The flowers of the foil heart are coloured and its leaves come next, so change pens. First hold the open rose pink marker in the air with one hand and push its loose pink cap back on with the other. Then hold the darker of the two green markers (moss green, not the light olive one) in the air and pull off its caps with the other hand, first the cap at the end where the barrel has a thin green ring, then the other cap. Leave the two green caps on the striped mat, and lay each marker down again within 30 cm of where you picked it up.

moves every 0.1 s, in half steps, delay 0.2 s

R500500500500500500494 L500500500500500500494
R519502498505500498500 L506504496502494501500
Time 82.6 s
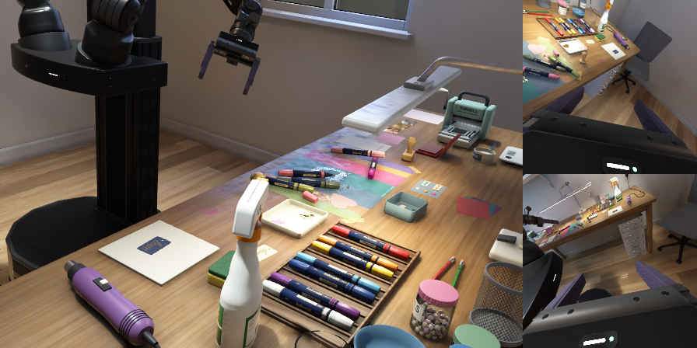C523 R288571583577553464449517416110e260494677 L483578578482558421403476505110e440494677

R546504495511502494485 L517510488504484500486
R574506493518504491500 L527516480506476501500
R592508492525504489483 L533520476508468502490
R602508490527504489500 L536524475508464502500
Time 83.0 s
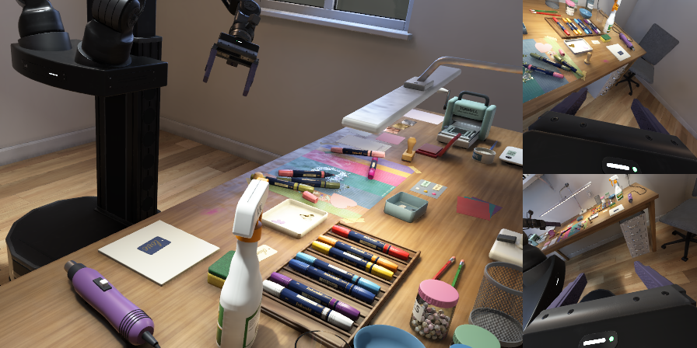C523 R295572582578553467449524418100e261494675 L486579576488560421403476496096e440493677

R602508490526504488491 L536524475508464502491
R604508491526504486500 L536522475511464501500
R604508491526504486491 L538522476511464501492
R603508488526506488500 L538522476509464500500
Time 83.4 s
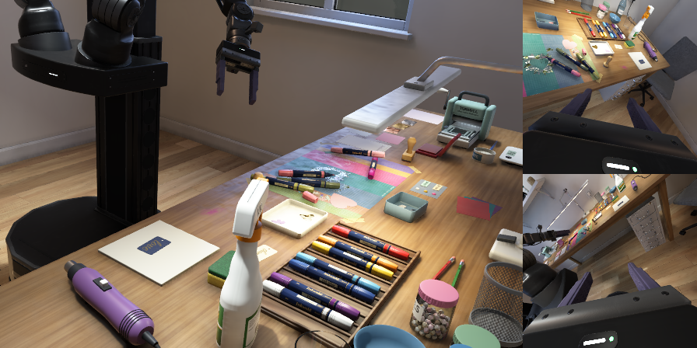C523 R318574579582551475450545426078e263493668 L494585570508565424408475469078e442490671

R602508490526506488491e510516454 L535522477508464502491
R602506490526504488500e510520450 L535522477508464502500
R602506490526504488490 L535522477511464501491
R602506490526506486500 L534522478511464501500
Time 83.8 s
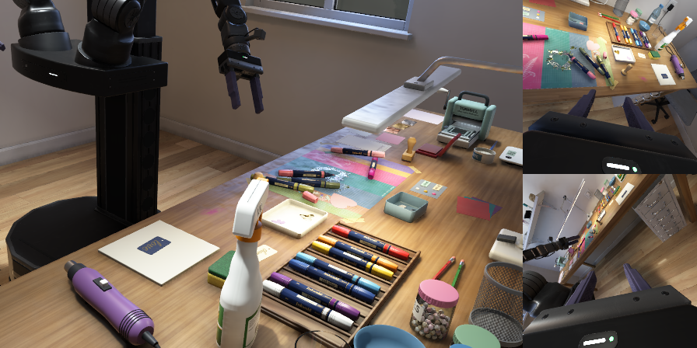C523 R341576577587547482453564439061e266495658 L502590564526571434420477444061e445487662

R602508490526506486491 L534522478509466500491
R602506490526504488500 L534522478509466500500
R602506490526504488491 L534522478510464502492
R603506488526506488500 L533522480510464502500
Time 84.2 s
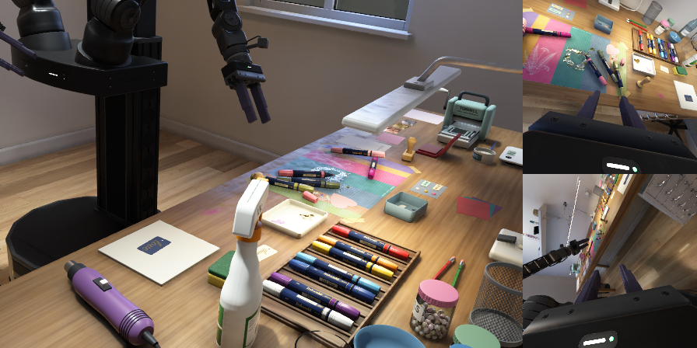C523 R364578574591541489459580456043e270500645 L510596559541575448438482424044e450485647

R601504487526506488500 L533518480509464500500
R600504489526506486500e539544445 L533516480509464500500
R602506490526506486500e541550446 L532516479511464501500
R602504490526506488500 L529520480511464501500
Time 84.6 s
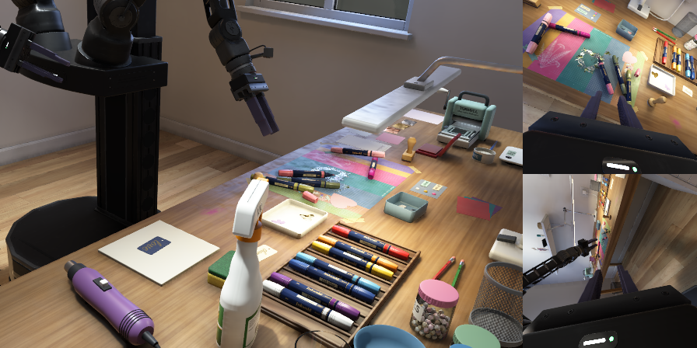C523 R387579571594534494466591475034e279507632 L518601554552579467462487409036e451484626

R601504487526506488500 L530524483510466502500e546556468
R601504487525506485500 L530522483510466502500
R601504487525506485500 L529520480508464502500
R587504488523504489500 L523518484509468500500
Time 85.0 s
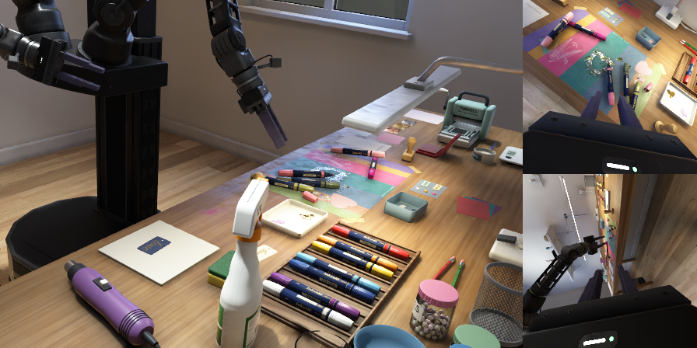C523 R410581568597525496475597496034e290517621 L525606549557581488488494401036e459493617

R569502490517504492500 L518514489507476499500e530562474
R543500493510504493500 L512508493504486500500e521546488
R521498497504504495500 L507502499502492501500e511526492
R509496500
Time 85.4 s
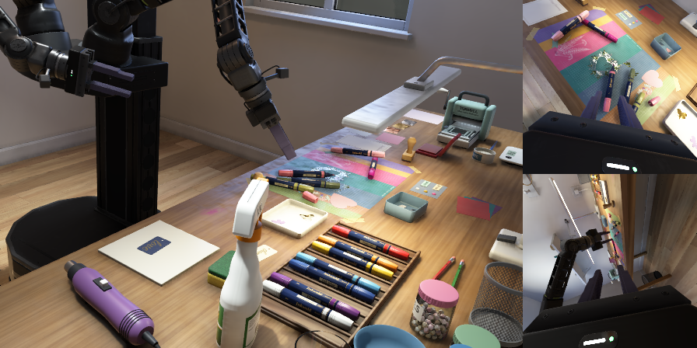C523 R428582566598518498482598512034e303526614 L530610546557582505509500400036e466507610

L500498500
R499498502500500500500
hold
hold
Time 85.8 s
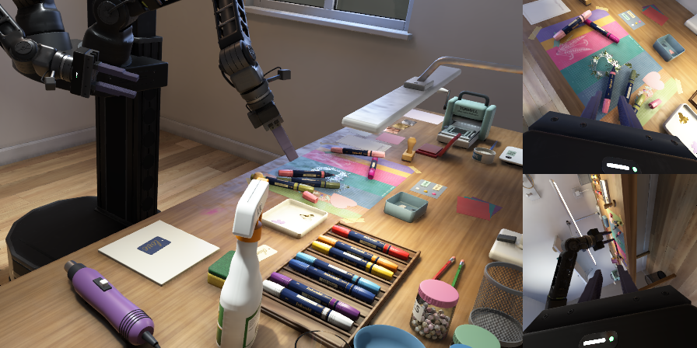C523 R431582566599517497484598514034e305528613 L531610545557582507512500401036e467510609

hold
L498498504
R496498503 L498496504
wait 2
L501500503
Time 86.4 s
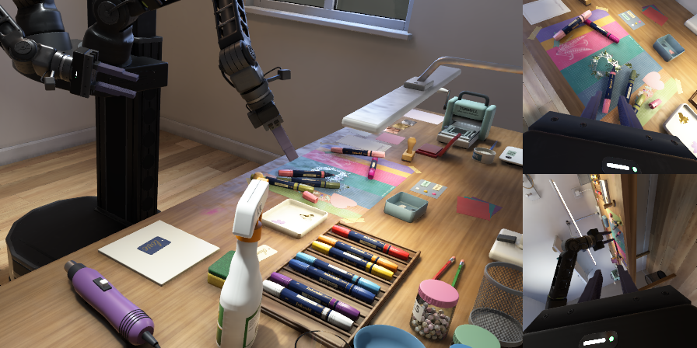C523 R430582566598517497484598514034e305528613 L531610545557582507511500401036e467510609

L513510506
L523524507
L525534507
L523536507
L515530505e516538503
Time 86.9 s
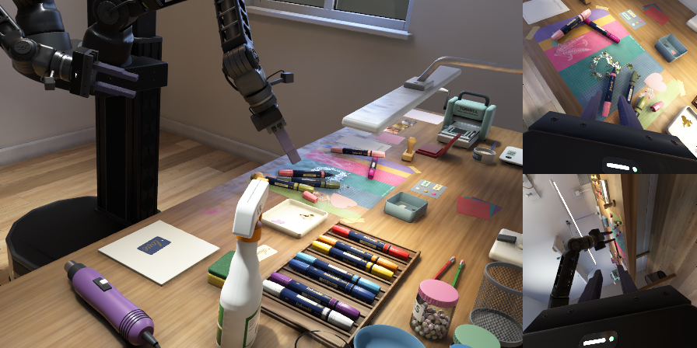C523 R430582566598517497484598514034e305528613 L533613546557582507511500401036e468513609

L505520503e514532504
L501514503e508522502
L499512502e504514497
L499508502
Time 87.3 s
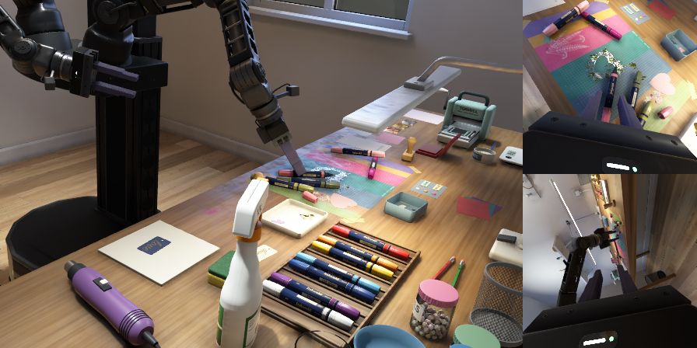C523 R430582566598517497484598514034e305528613 L537620547557582507512500401036e471520609

hold
hold
L499498502498498499464
hold
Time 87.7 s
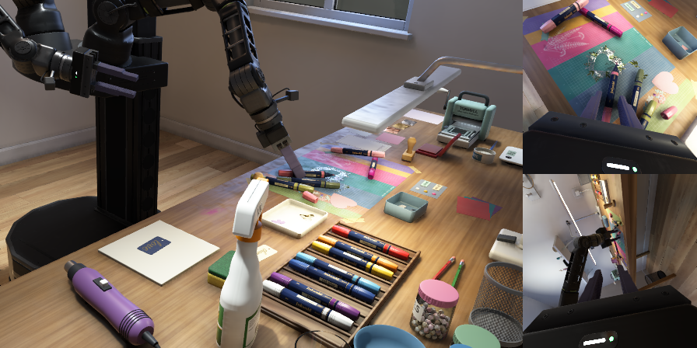C523 R430582566598517497484598514034e305528613 L537622546557582507511500401036e472521609

L497498501500500500500
hold
hold
hold
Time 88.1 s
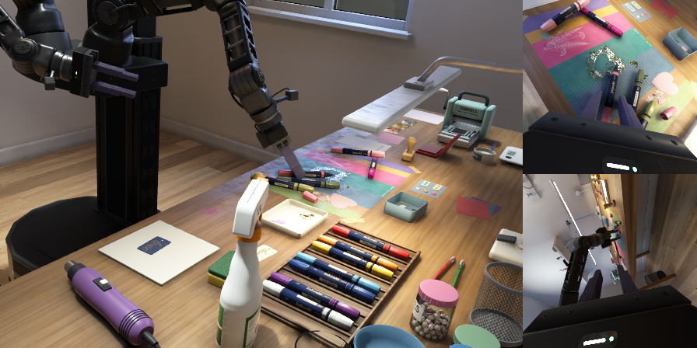C523 R430582566598517497484598514034e305528613 L537622546557582507512500401034e472521609

hold
hold
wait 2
L498480504
L498460504
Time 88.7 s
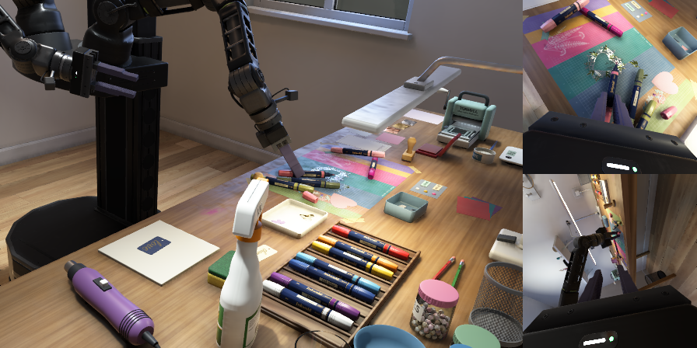C523 R430582566598517497484598514034e305528613 L537622546557582507512500401015e472521609

L489436506498504504500
R501498503 L475422511495510506500
R515498500504502497500 L457428517491518514500
R534500498509502495500 L439442522489524519500
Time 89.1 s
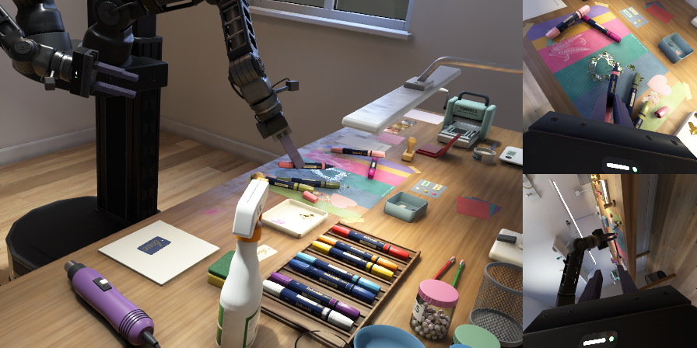C523 R430582566598517497484598514034e305528613 L536614547556582506511499401015e471515612

R548502496511502494500 L432452523486526520500e463428569
R555502495514502493500 L431454525486526520500
R558502494517504492500 L431458525487528523500
R558502494515504492500 L431460525487528523500
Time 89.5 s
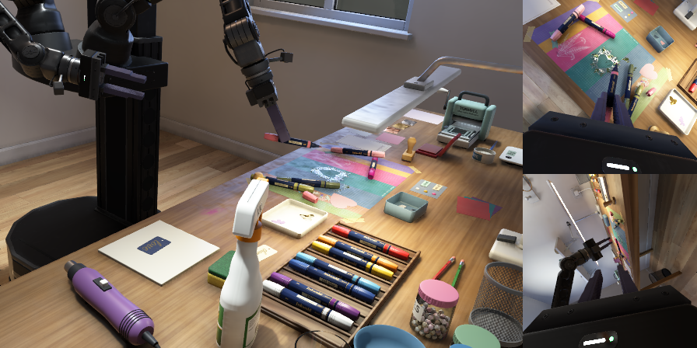C523 R437582565599514497487597520034e310531612 L524601551546588490495492400015e464498626

R558502494515504492500 L431462525485526522500
R559502492517504492500 L428466526486526520500
R559502492514504493500 L428468526486528520500
R556502493514504493500 L431470525485528522500
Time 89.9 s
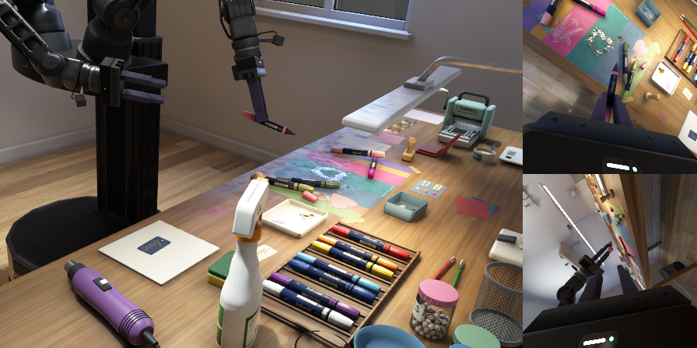C523 R450583563600508497493595532034e322538610 L509592556529592474477480405015e458492644

R549502494514504493500 L430474527485528522500
R539500496511504494500 L428476526486528520500
R521498499 L426478525486528520500
L426478527485528522500
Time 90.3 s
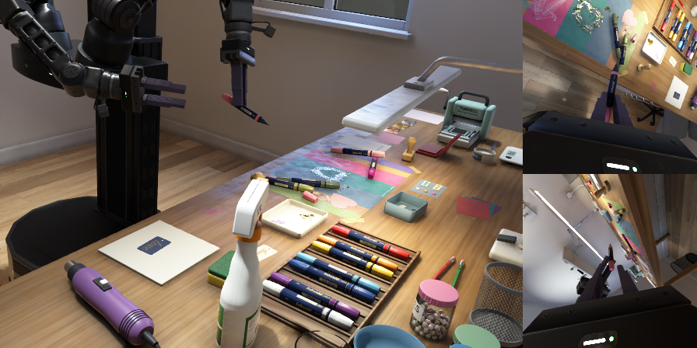C523 R463584561600504496498591542034e335545612 L494586562508591460462466414015e457500665

L427480528485528522500
L430480527488526521500
L442482521490522517500
L455488516491518514500e496526518
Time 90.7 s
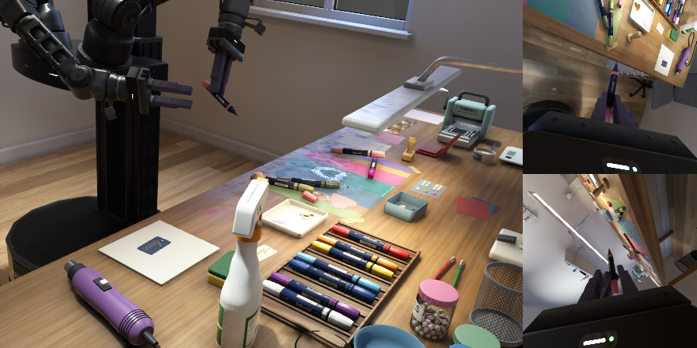C523 R465584561600503495500589545034e338546612 L478582568486586451452451427015e455513679

L473492511496512509500e497506507
L486494507498506504500e497494501
L492498503499502502500e498494499
hold
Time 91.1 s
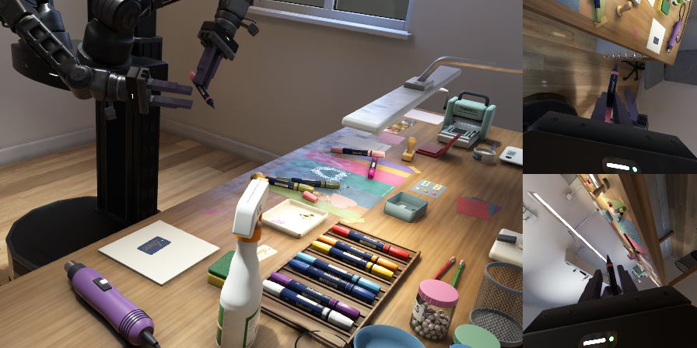C523 R466584561600503495500590545034e337546612 L469579572471581449448442437015e453518683

hold
hold
R515494509
R532488517
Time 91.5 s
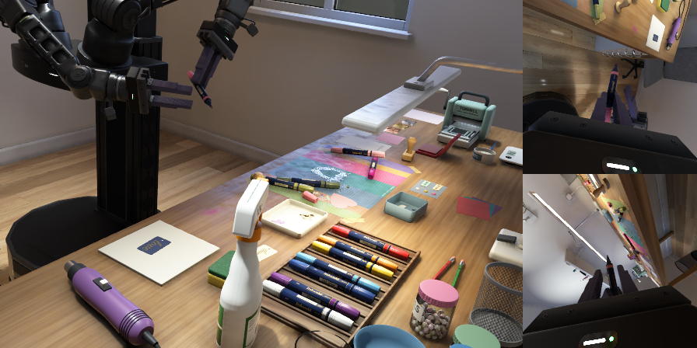C523 R466584561600503495500590545034e337546612 L468579572470581449448442438015e453517683

R532490517 L499498502
R519490511
R512492508
R508494506
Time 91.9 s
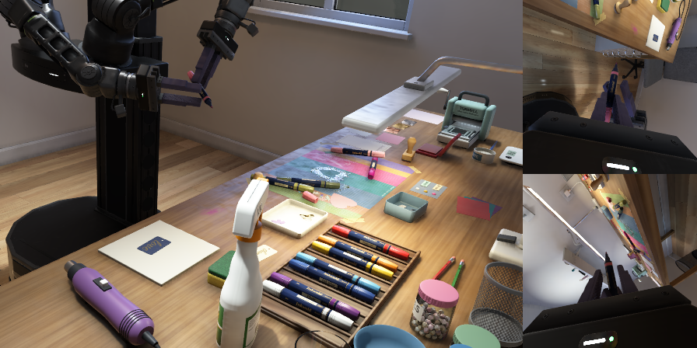C523 R472583564600503495500590545034e341546613 L468579572470581449448442437015e453517683

hold
hold
R497498501501500498466
hold
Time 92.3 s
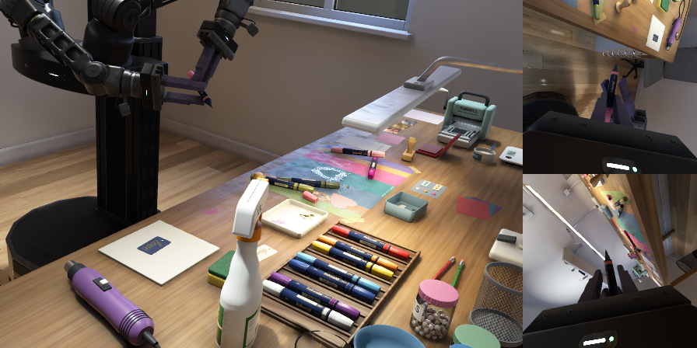C523 R473582565600503495500590545034e342546614 L468579572470581449448442437015e453517684

hold
hold
hold
hold
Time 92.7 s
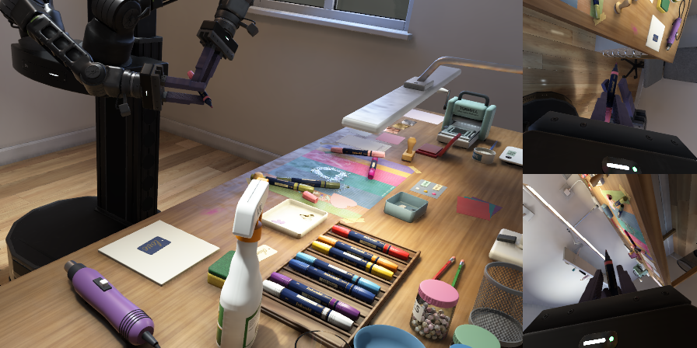C523 R473582565600502495501589545027e342546614 L468579572470581449448442437015e453517684

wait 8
L497500501500500500518
hold
hold
R498496499500500500500
hold
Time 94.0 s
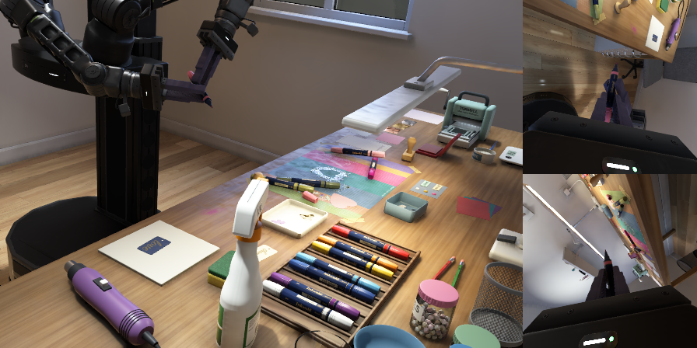C523 R473582565600502495500589545017e342546614 L468579572470581449448441438015e453518684

hold
hold
hold
L511486501
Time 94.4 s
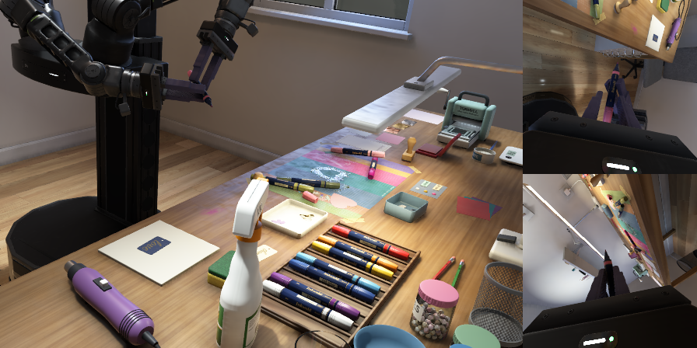C523 R473582564600502495500589545017e342546614 L468579572470581449448441438033e453518684

L531468504
L553470491501500494500
L571494467503498484500
L578520446504496478500
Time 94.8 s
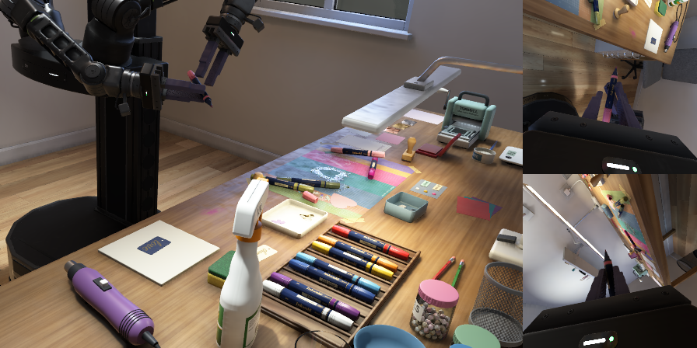C523 R473582564600502495500589545017e342546614 L473575572471581449448442438033e453517683

L576536436504496473500
L573544433503494470497
L572546432503494470500
L572544432503494470500
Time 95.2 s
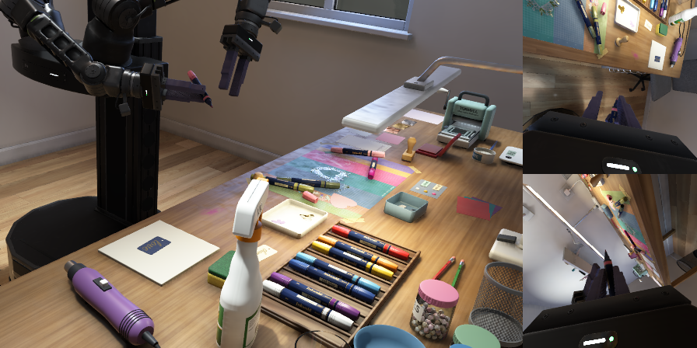C523 R473582564600502495500589545017e342546614 L490580560486586451440453435033e461514671

L573544435502494468500
L573544435502496468500
L573544435503496470500
L573542433503494470496
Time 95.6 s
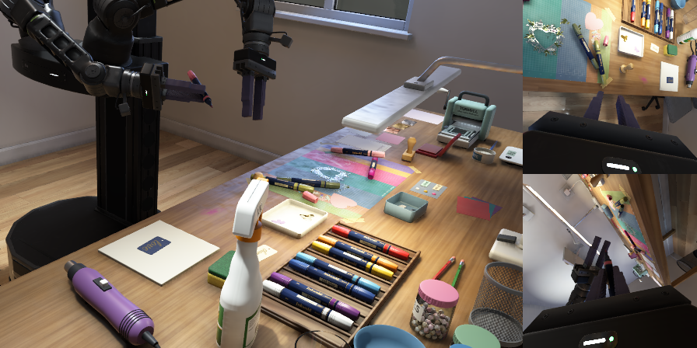C523 R473582564600502495500589545017e342546614 L506591545506588453434468432030e468511655

L573542433503494470500
L573542435503496470500
L573542435504496469500
L563536441502496472500
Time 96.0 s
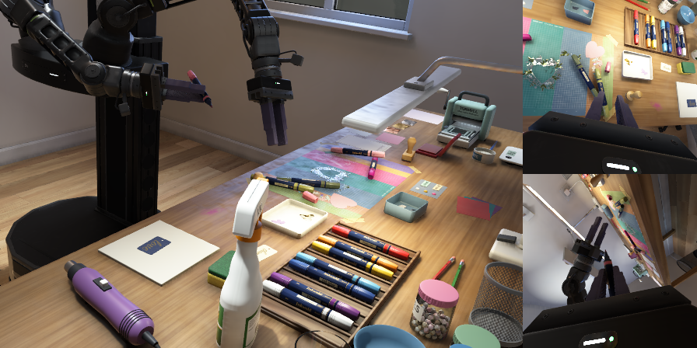C523 R473582564600502495500589545017e342546614 L522601530525586456431484429026e472513636

L548528454499496478500
R498498504 L533518471500496485500
L518510484501498489500
L507504494
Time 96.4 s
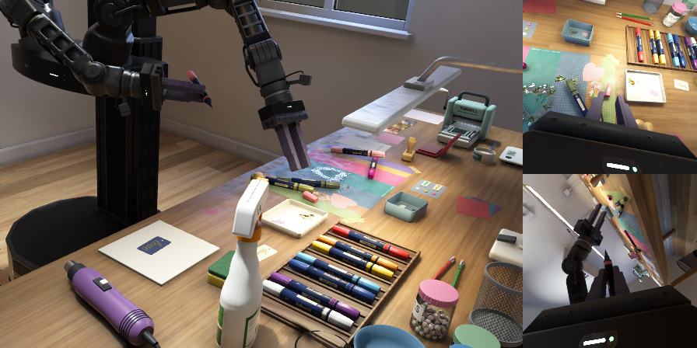C523 R473582564600502495500589545017e342546614 L535608518541581458431497427026e474521619

hold
hold
hold
L508514493
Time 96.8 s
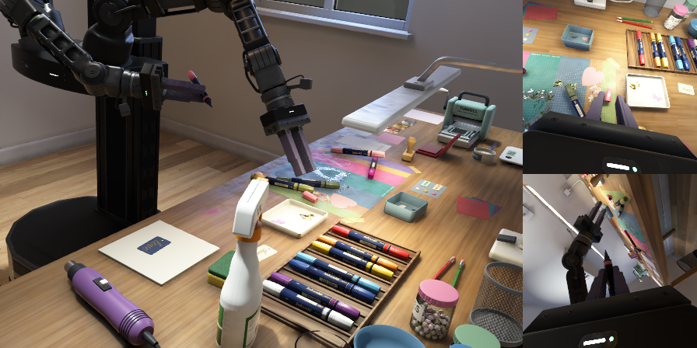C523 R473582564600502495500589545017e342546614 L537609516544580459432500427026e474523616

L518528486
L519538482500502500500
L518538486
L511530492
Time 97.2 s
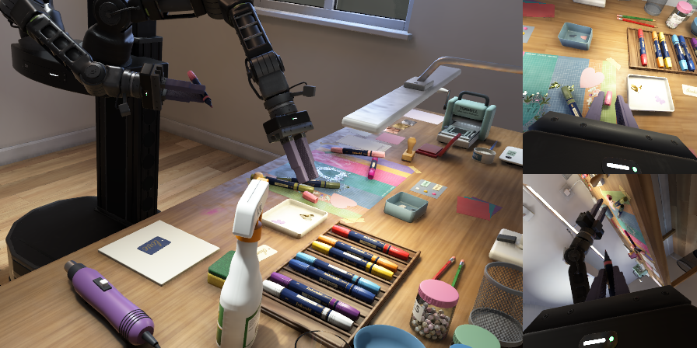C523 R473582564600502495500589545017e342546614 L539614514543580459431500427026e475527614

L503520499
L497516501
L497514501
L499508502
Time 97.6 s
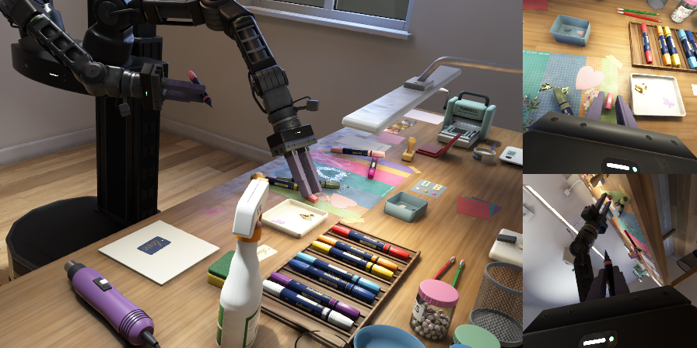C523 R473582564600502495500589545017e342546614 L541621512543580459431500428026e475534611

L499500502
hold
L499496502500500500474
hold
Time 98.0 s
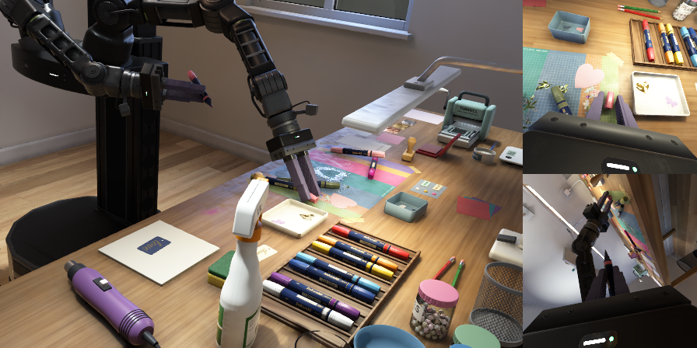C523 R473582564600502495500589545017e342546614 L541622512543580458431500428026e475535610

hold
hold
hold
hold
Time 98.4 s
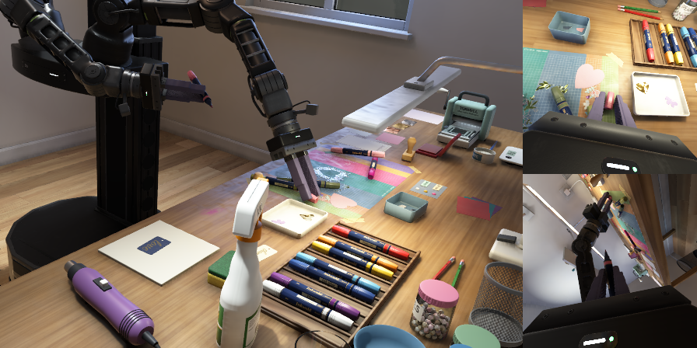C523 R473582564600502495500589545017e342546614 L542622512543580458431500428018e475535610

hold
hold
L497480501
L494458504e498474504
L478440514498502508500e499456522
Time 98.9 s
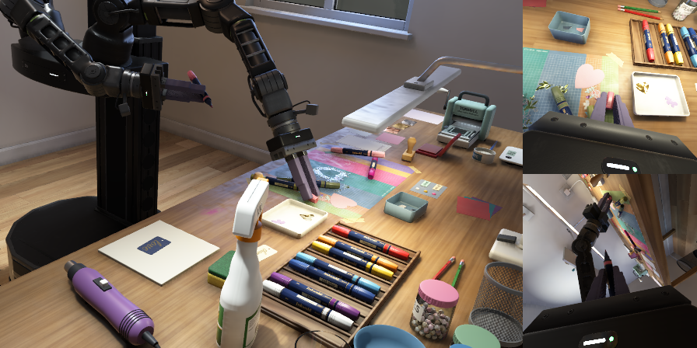C523 R473582564600502495500589545017e342546614 L541622512543580459431500428016e475535610

L455434525497502516500e501452545
L431444539494502526500e503458565
L414462548493504534500e502468576
L406468551491506538500
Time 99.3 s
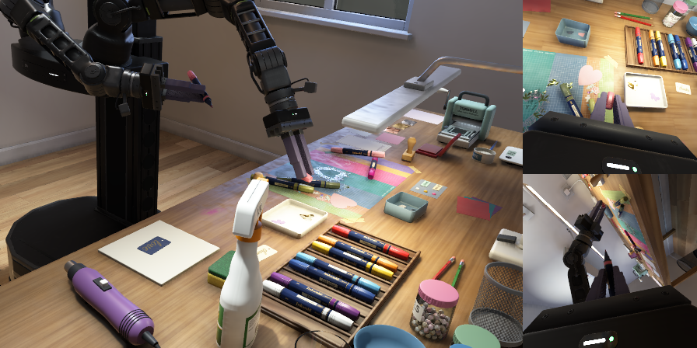C523 R473582564600502495500589545017e342546614 L535609516537582457431493428016e475526616

L403466552491506538500
L403468552491504538500
L403468552491504538500
L403466552491506538500
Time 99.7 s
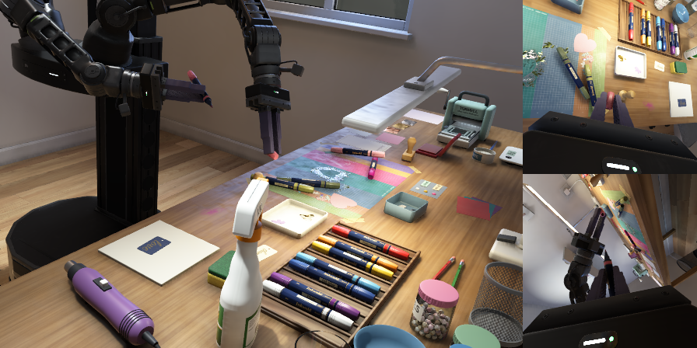C523 R473582564600502495500589545017e342546614 L515602527513586451434471431016e475519634

L406466551491506538500
L409466553492504536500
L418466552493504530500
L441472545496502518500
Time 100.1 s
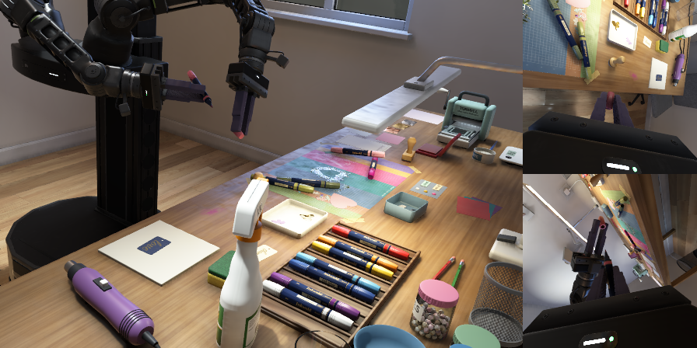C523 R473582564600502495500589545017e342546614 L494596539489583445443450435016e473521651

L464480534498502508500
L482488520
L490492511
hold
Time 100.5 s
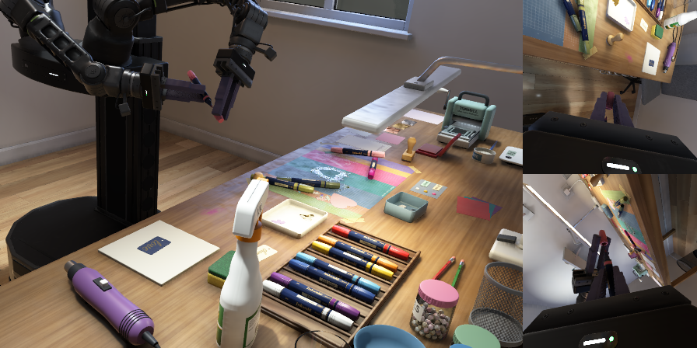C523 R473582565600502495500589545017e342546614 L484591547480580444448442437016e468522664

hold
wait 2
L495496506
L490494513
L489492515
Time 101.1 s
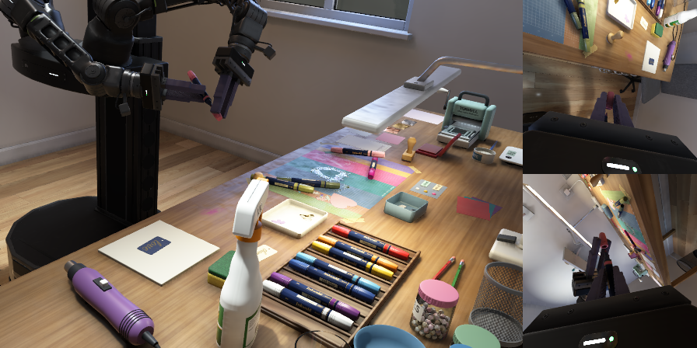C523 R473582564600502495500589545017e342546614 L483590548479580444448442437016e468521665

L491492514
L491492514
L488492516
L485490517
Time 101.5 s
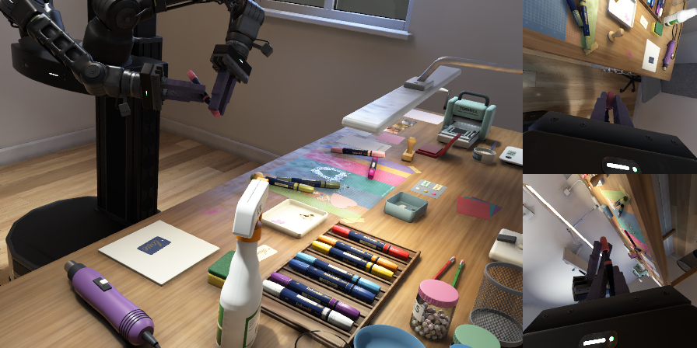C523 R473582564600502495500589545017e342546614 L481589551479580444448442437016e466521668

L488490516
L488490516
L488490516
L486492516
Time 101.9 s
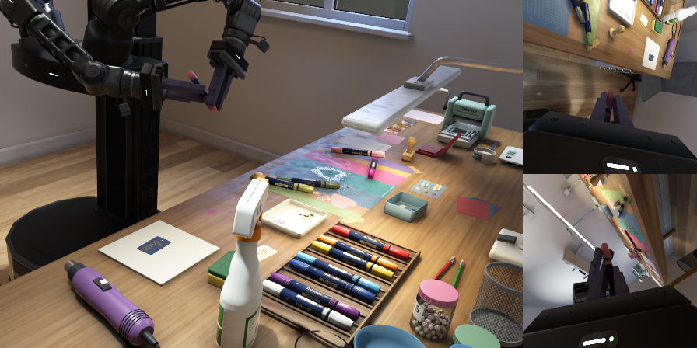C523 R473582565600502495500589545017e342546614 L479587554479580444448442437016e464520671

L486492516501502503500
L485494513
L487496509
L492498503
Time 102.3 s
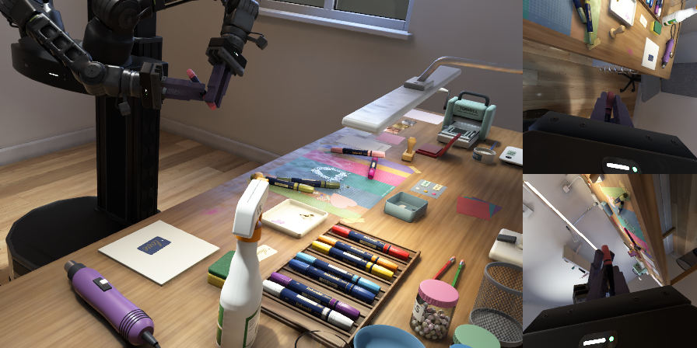C523 R473581566600501496501590544017e342546614 L478586557481580443448442437016e462519674

L497502496
L502504490
L505504489
L503502493
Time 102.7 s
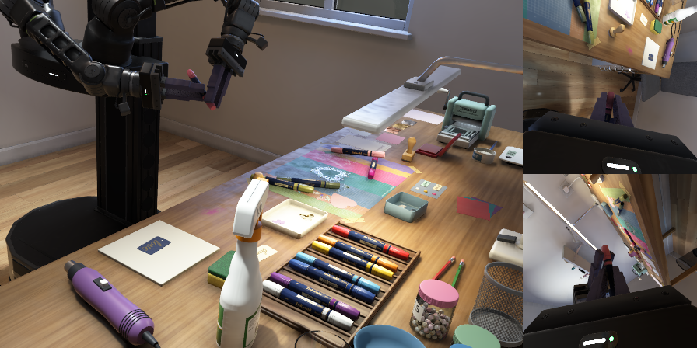C523 R473581565600502496500590544017e342546614 L478586556479580443448442437016e462519673

hold
hold
R496496505500498500519
L504500497
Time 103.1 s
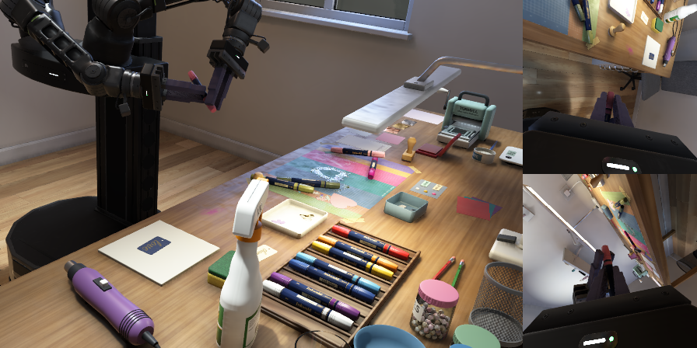C523 R473582564600503494500589545016e343546614 L479587555478580444448442437016e464520671

hold
hold
hold
hold
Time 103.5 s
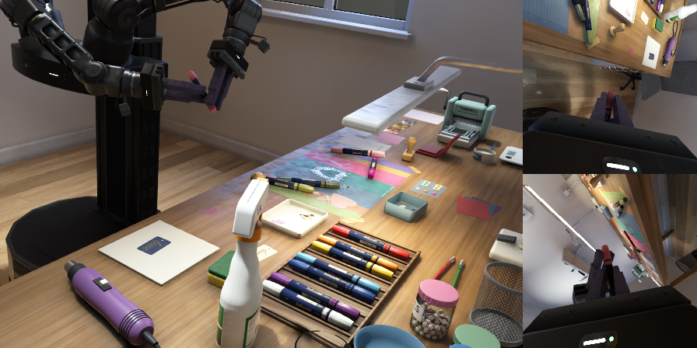C523 R473582564600503495499589545022e343546614 L479587554478580444448442437016e464520671

L497498501
hold
R483504494 L513498501501498498500
R455510479 L536496504500498496500
R450510475 L556502489502496490500
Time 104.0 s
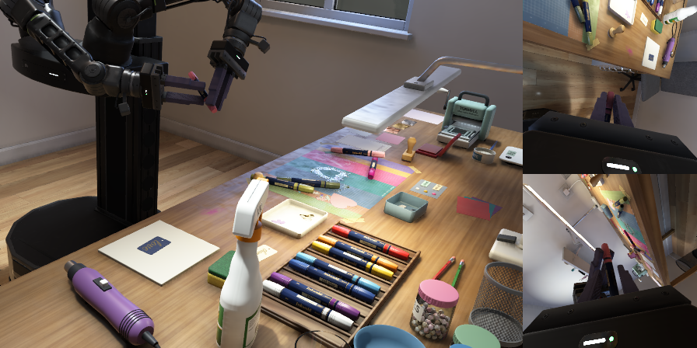C523 R473582564600503495500589545035e342546614 L479587554479580444448442437016e464520671

R475504488 L570514464507492481500
L576522445507490475500
R499498502 L577524439506490472500
L579524440506490472500
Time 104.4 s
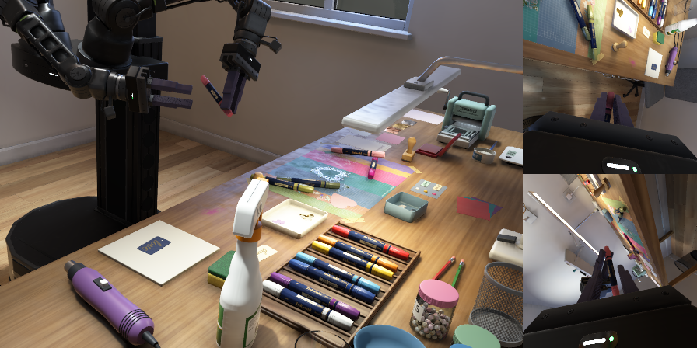C523 R465584561600503495500589545035e338546613 L491589551487582445446447434016e467519665

L579522440506490472500
L579520440506488472500
L577520439506488472500
L579520440509490471500
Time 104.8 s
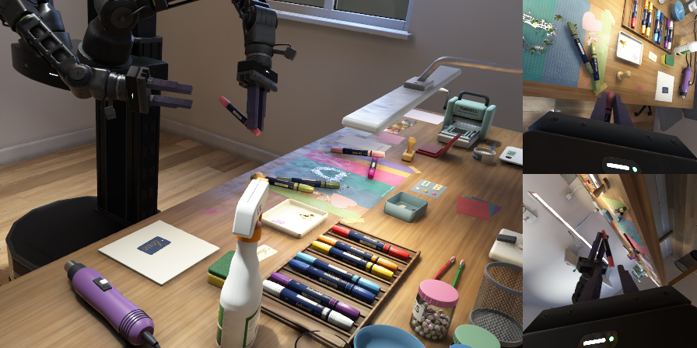C523 R466584561600503495500589545035e338546612 L508595537506586449442462428016e472515647

L578520442508490473500
L576520441506490472500e500518405
L576520441506490472500
L578516442506490472500
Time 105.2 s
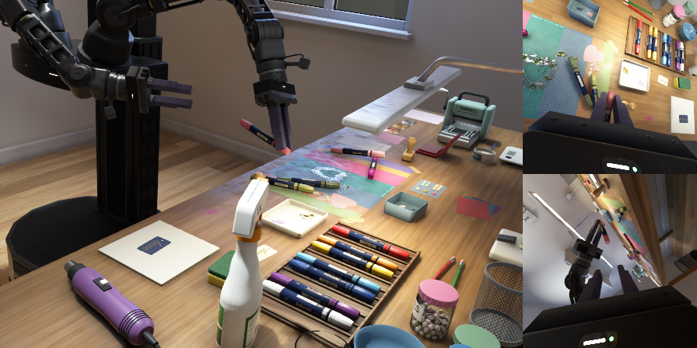C523 R466584560600503495500589545035e338546612 L526600524526586456441478422016e474517628

L578518442506488472500
L566532449506490474500
L546554464503494479500
L525562481501496487500
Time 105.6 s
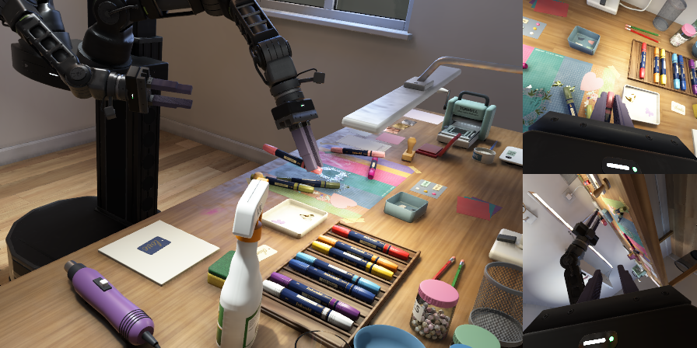C523 R466584560600503495500589545035e338546612 L543605510545581463445493417016e473526607

L507558494
L500542500
L499526502
L498514504500500500511
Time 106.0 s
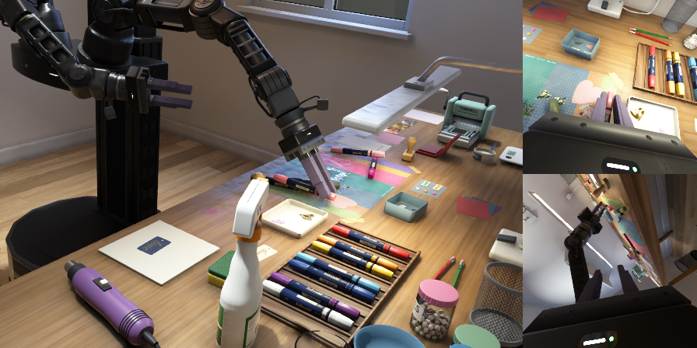C523 R465584560600503495500589545035e338546612 L550618505554577467447500415016e470539597

hold
L497498501
hold
hold
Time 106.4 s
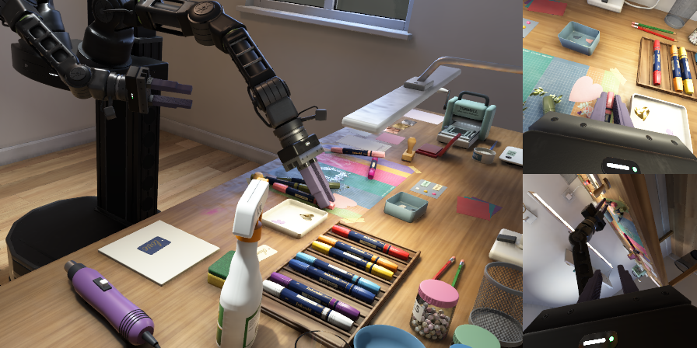C523 R465584560600503495500589545035e338546612 L550622505554577467447500415016e470542596

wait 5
R498500504
hold
hold
hold
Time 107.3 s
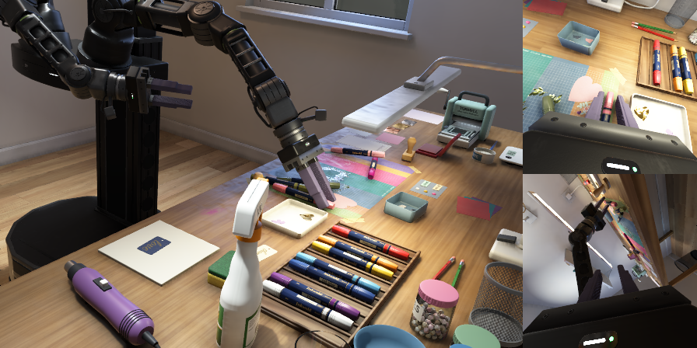C523 R465584561600503495500589545035e338546612 L550622505554577467447500415027e470542596

L498474504
L498450508500498500500e502468505
L500446529499486502500e502454510
L500458547501476503500
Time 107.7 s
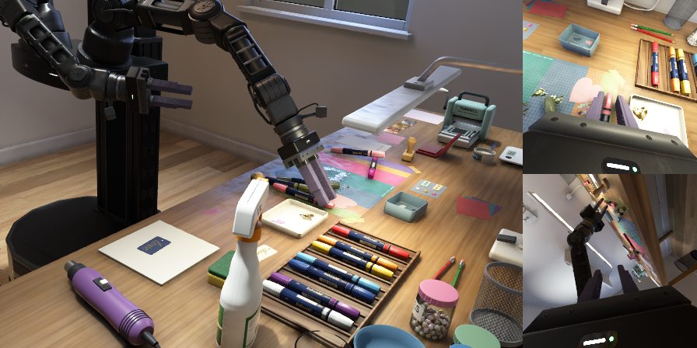C523 R466584561600503495500589545035e338546612 L550620505554577467447500415027e470541596

L501474555501472503500
L500488557500470504504
L498494556502468505500
L500494557503468504507
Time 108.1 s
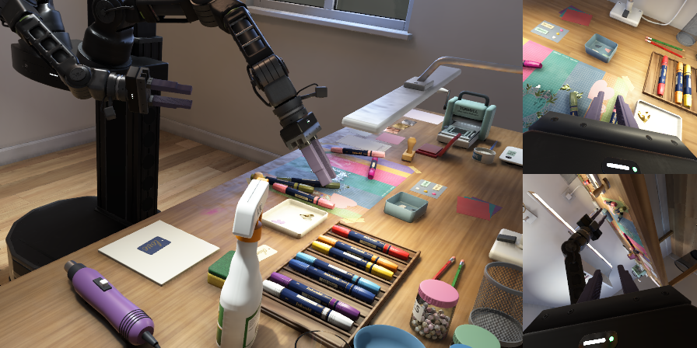C523 R465584561600503495500589545035e338546612 L550611515558578477463499407027e470531600

L498494556503470504500
L499492555501470503508
L498494547500474504500
L499496539501478503500
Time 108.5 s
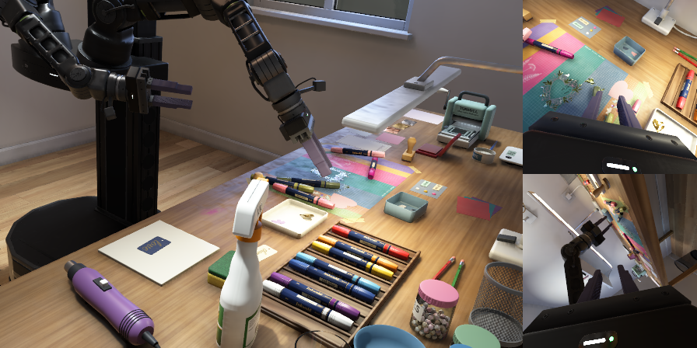C523 R465584561600503495500589545035e338546612 L550610527559580492486500401036e471527602

L499496522501488503500
hold
L498498504
hold
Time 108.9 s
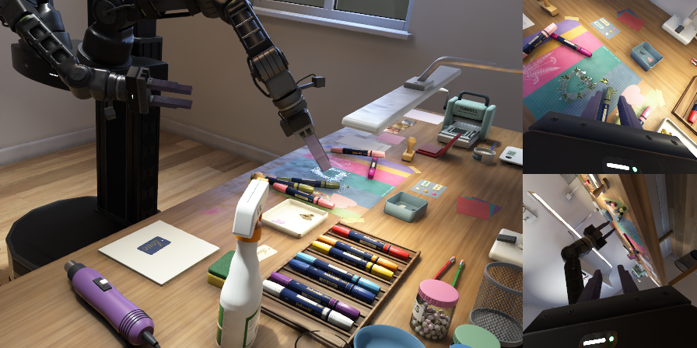C523 R465584561600503495500589545035e338546612 L550610533558581499499500400036e471525603

hold
hold
L512512503
L522526504
L524536505
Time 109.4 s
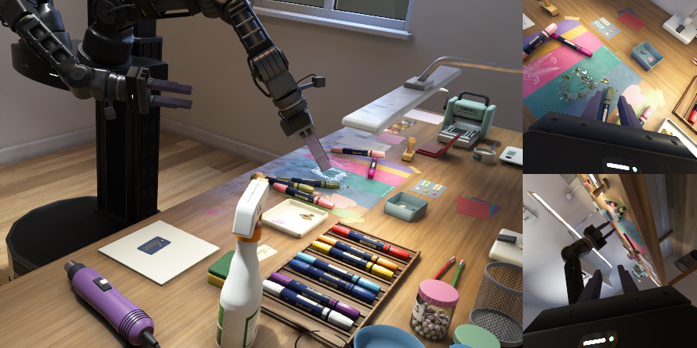C523 R465584561600503495500589545035e338546612 L550610533558581499499500400036e471525603

L522536506501500498500
L512530503
L504522502
L499516502
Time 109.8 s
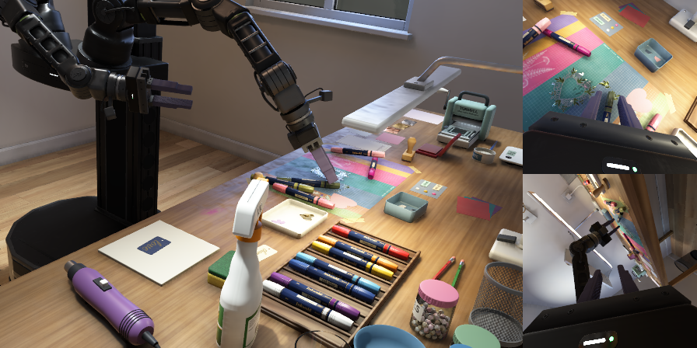C523 R466584561600503495500589545035e338546612 L556618534558581500499501400036e471533601

L497512501
L497506501
hold
hold
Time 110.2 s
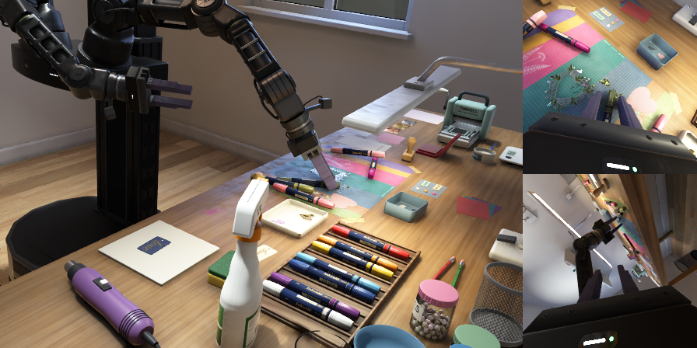C523 R465584561600503495500589545035e338546612 L556622534558581500499501400036e471537600

L498498504500500500464
hold
hold
hold
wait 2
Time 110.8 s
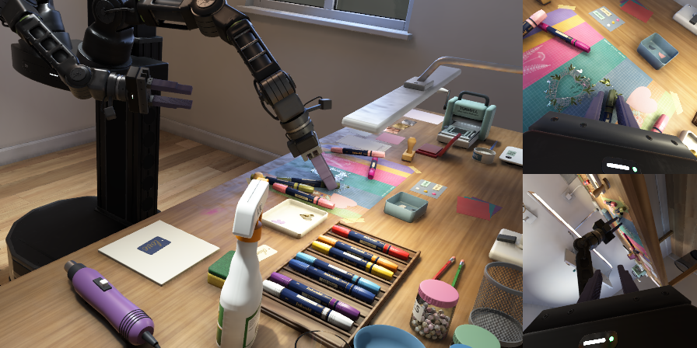C523 R465584561600503495500589545035e338546612 L556622534558581500499501400024e471537600

hold
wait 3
L499478502
L496458503497500501500
L482436505496504505500
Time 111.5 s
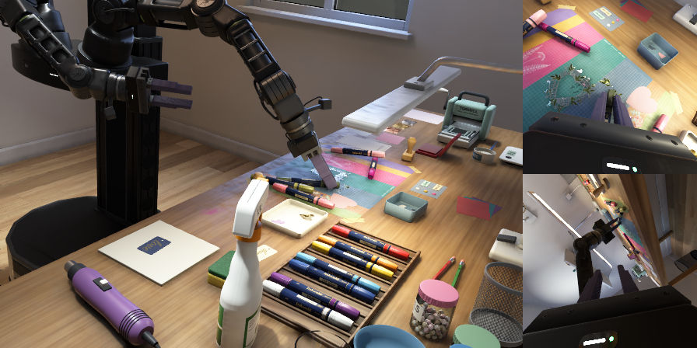C523 R465584561600503495500589545035e338546612 L556622534558581500499501400016e471537600

L467424509494510508500
L445430514491518515500
L425448518488524521500
L416456520487526523500
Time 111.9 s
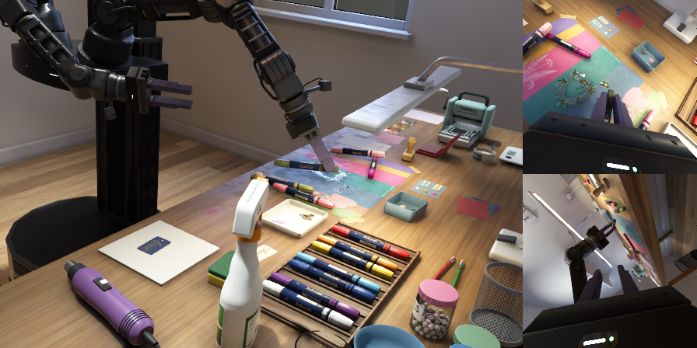C523 R465584561600503495500589545035e338546612 L552610534556583496495498400016e472526606

R499498502 L414460519486526525500
L415464518486526525500
L415468518486526525500
L414472519486528525500
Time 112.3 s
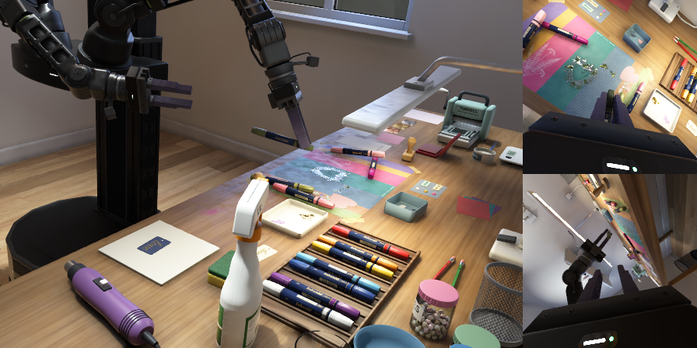C523 R465584561600503495500589545035e338546613 L535600539541589479478487403016e471511625

L414476519486528525500
L416480520486526525500
L413482521486526525500
L413484521485528524500
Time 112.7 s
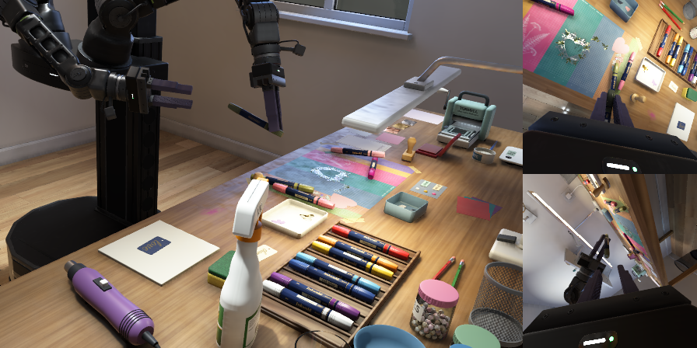C523 R466584561600503495500589545035e338546613 L516594543519591464463473411016e470509642

L413486521485528524500
L415488522486526525500
L417488521487526523500
L430490518489522519500
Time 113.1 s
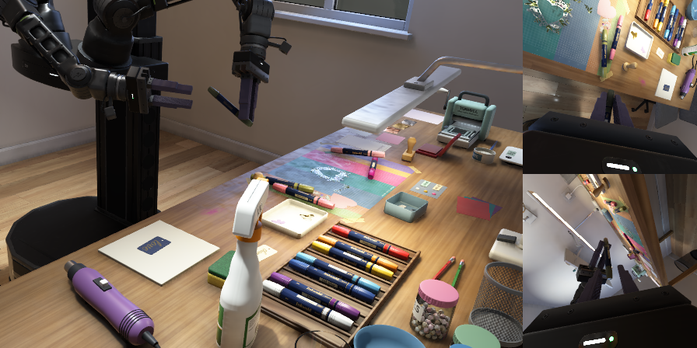C523 R466584561600503495500589545035e338546613 L498591547496588453452457424016e469516657

L445492514491516515500
L467494509493510510500
L484496506497506505500
L492498503
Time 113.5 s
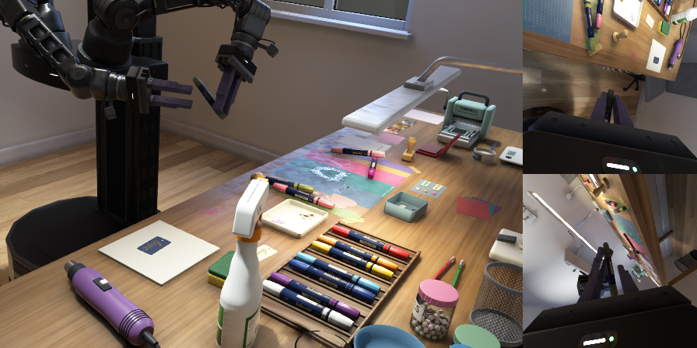C523 R466584561600503495500589545035e338546613 L483589551476582448448444436016e468524665

hold
hold
R516494512
R533490520499500497500
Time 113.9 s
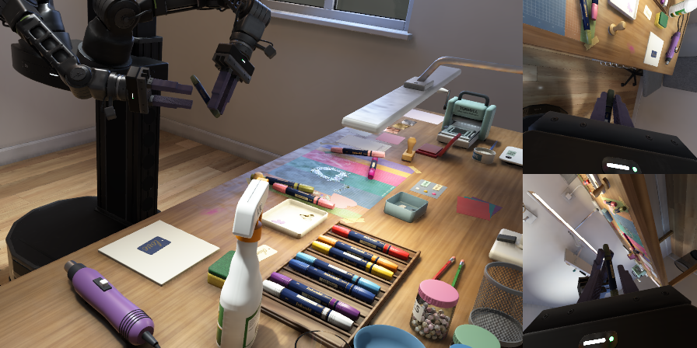C523 R466584561600503495500589545035e338546613 L481589552473581448448442438016e468526666

R530490516
R519492511
R512492508
R508496506
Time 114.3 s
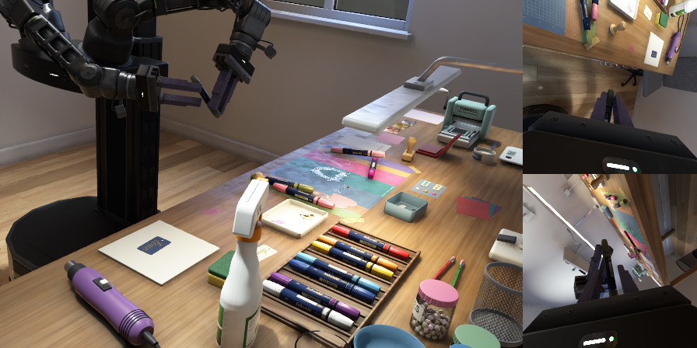C523 R472582564600502495500590544035e341547613 L481589552473581448448442437016e468526666

R505498504
hold
R497498501
R497498501500502500465
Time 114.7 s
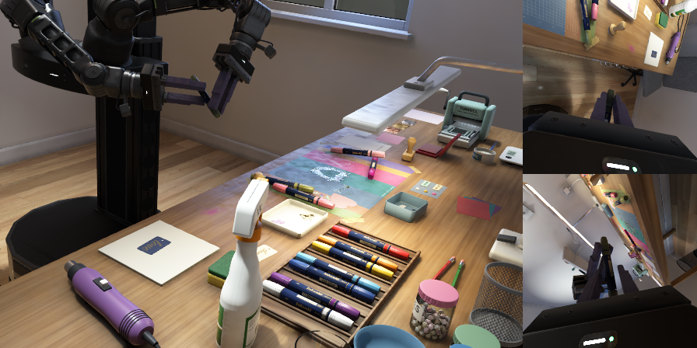C523 R473582565600502495501590544035e343547614 L481589552473581448448442438016e468526666

hold
hold
hold
hold
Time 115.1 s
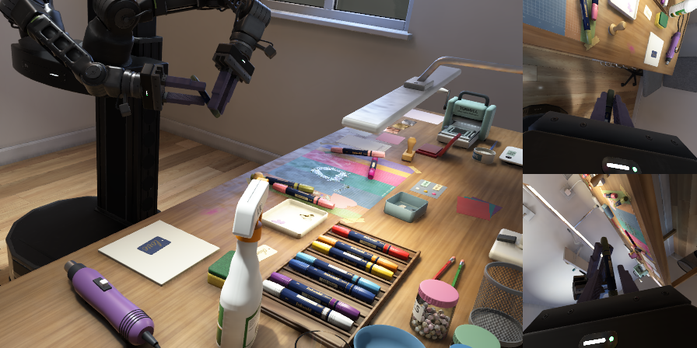C523 R473582564600502494501590544031e342546614 L481589552473581448448442438016e468526666

hold
hold
hold
L501502494
R497498501 L506506487
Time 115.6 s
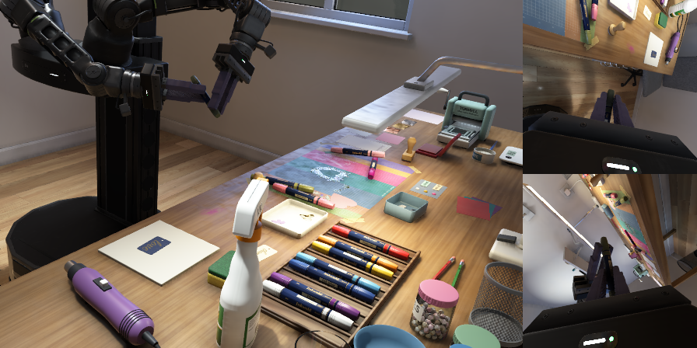C523 R473582565600502494501589545017e342546614 L481589552473581447448442438016e468526666

L512506484
L516508479
L514512474
L515512472
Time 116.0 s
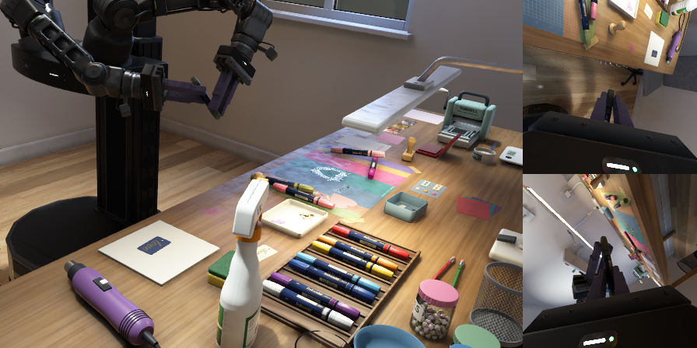C523 R474582564600502494501590545017e343546614 L482590550472581448448442438016e470526664

L511508481
L506502492
L501500498
hold
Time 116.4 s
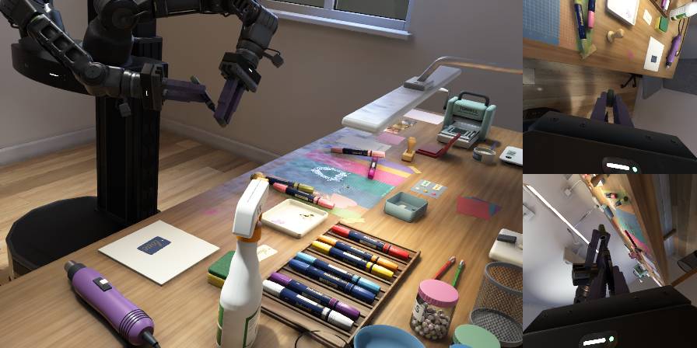C523 R473582564600502494501590544017e342546614 L485592544472581448448442438016e473528658

hold
hold
L522506506501500489500
L545518512503500479500
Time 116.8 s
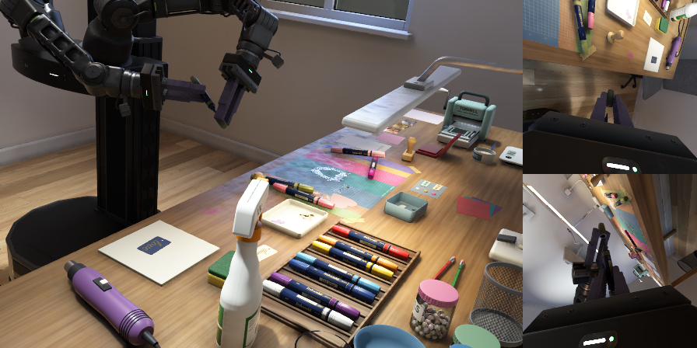C523 R473582564600502494501590544017e342546614 L486593544473581448448442437016e473528658

L560524517504500473500
L570528520504500469500
L577530520504500464500
L577530520504502462500
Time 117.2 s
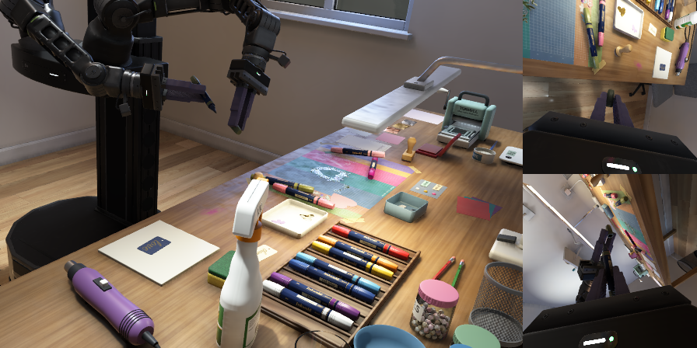C523 R473582564600502494501590544017e342546614 L496597547486585450439452437016e472527658

L575528519504500464500
L577528520504500464500
L576528522504500464500
L577528520504500464500
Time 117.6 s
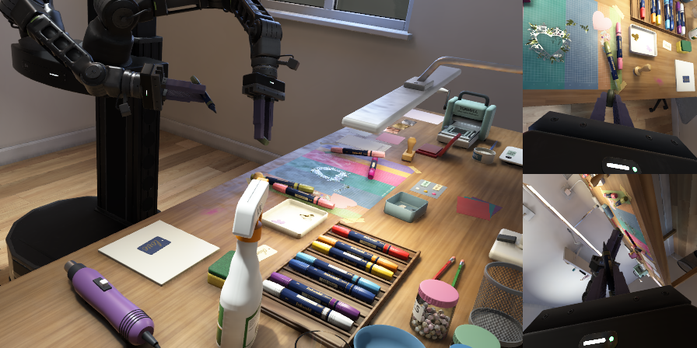C523 R473582564600502494501590544017e342546614 L514604551508587452428472436016e472525658

L577534520505500465500
L569540517504500467500
L543546511502500477500
L519548507501500489500
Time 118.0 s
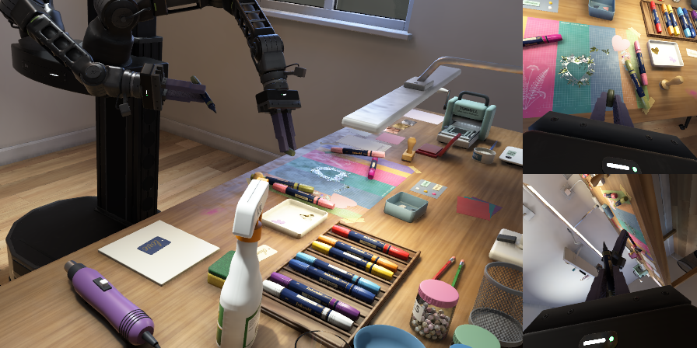C523 R473582564600502494501590544017e342546614 L531612555530584455423494436016e472523656

L505538503500498496500
L499524502499498497511
L497510501500500500500
L497502501
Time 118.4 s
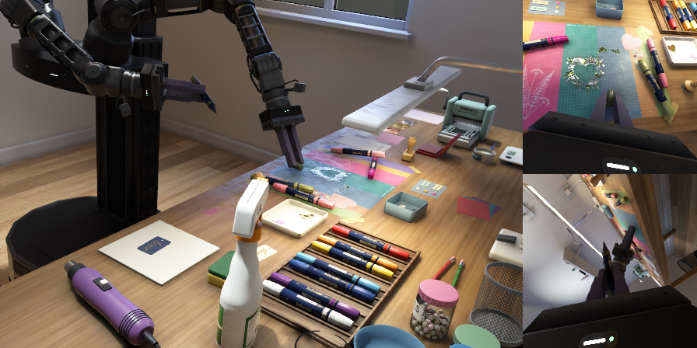C523 R473582564600502494501590544017e342546614 L536621556537581455423500436016e474527653

hold
hold
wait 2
L497468501
L492436503499500502500
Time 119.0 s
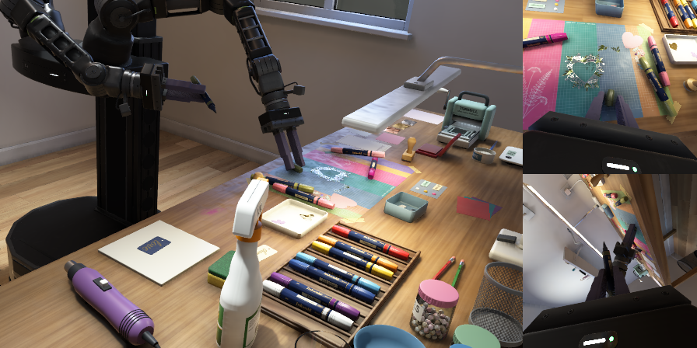C523 R473582564600502494501590544017e342546614 L535622556537581455423500436027e474527653

L468422512499500511500
L442420519499500522500
L425424523497500530500
L416430525496500533504
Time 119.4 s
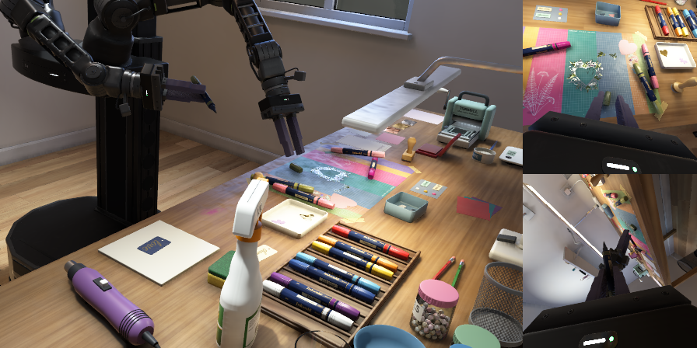C523 R473582564600502495501590544017e342546614 L533611557534582455423497436027e471521656

L410432527496500536500
L409432528496500538507
L410432527496502538500
L410432527496502536500
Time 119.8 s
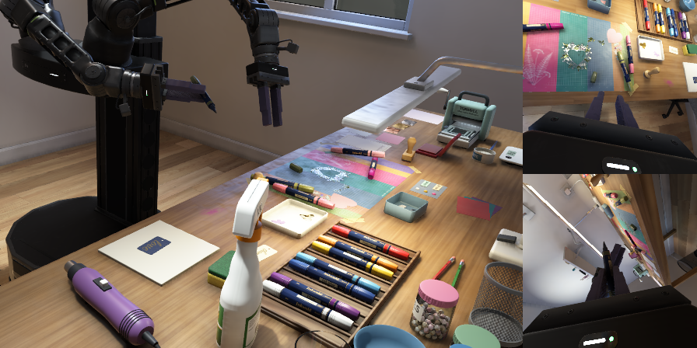C523 R473582565600502495501590544017e342546614 L515595563515587453427478435027e465516667

L409430528496500536500
L409430528496500538500
L409432528496502538500
L411438525497502534500
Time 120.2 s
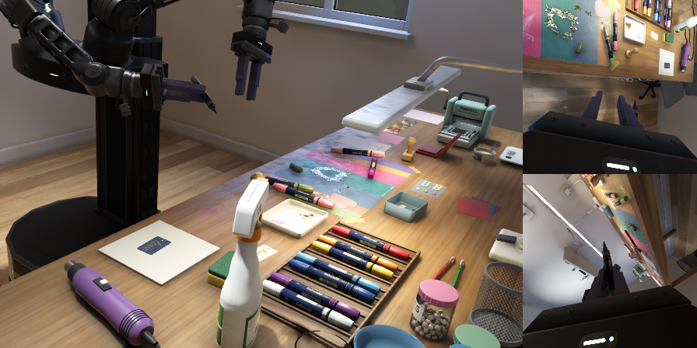C523 R473582565600502495501590544017e342546614 L496580569492587451435458436034e458515676

L425472514500500524500
L445506505500500513500
L464516501499502506500
L482508500498502504500
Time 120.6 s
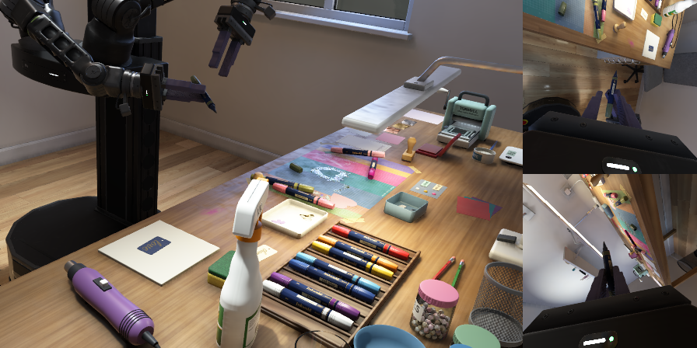C523 R473582565600502494501590544016e342546614 L478569574473582449446444437034e453515682

L491502500
hold
hold
hold
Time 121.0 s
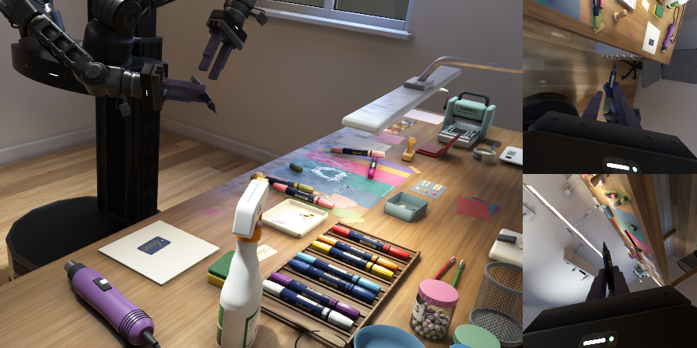C523 R473582565600502494501590544017e342546614 L473572574470581449448441438034e453517683

L485512500
L472526498
L473524496
L481516498
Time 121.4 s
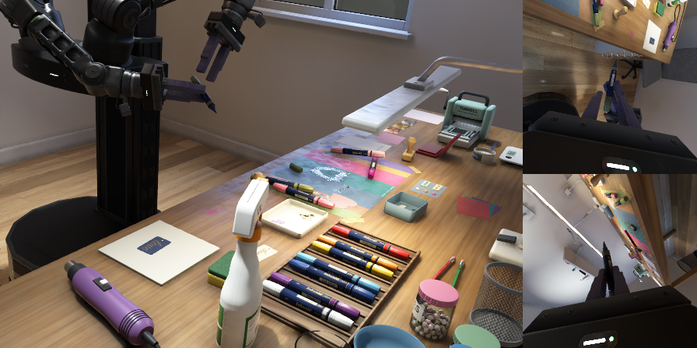C523 R473582565600502494501590544016e342546614 L471574574470581449448441438034e453517683

L487510500
L489506499
L494502499
L497500501
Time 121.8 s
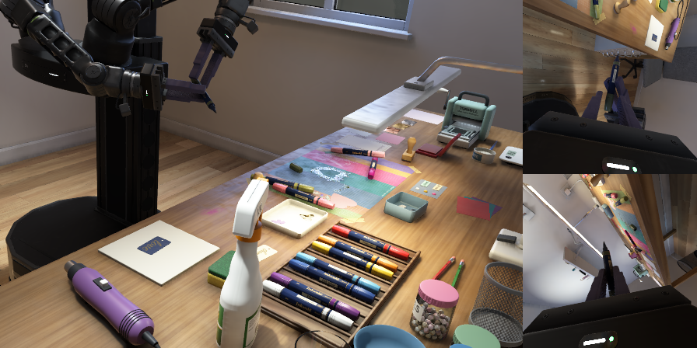C523 R473582565600502494501590544016e342546614 L467578573470581449448441438034e452517685

hold
L497498501500500500466
hold
hold
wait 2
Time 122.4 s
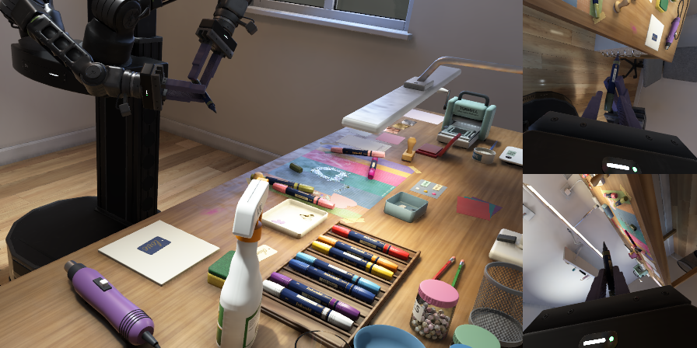C523 R473582565600502494501590544016e342546614 L467578573470581449448441438034e452517685

hold
hold
hold
L496498505
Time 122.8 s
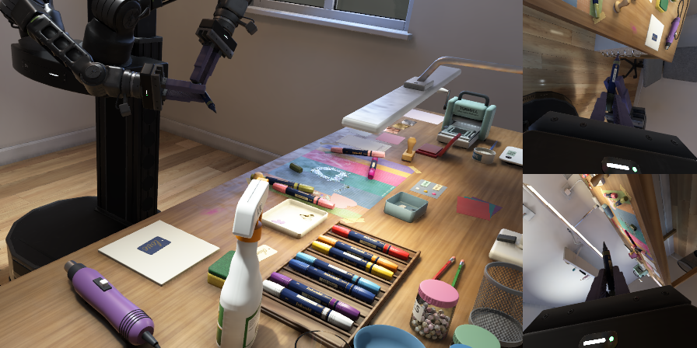C523 R473582564600502494501590544016e342546614 L467578573470581449448441438016e452517685

L492494512
R498498499500500500500 L488492516
L485490517
R499500502 L486488520
L483486527
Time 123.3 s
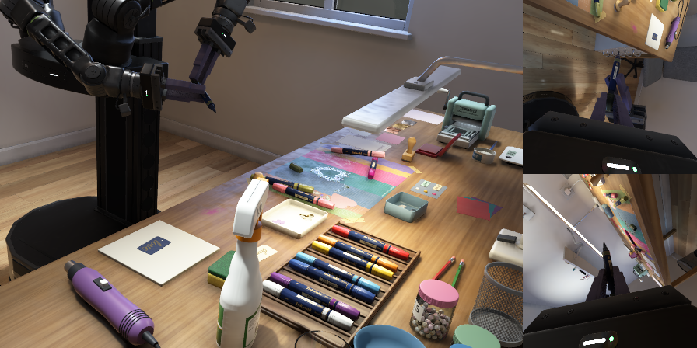C523 R473582564600502495501590544016e342546614 L466577575470581449448442438016e450517686

L482486525e474484514
L488490516e480476504
L492496507e489484499
hold
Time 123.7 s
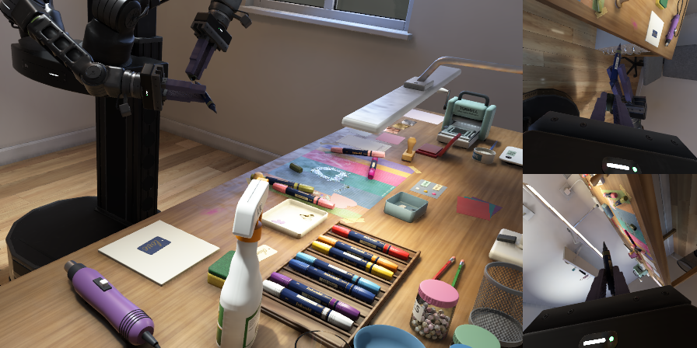C523 R473582565600502495501590545016e343546614 L463574580471581449448441438016e444516690

hold
hold
hold
R497498501
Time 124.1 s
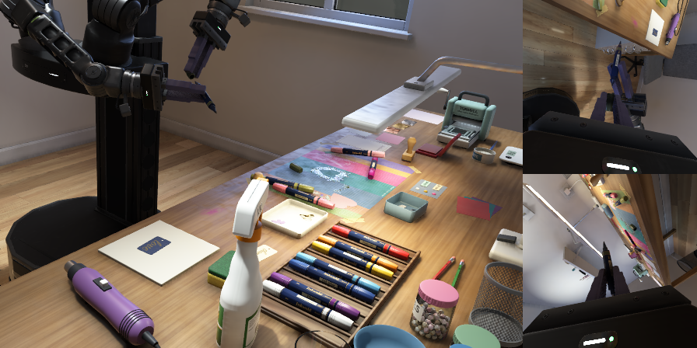C523 R473582565600502495501590545016e343547614 L462574581470581449448441438016e443514690

hold
hold
L498498499
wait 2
L497500501
L502496501
L519480502501500498500
L542468500502500496500
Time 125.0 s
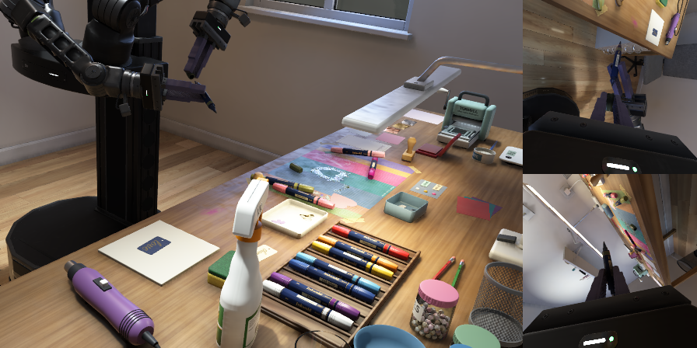C523 R473582565600502495501590545016e342546614 L462574581470581449448441438016e443514690

L564490486501500487500
L579524468501500478500
L581546458504500473500
L580556456504500469500
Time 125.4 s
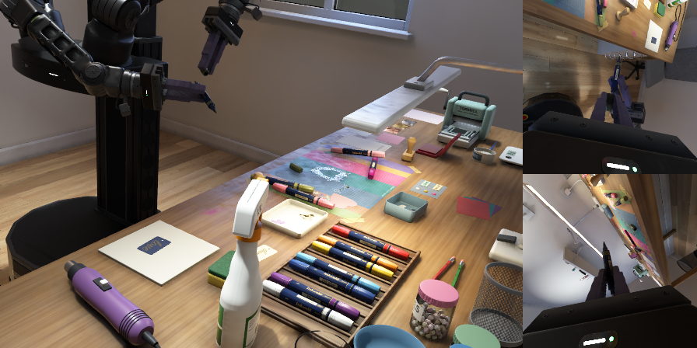C523 R473582565600502495501590545016e342546614 L473572578475583450444445438016e446512687

L579558453504500469500
L578556455504498469500
L578558455504498469500
L578556455502500468500
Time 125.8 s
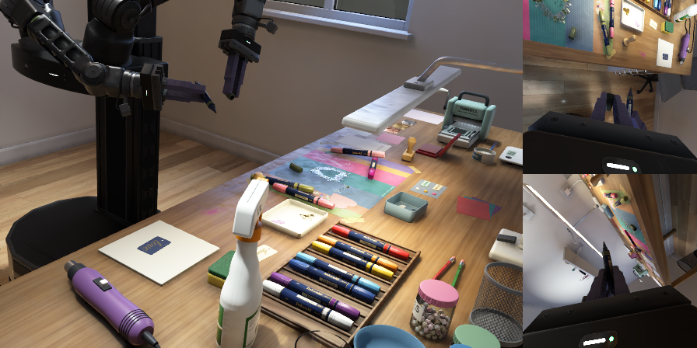C523 R473582565600502495501590545016e342546614 L491584568492588453434460437016e456510676

L578556455502500468500
L578556455503498470500
L578554455503500470500
L578554455504500469500
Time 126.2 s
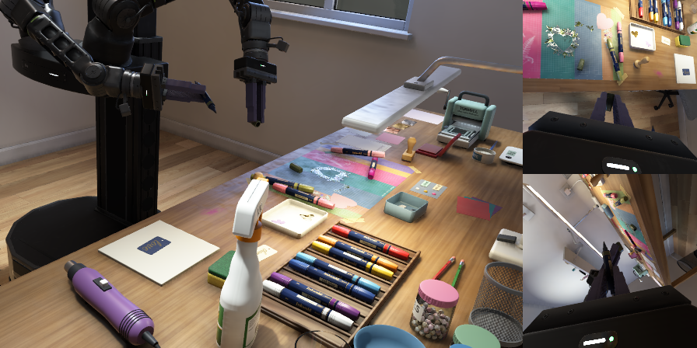C523 R473582565600502495501590545016e342546614 L509597558512588455427477436016e464510663

L575556458504500469500
L569560461502500472500
L545562475500500480500
L521558488501500489500
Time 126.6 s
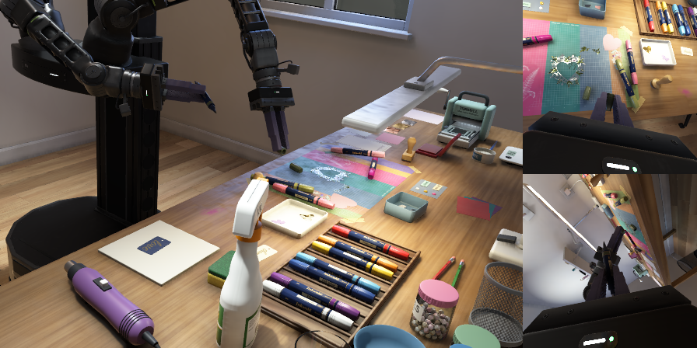C523 R473582564600502495501590545016e342546614 L526610548530585457423495436016e471512646

L505544498
L499528502499498497511
hold
L496502500
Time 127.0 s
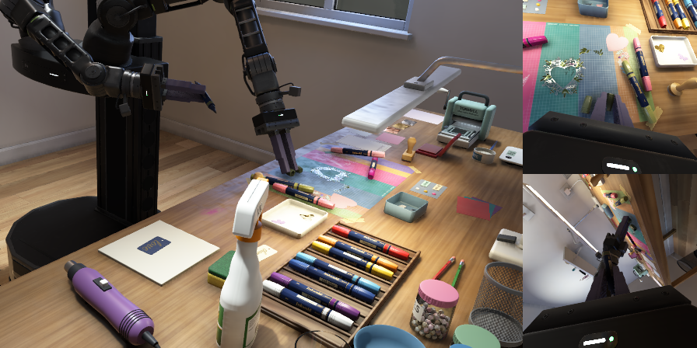C523 R473582564600502495501590545016e342546614 L531622545536583457423500436016e474518638

hold
hold
hold
hold
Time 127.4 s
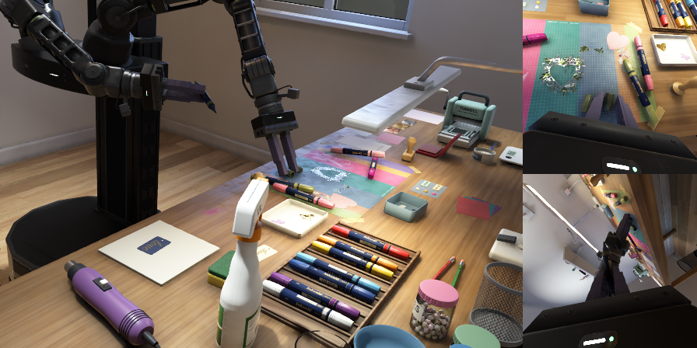C523 R473582564600502495501590545016e342546614 L531623545536583457423500436027e474518637

hold
L497470501499500502500
L492438503498500504500
L471424511499500513500
L449424516497500525500
L432428517496500533500
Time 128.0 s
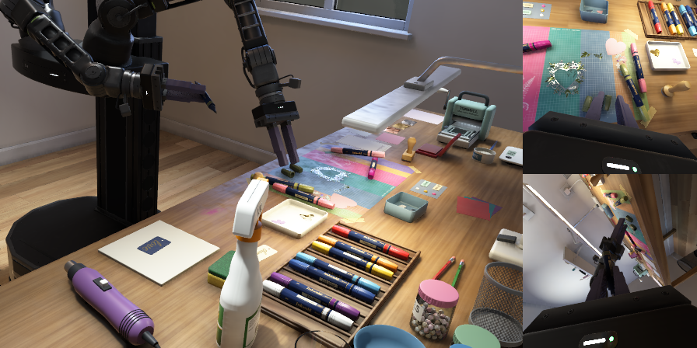C523 R473582564600502495501590545016e342546614 L529614546534583457424498435027e473515639

L423436519494500537503
L422442521495500540500
L422442521495500540500
L422442521495500540500
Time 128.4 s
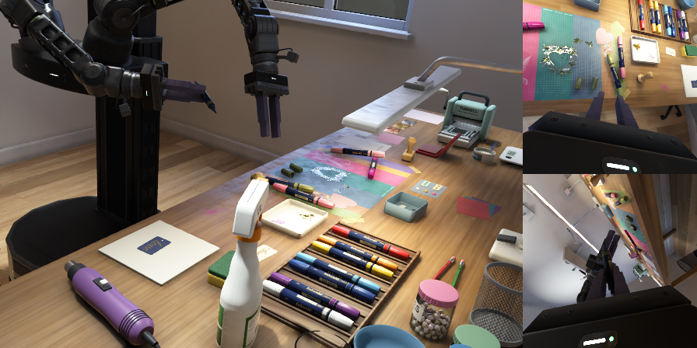C523 R473582565600502495501590545016e342546614 L514599550514588454427478435027e469511651

L420440520495500540500
L420438520492500540500
L423444519493500539500
L436464514497500530500
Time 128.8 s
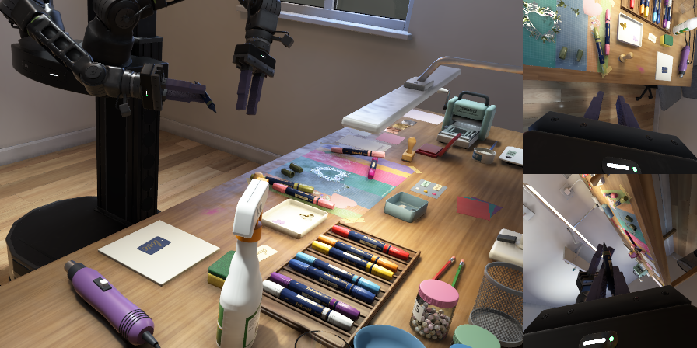C523 R473582565600502495501590545016e342546614 L497586554489586451437455436030e466513661

L448486507498500519500
L465498504499502511500
L483498503499502506500
L491498500
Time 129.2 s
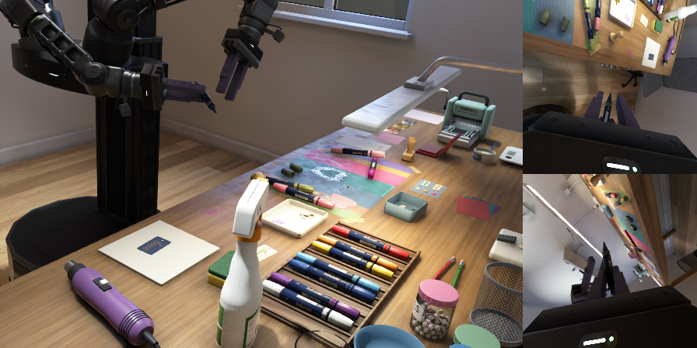C523 R473582565600502495501590545016e342546614 L485580557474581448447443437030e464515667

hold
hold
L499498502
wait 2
L485514500
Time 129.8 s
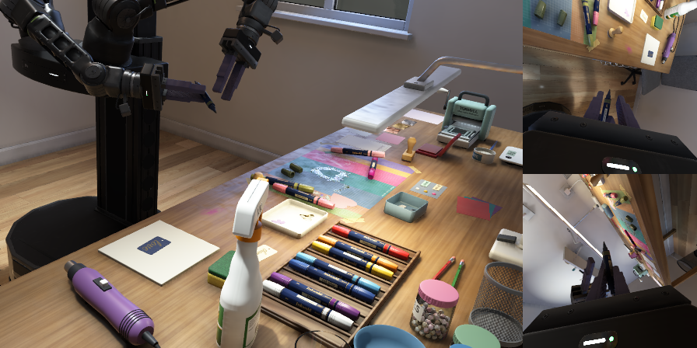C523 R473582565600502495501590545016e342546614 L484580557472581448448442438030e464516667

L471526500
L474524499
L482516500
L487510500
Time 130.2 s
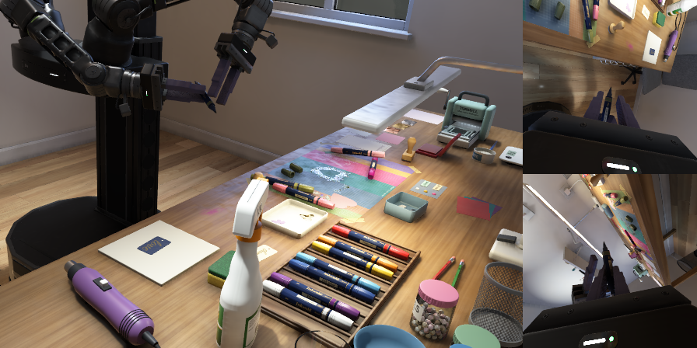C523 R473582565600502495501590545016e342546614 L480584557472581448448442438030e464516668

L491508500
L494504499
hold
hold
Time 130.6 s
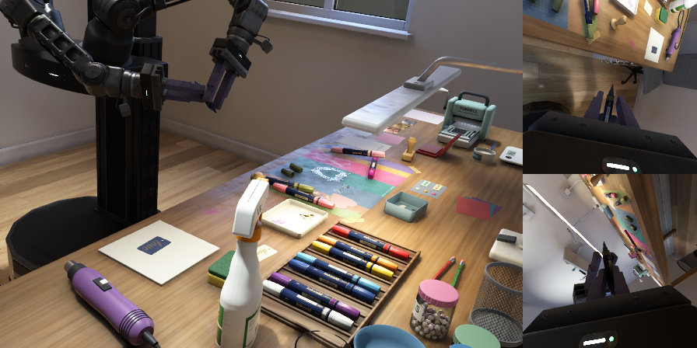C523 R473582565600502495501590545016e342546614 L478586556472581448448442438030e464517668

L499498502500498500470
hold
hold
hold
hold
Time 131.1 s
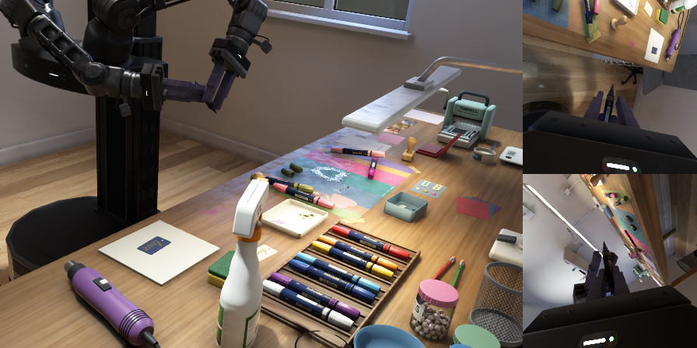C523 R473582565600502495501590545016e342546614 L478586556472581448448442437030e464516669

hold
hold
hold
R497498501500500500519
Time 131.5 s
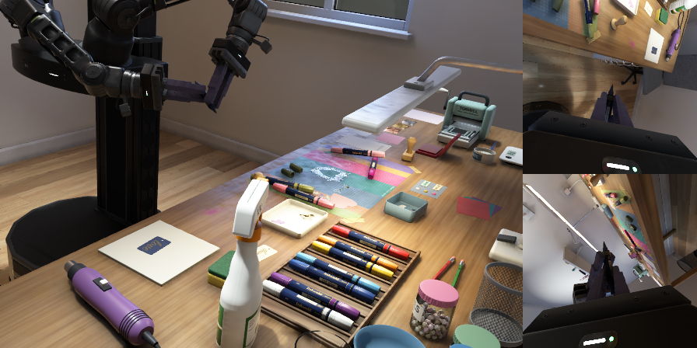C523 R473582565600502495501590545016e342546614 L478586556472581448448442437015e464516669

hold
hold
hold
hold
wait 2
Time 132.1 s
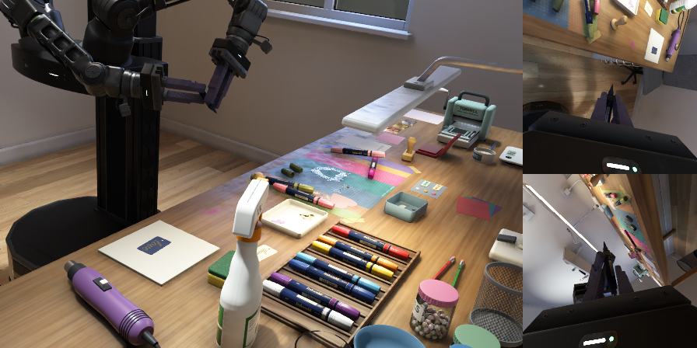C523 R473582565600502495501589545030e342546614 L478587556472581448448442437015e464516669

hold
R485502495
R461506484
R434506476
R415498474
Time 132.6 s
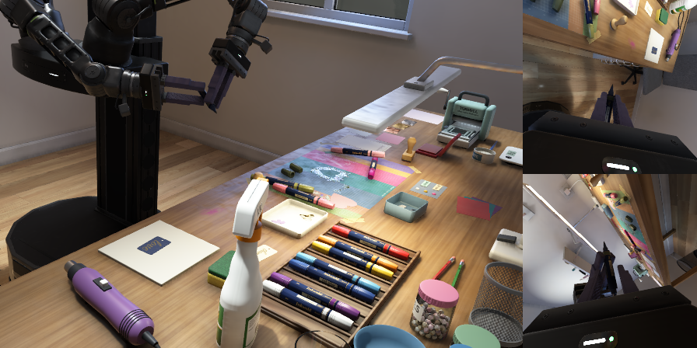C523 R472582564600502495501589545035e342546614 L478587556472581448448442437015e464516669

R405492478500500500509
R400490482
R399488484500498500518 L512498503499500497500
R398488483 L539498507501496494500
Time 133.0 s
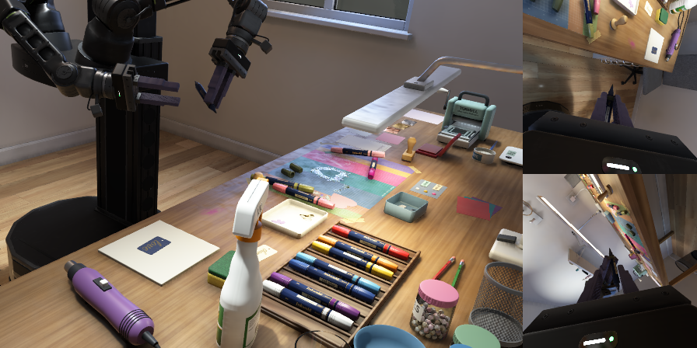C523 R455582559600502494501589545035e328543611 L478586556472581448448442437015e464517669

R407488485500498500512 L562506500506490487500
R422490488 L571518485509484480500
R447492491 L575528471512480475500
L576530469514480471500
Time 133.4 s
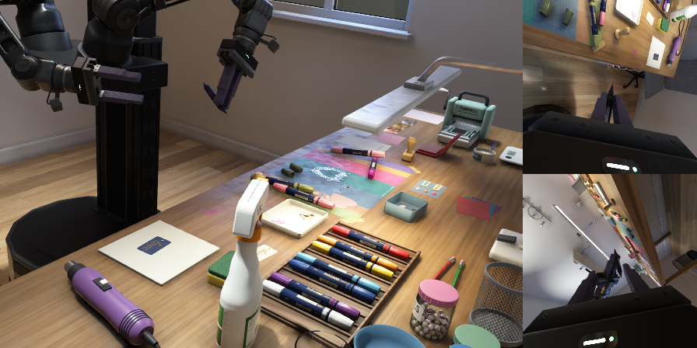C523 R433580555600502494501589545060e312537611 L486587557478583448448445435015e465516667

L578530470512478470500
R499498502 L580528471512478470500
L578526470512478470500
L578526470512478470500
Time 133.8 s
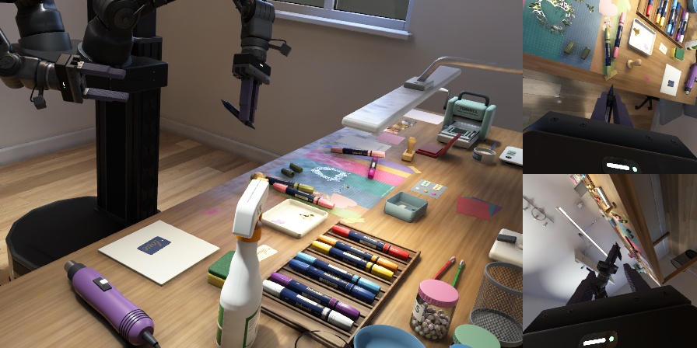C523 R427579554600502495500589545060e309536611 L503594550501589455449462423015e467508654

L577524472512478470500
L579522473512478470500
L579522473512478470500
L577522472512480470500
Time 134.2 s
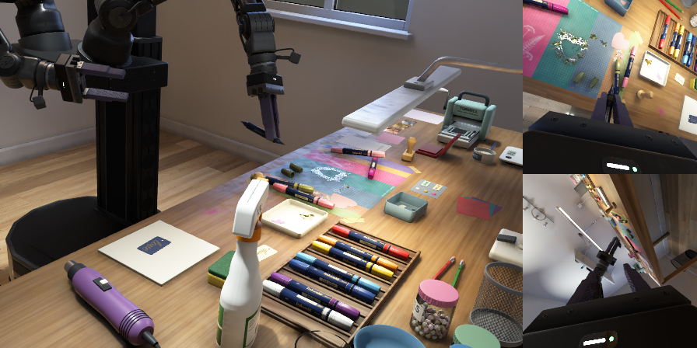C523 R427579554600502495500589545060e309535611 L520601543526590466456479412015e467502634

L568532477511482472500
L553552481508484477500
L535562487505490485500e521568459
Re498510499 L512562497e519558482
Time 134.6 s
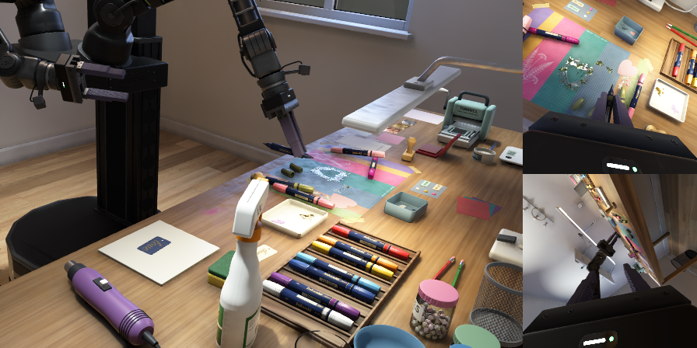C523 R427579554600502495500589545060e309535611 L537607537548585479467496406015e468508617

L501550503e516546494
R498498504 L499530502e512534503
L498514504500500500512e509524504
hold
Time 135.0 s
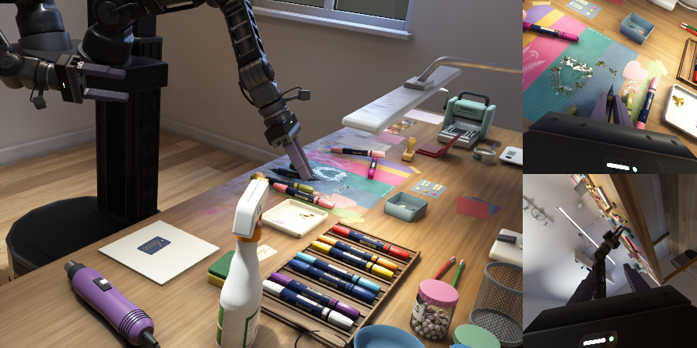C523 R427579554600502495500589545060e308536611 L541620535555582484471500404015e472520611

hold
L499500502
hold
hold
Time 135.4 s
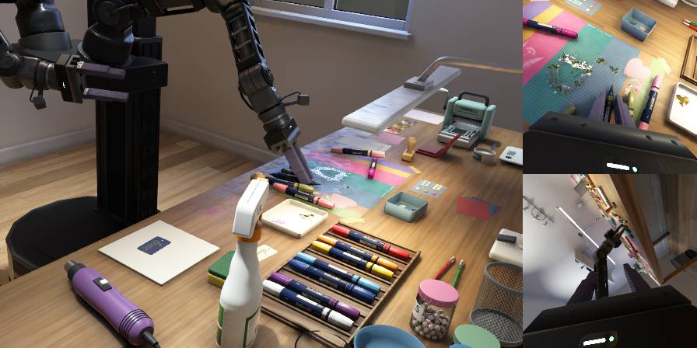C523 R427579554600502495500589545060e308536611 L541622535555582484471500404025e473522612

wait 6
L498474504
L497448505
L489428515
L477424525500500500513
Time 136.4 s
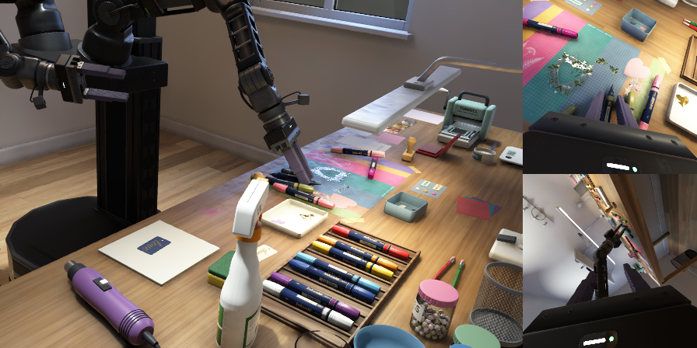C523 R427579554600502495500589545060e308536611 L541621535555582484471500404027e473521613

L466428535
L460436543500500500525e464422530
L456438548
L456440548500498500533
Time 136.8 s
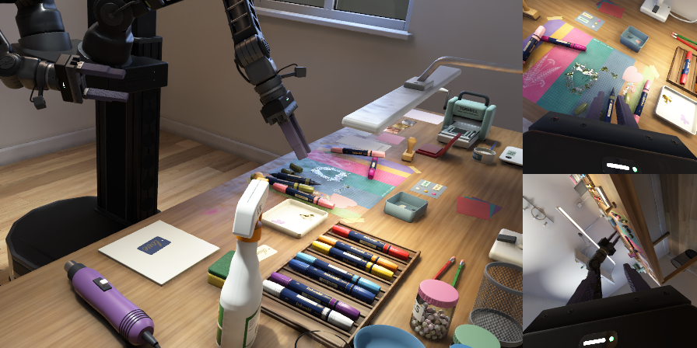C523 R427579554600502495500589545060e308536611 L537605540555582483471500404027e469508619

L464452540
L473464529
L483478518
L490488511
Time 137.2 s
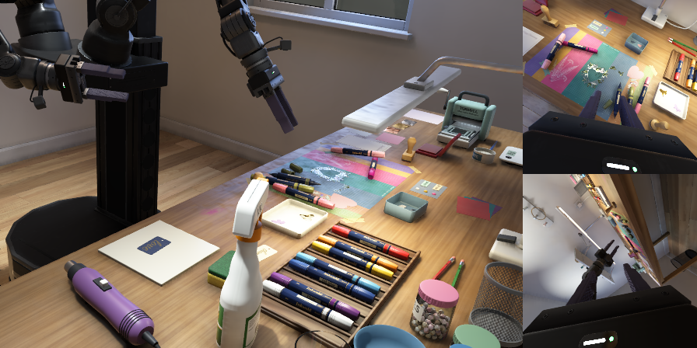C523 R427579554600502495500589545060e308536611 L528593549556581484472500404044e458491624

hold
hold
L499498502
hold
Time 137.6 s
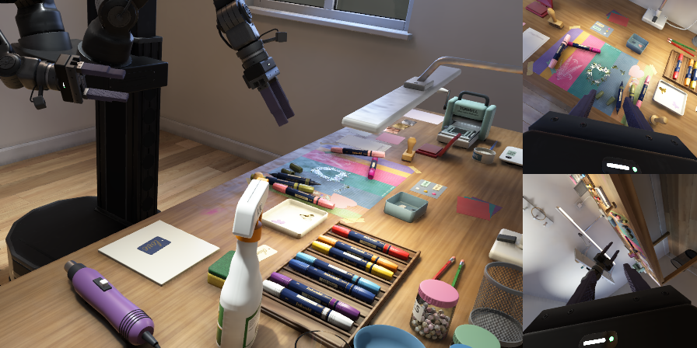C523 R427579554600502495500589545060e308536611 L525590552556582484472500404060e454487625

hold
hold
hold
hold
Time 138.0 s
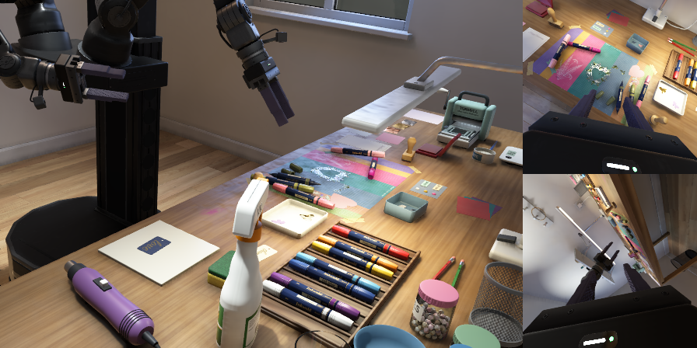C523 R427579554600502495500589545060e308536611 L525590552555582484472500404060e454487625

hold
hold
hold
hold
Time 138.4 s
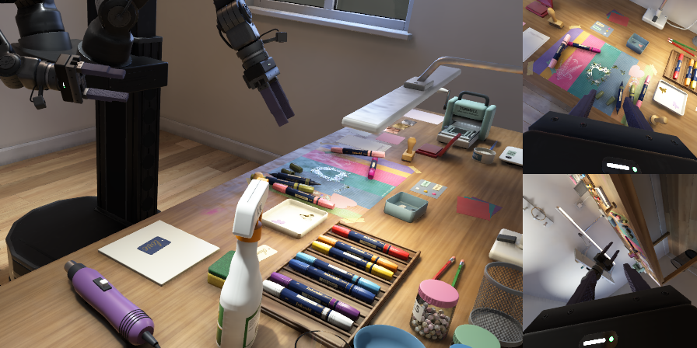C523 R427579554600502495500589545060e308536611 L526590552555582484472500404060e455487625

done
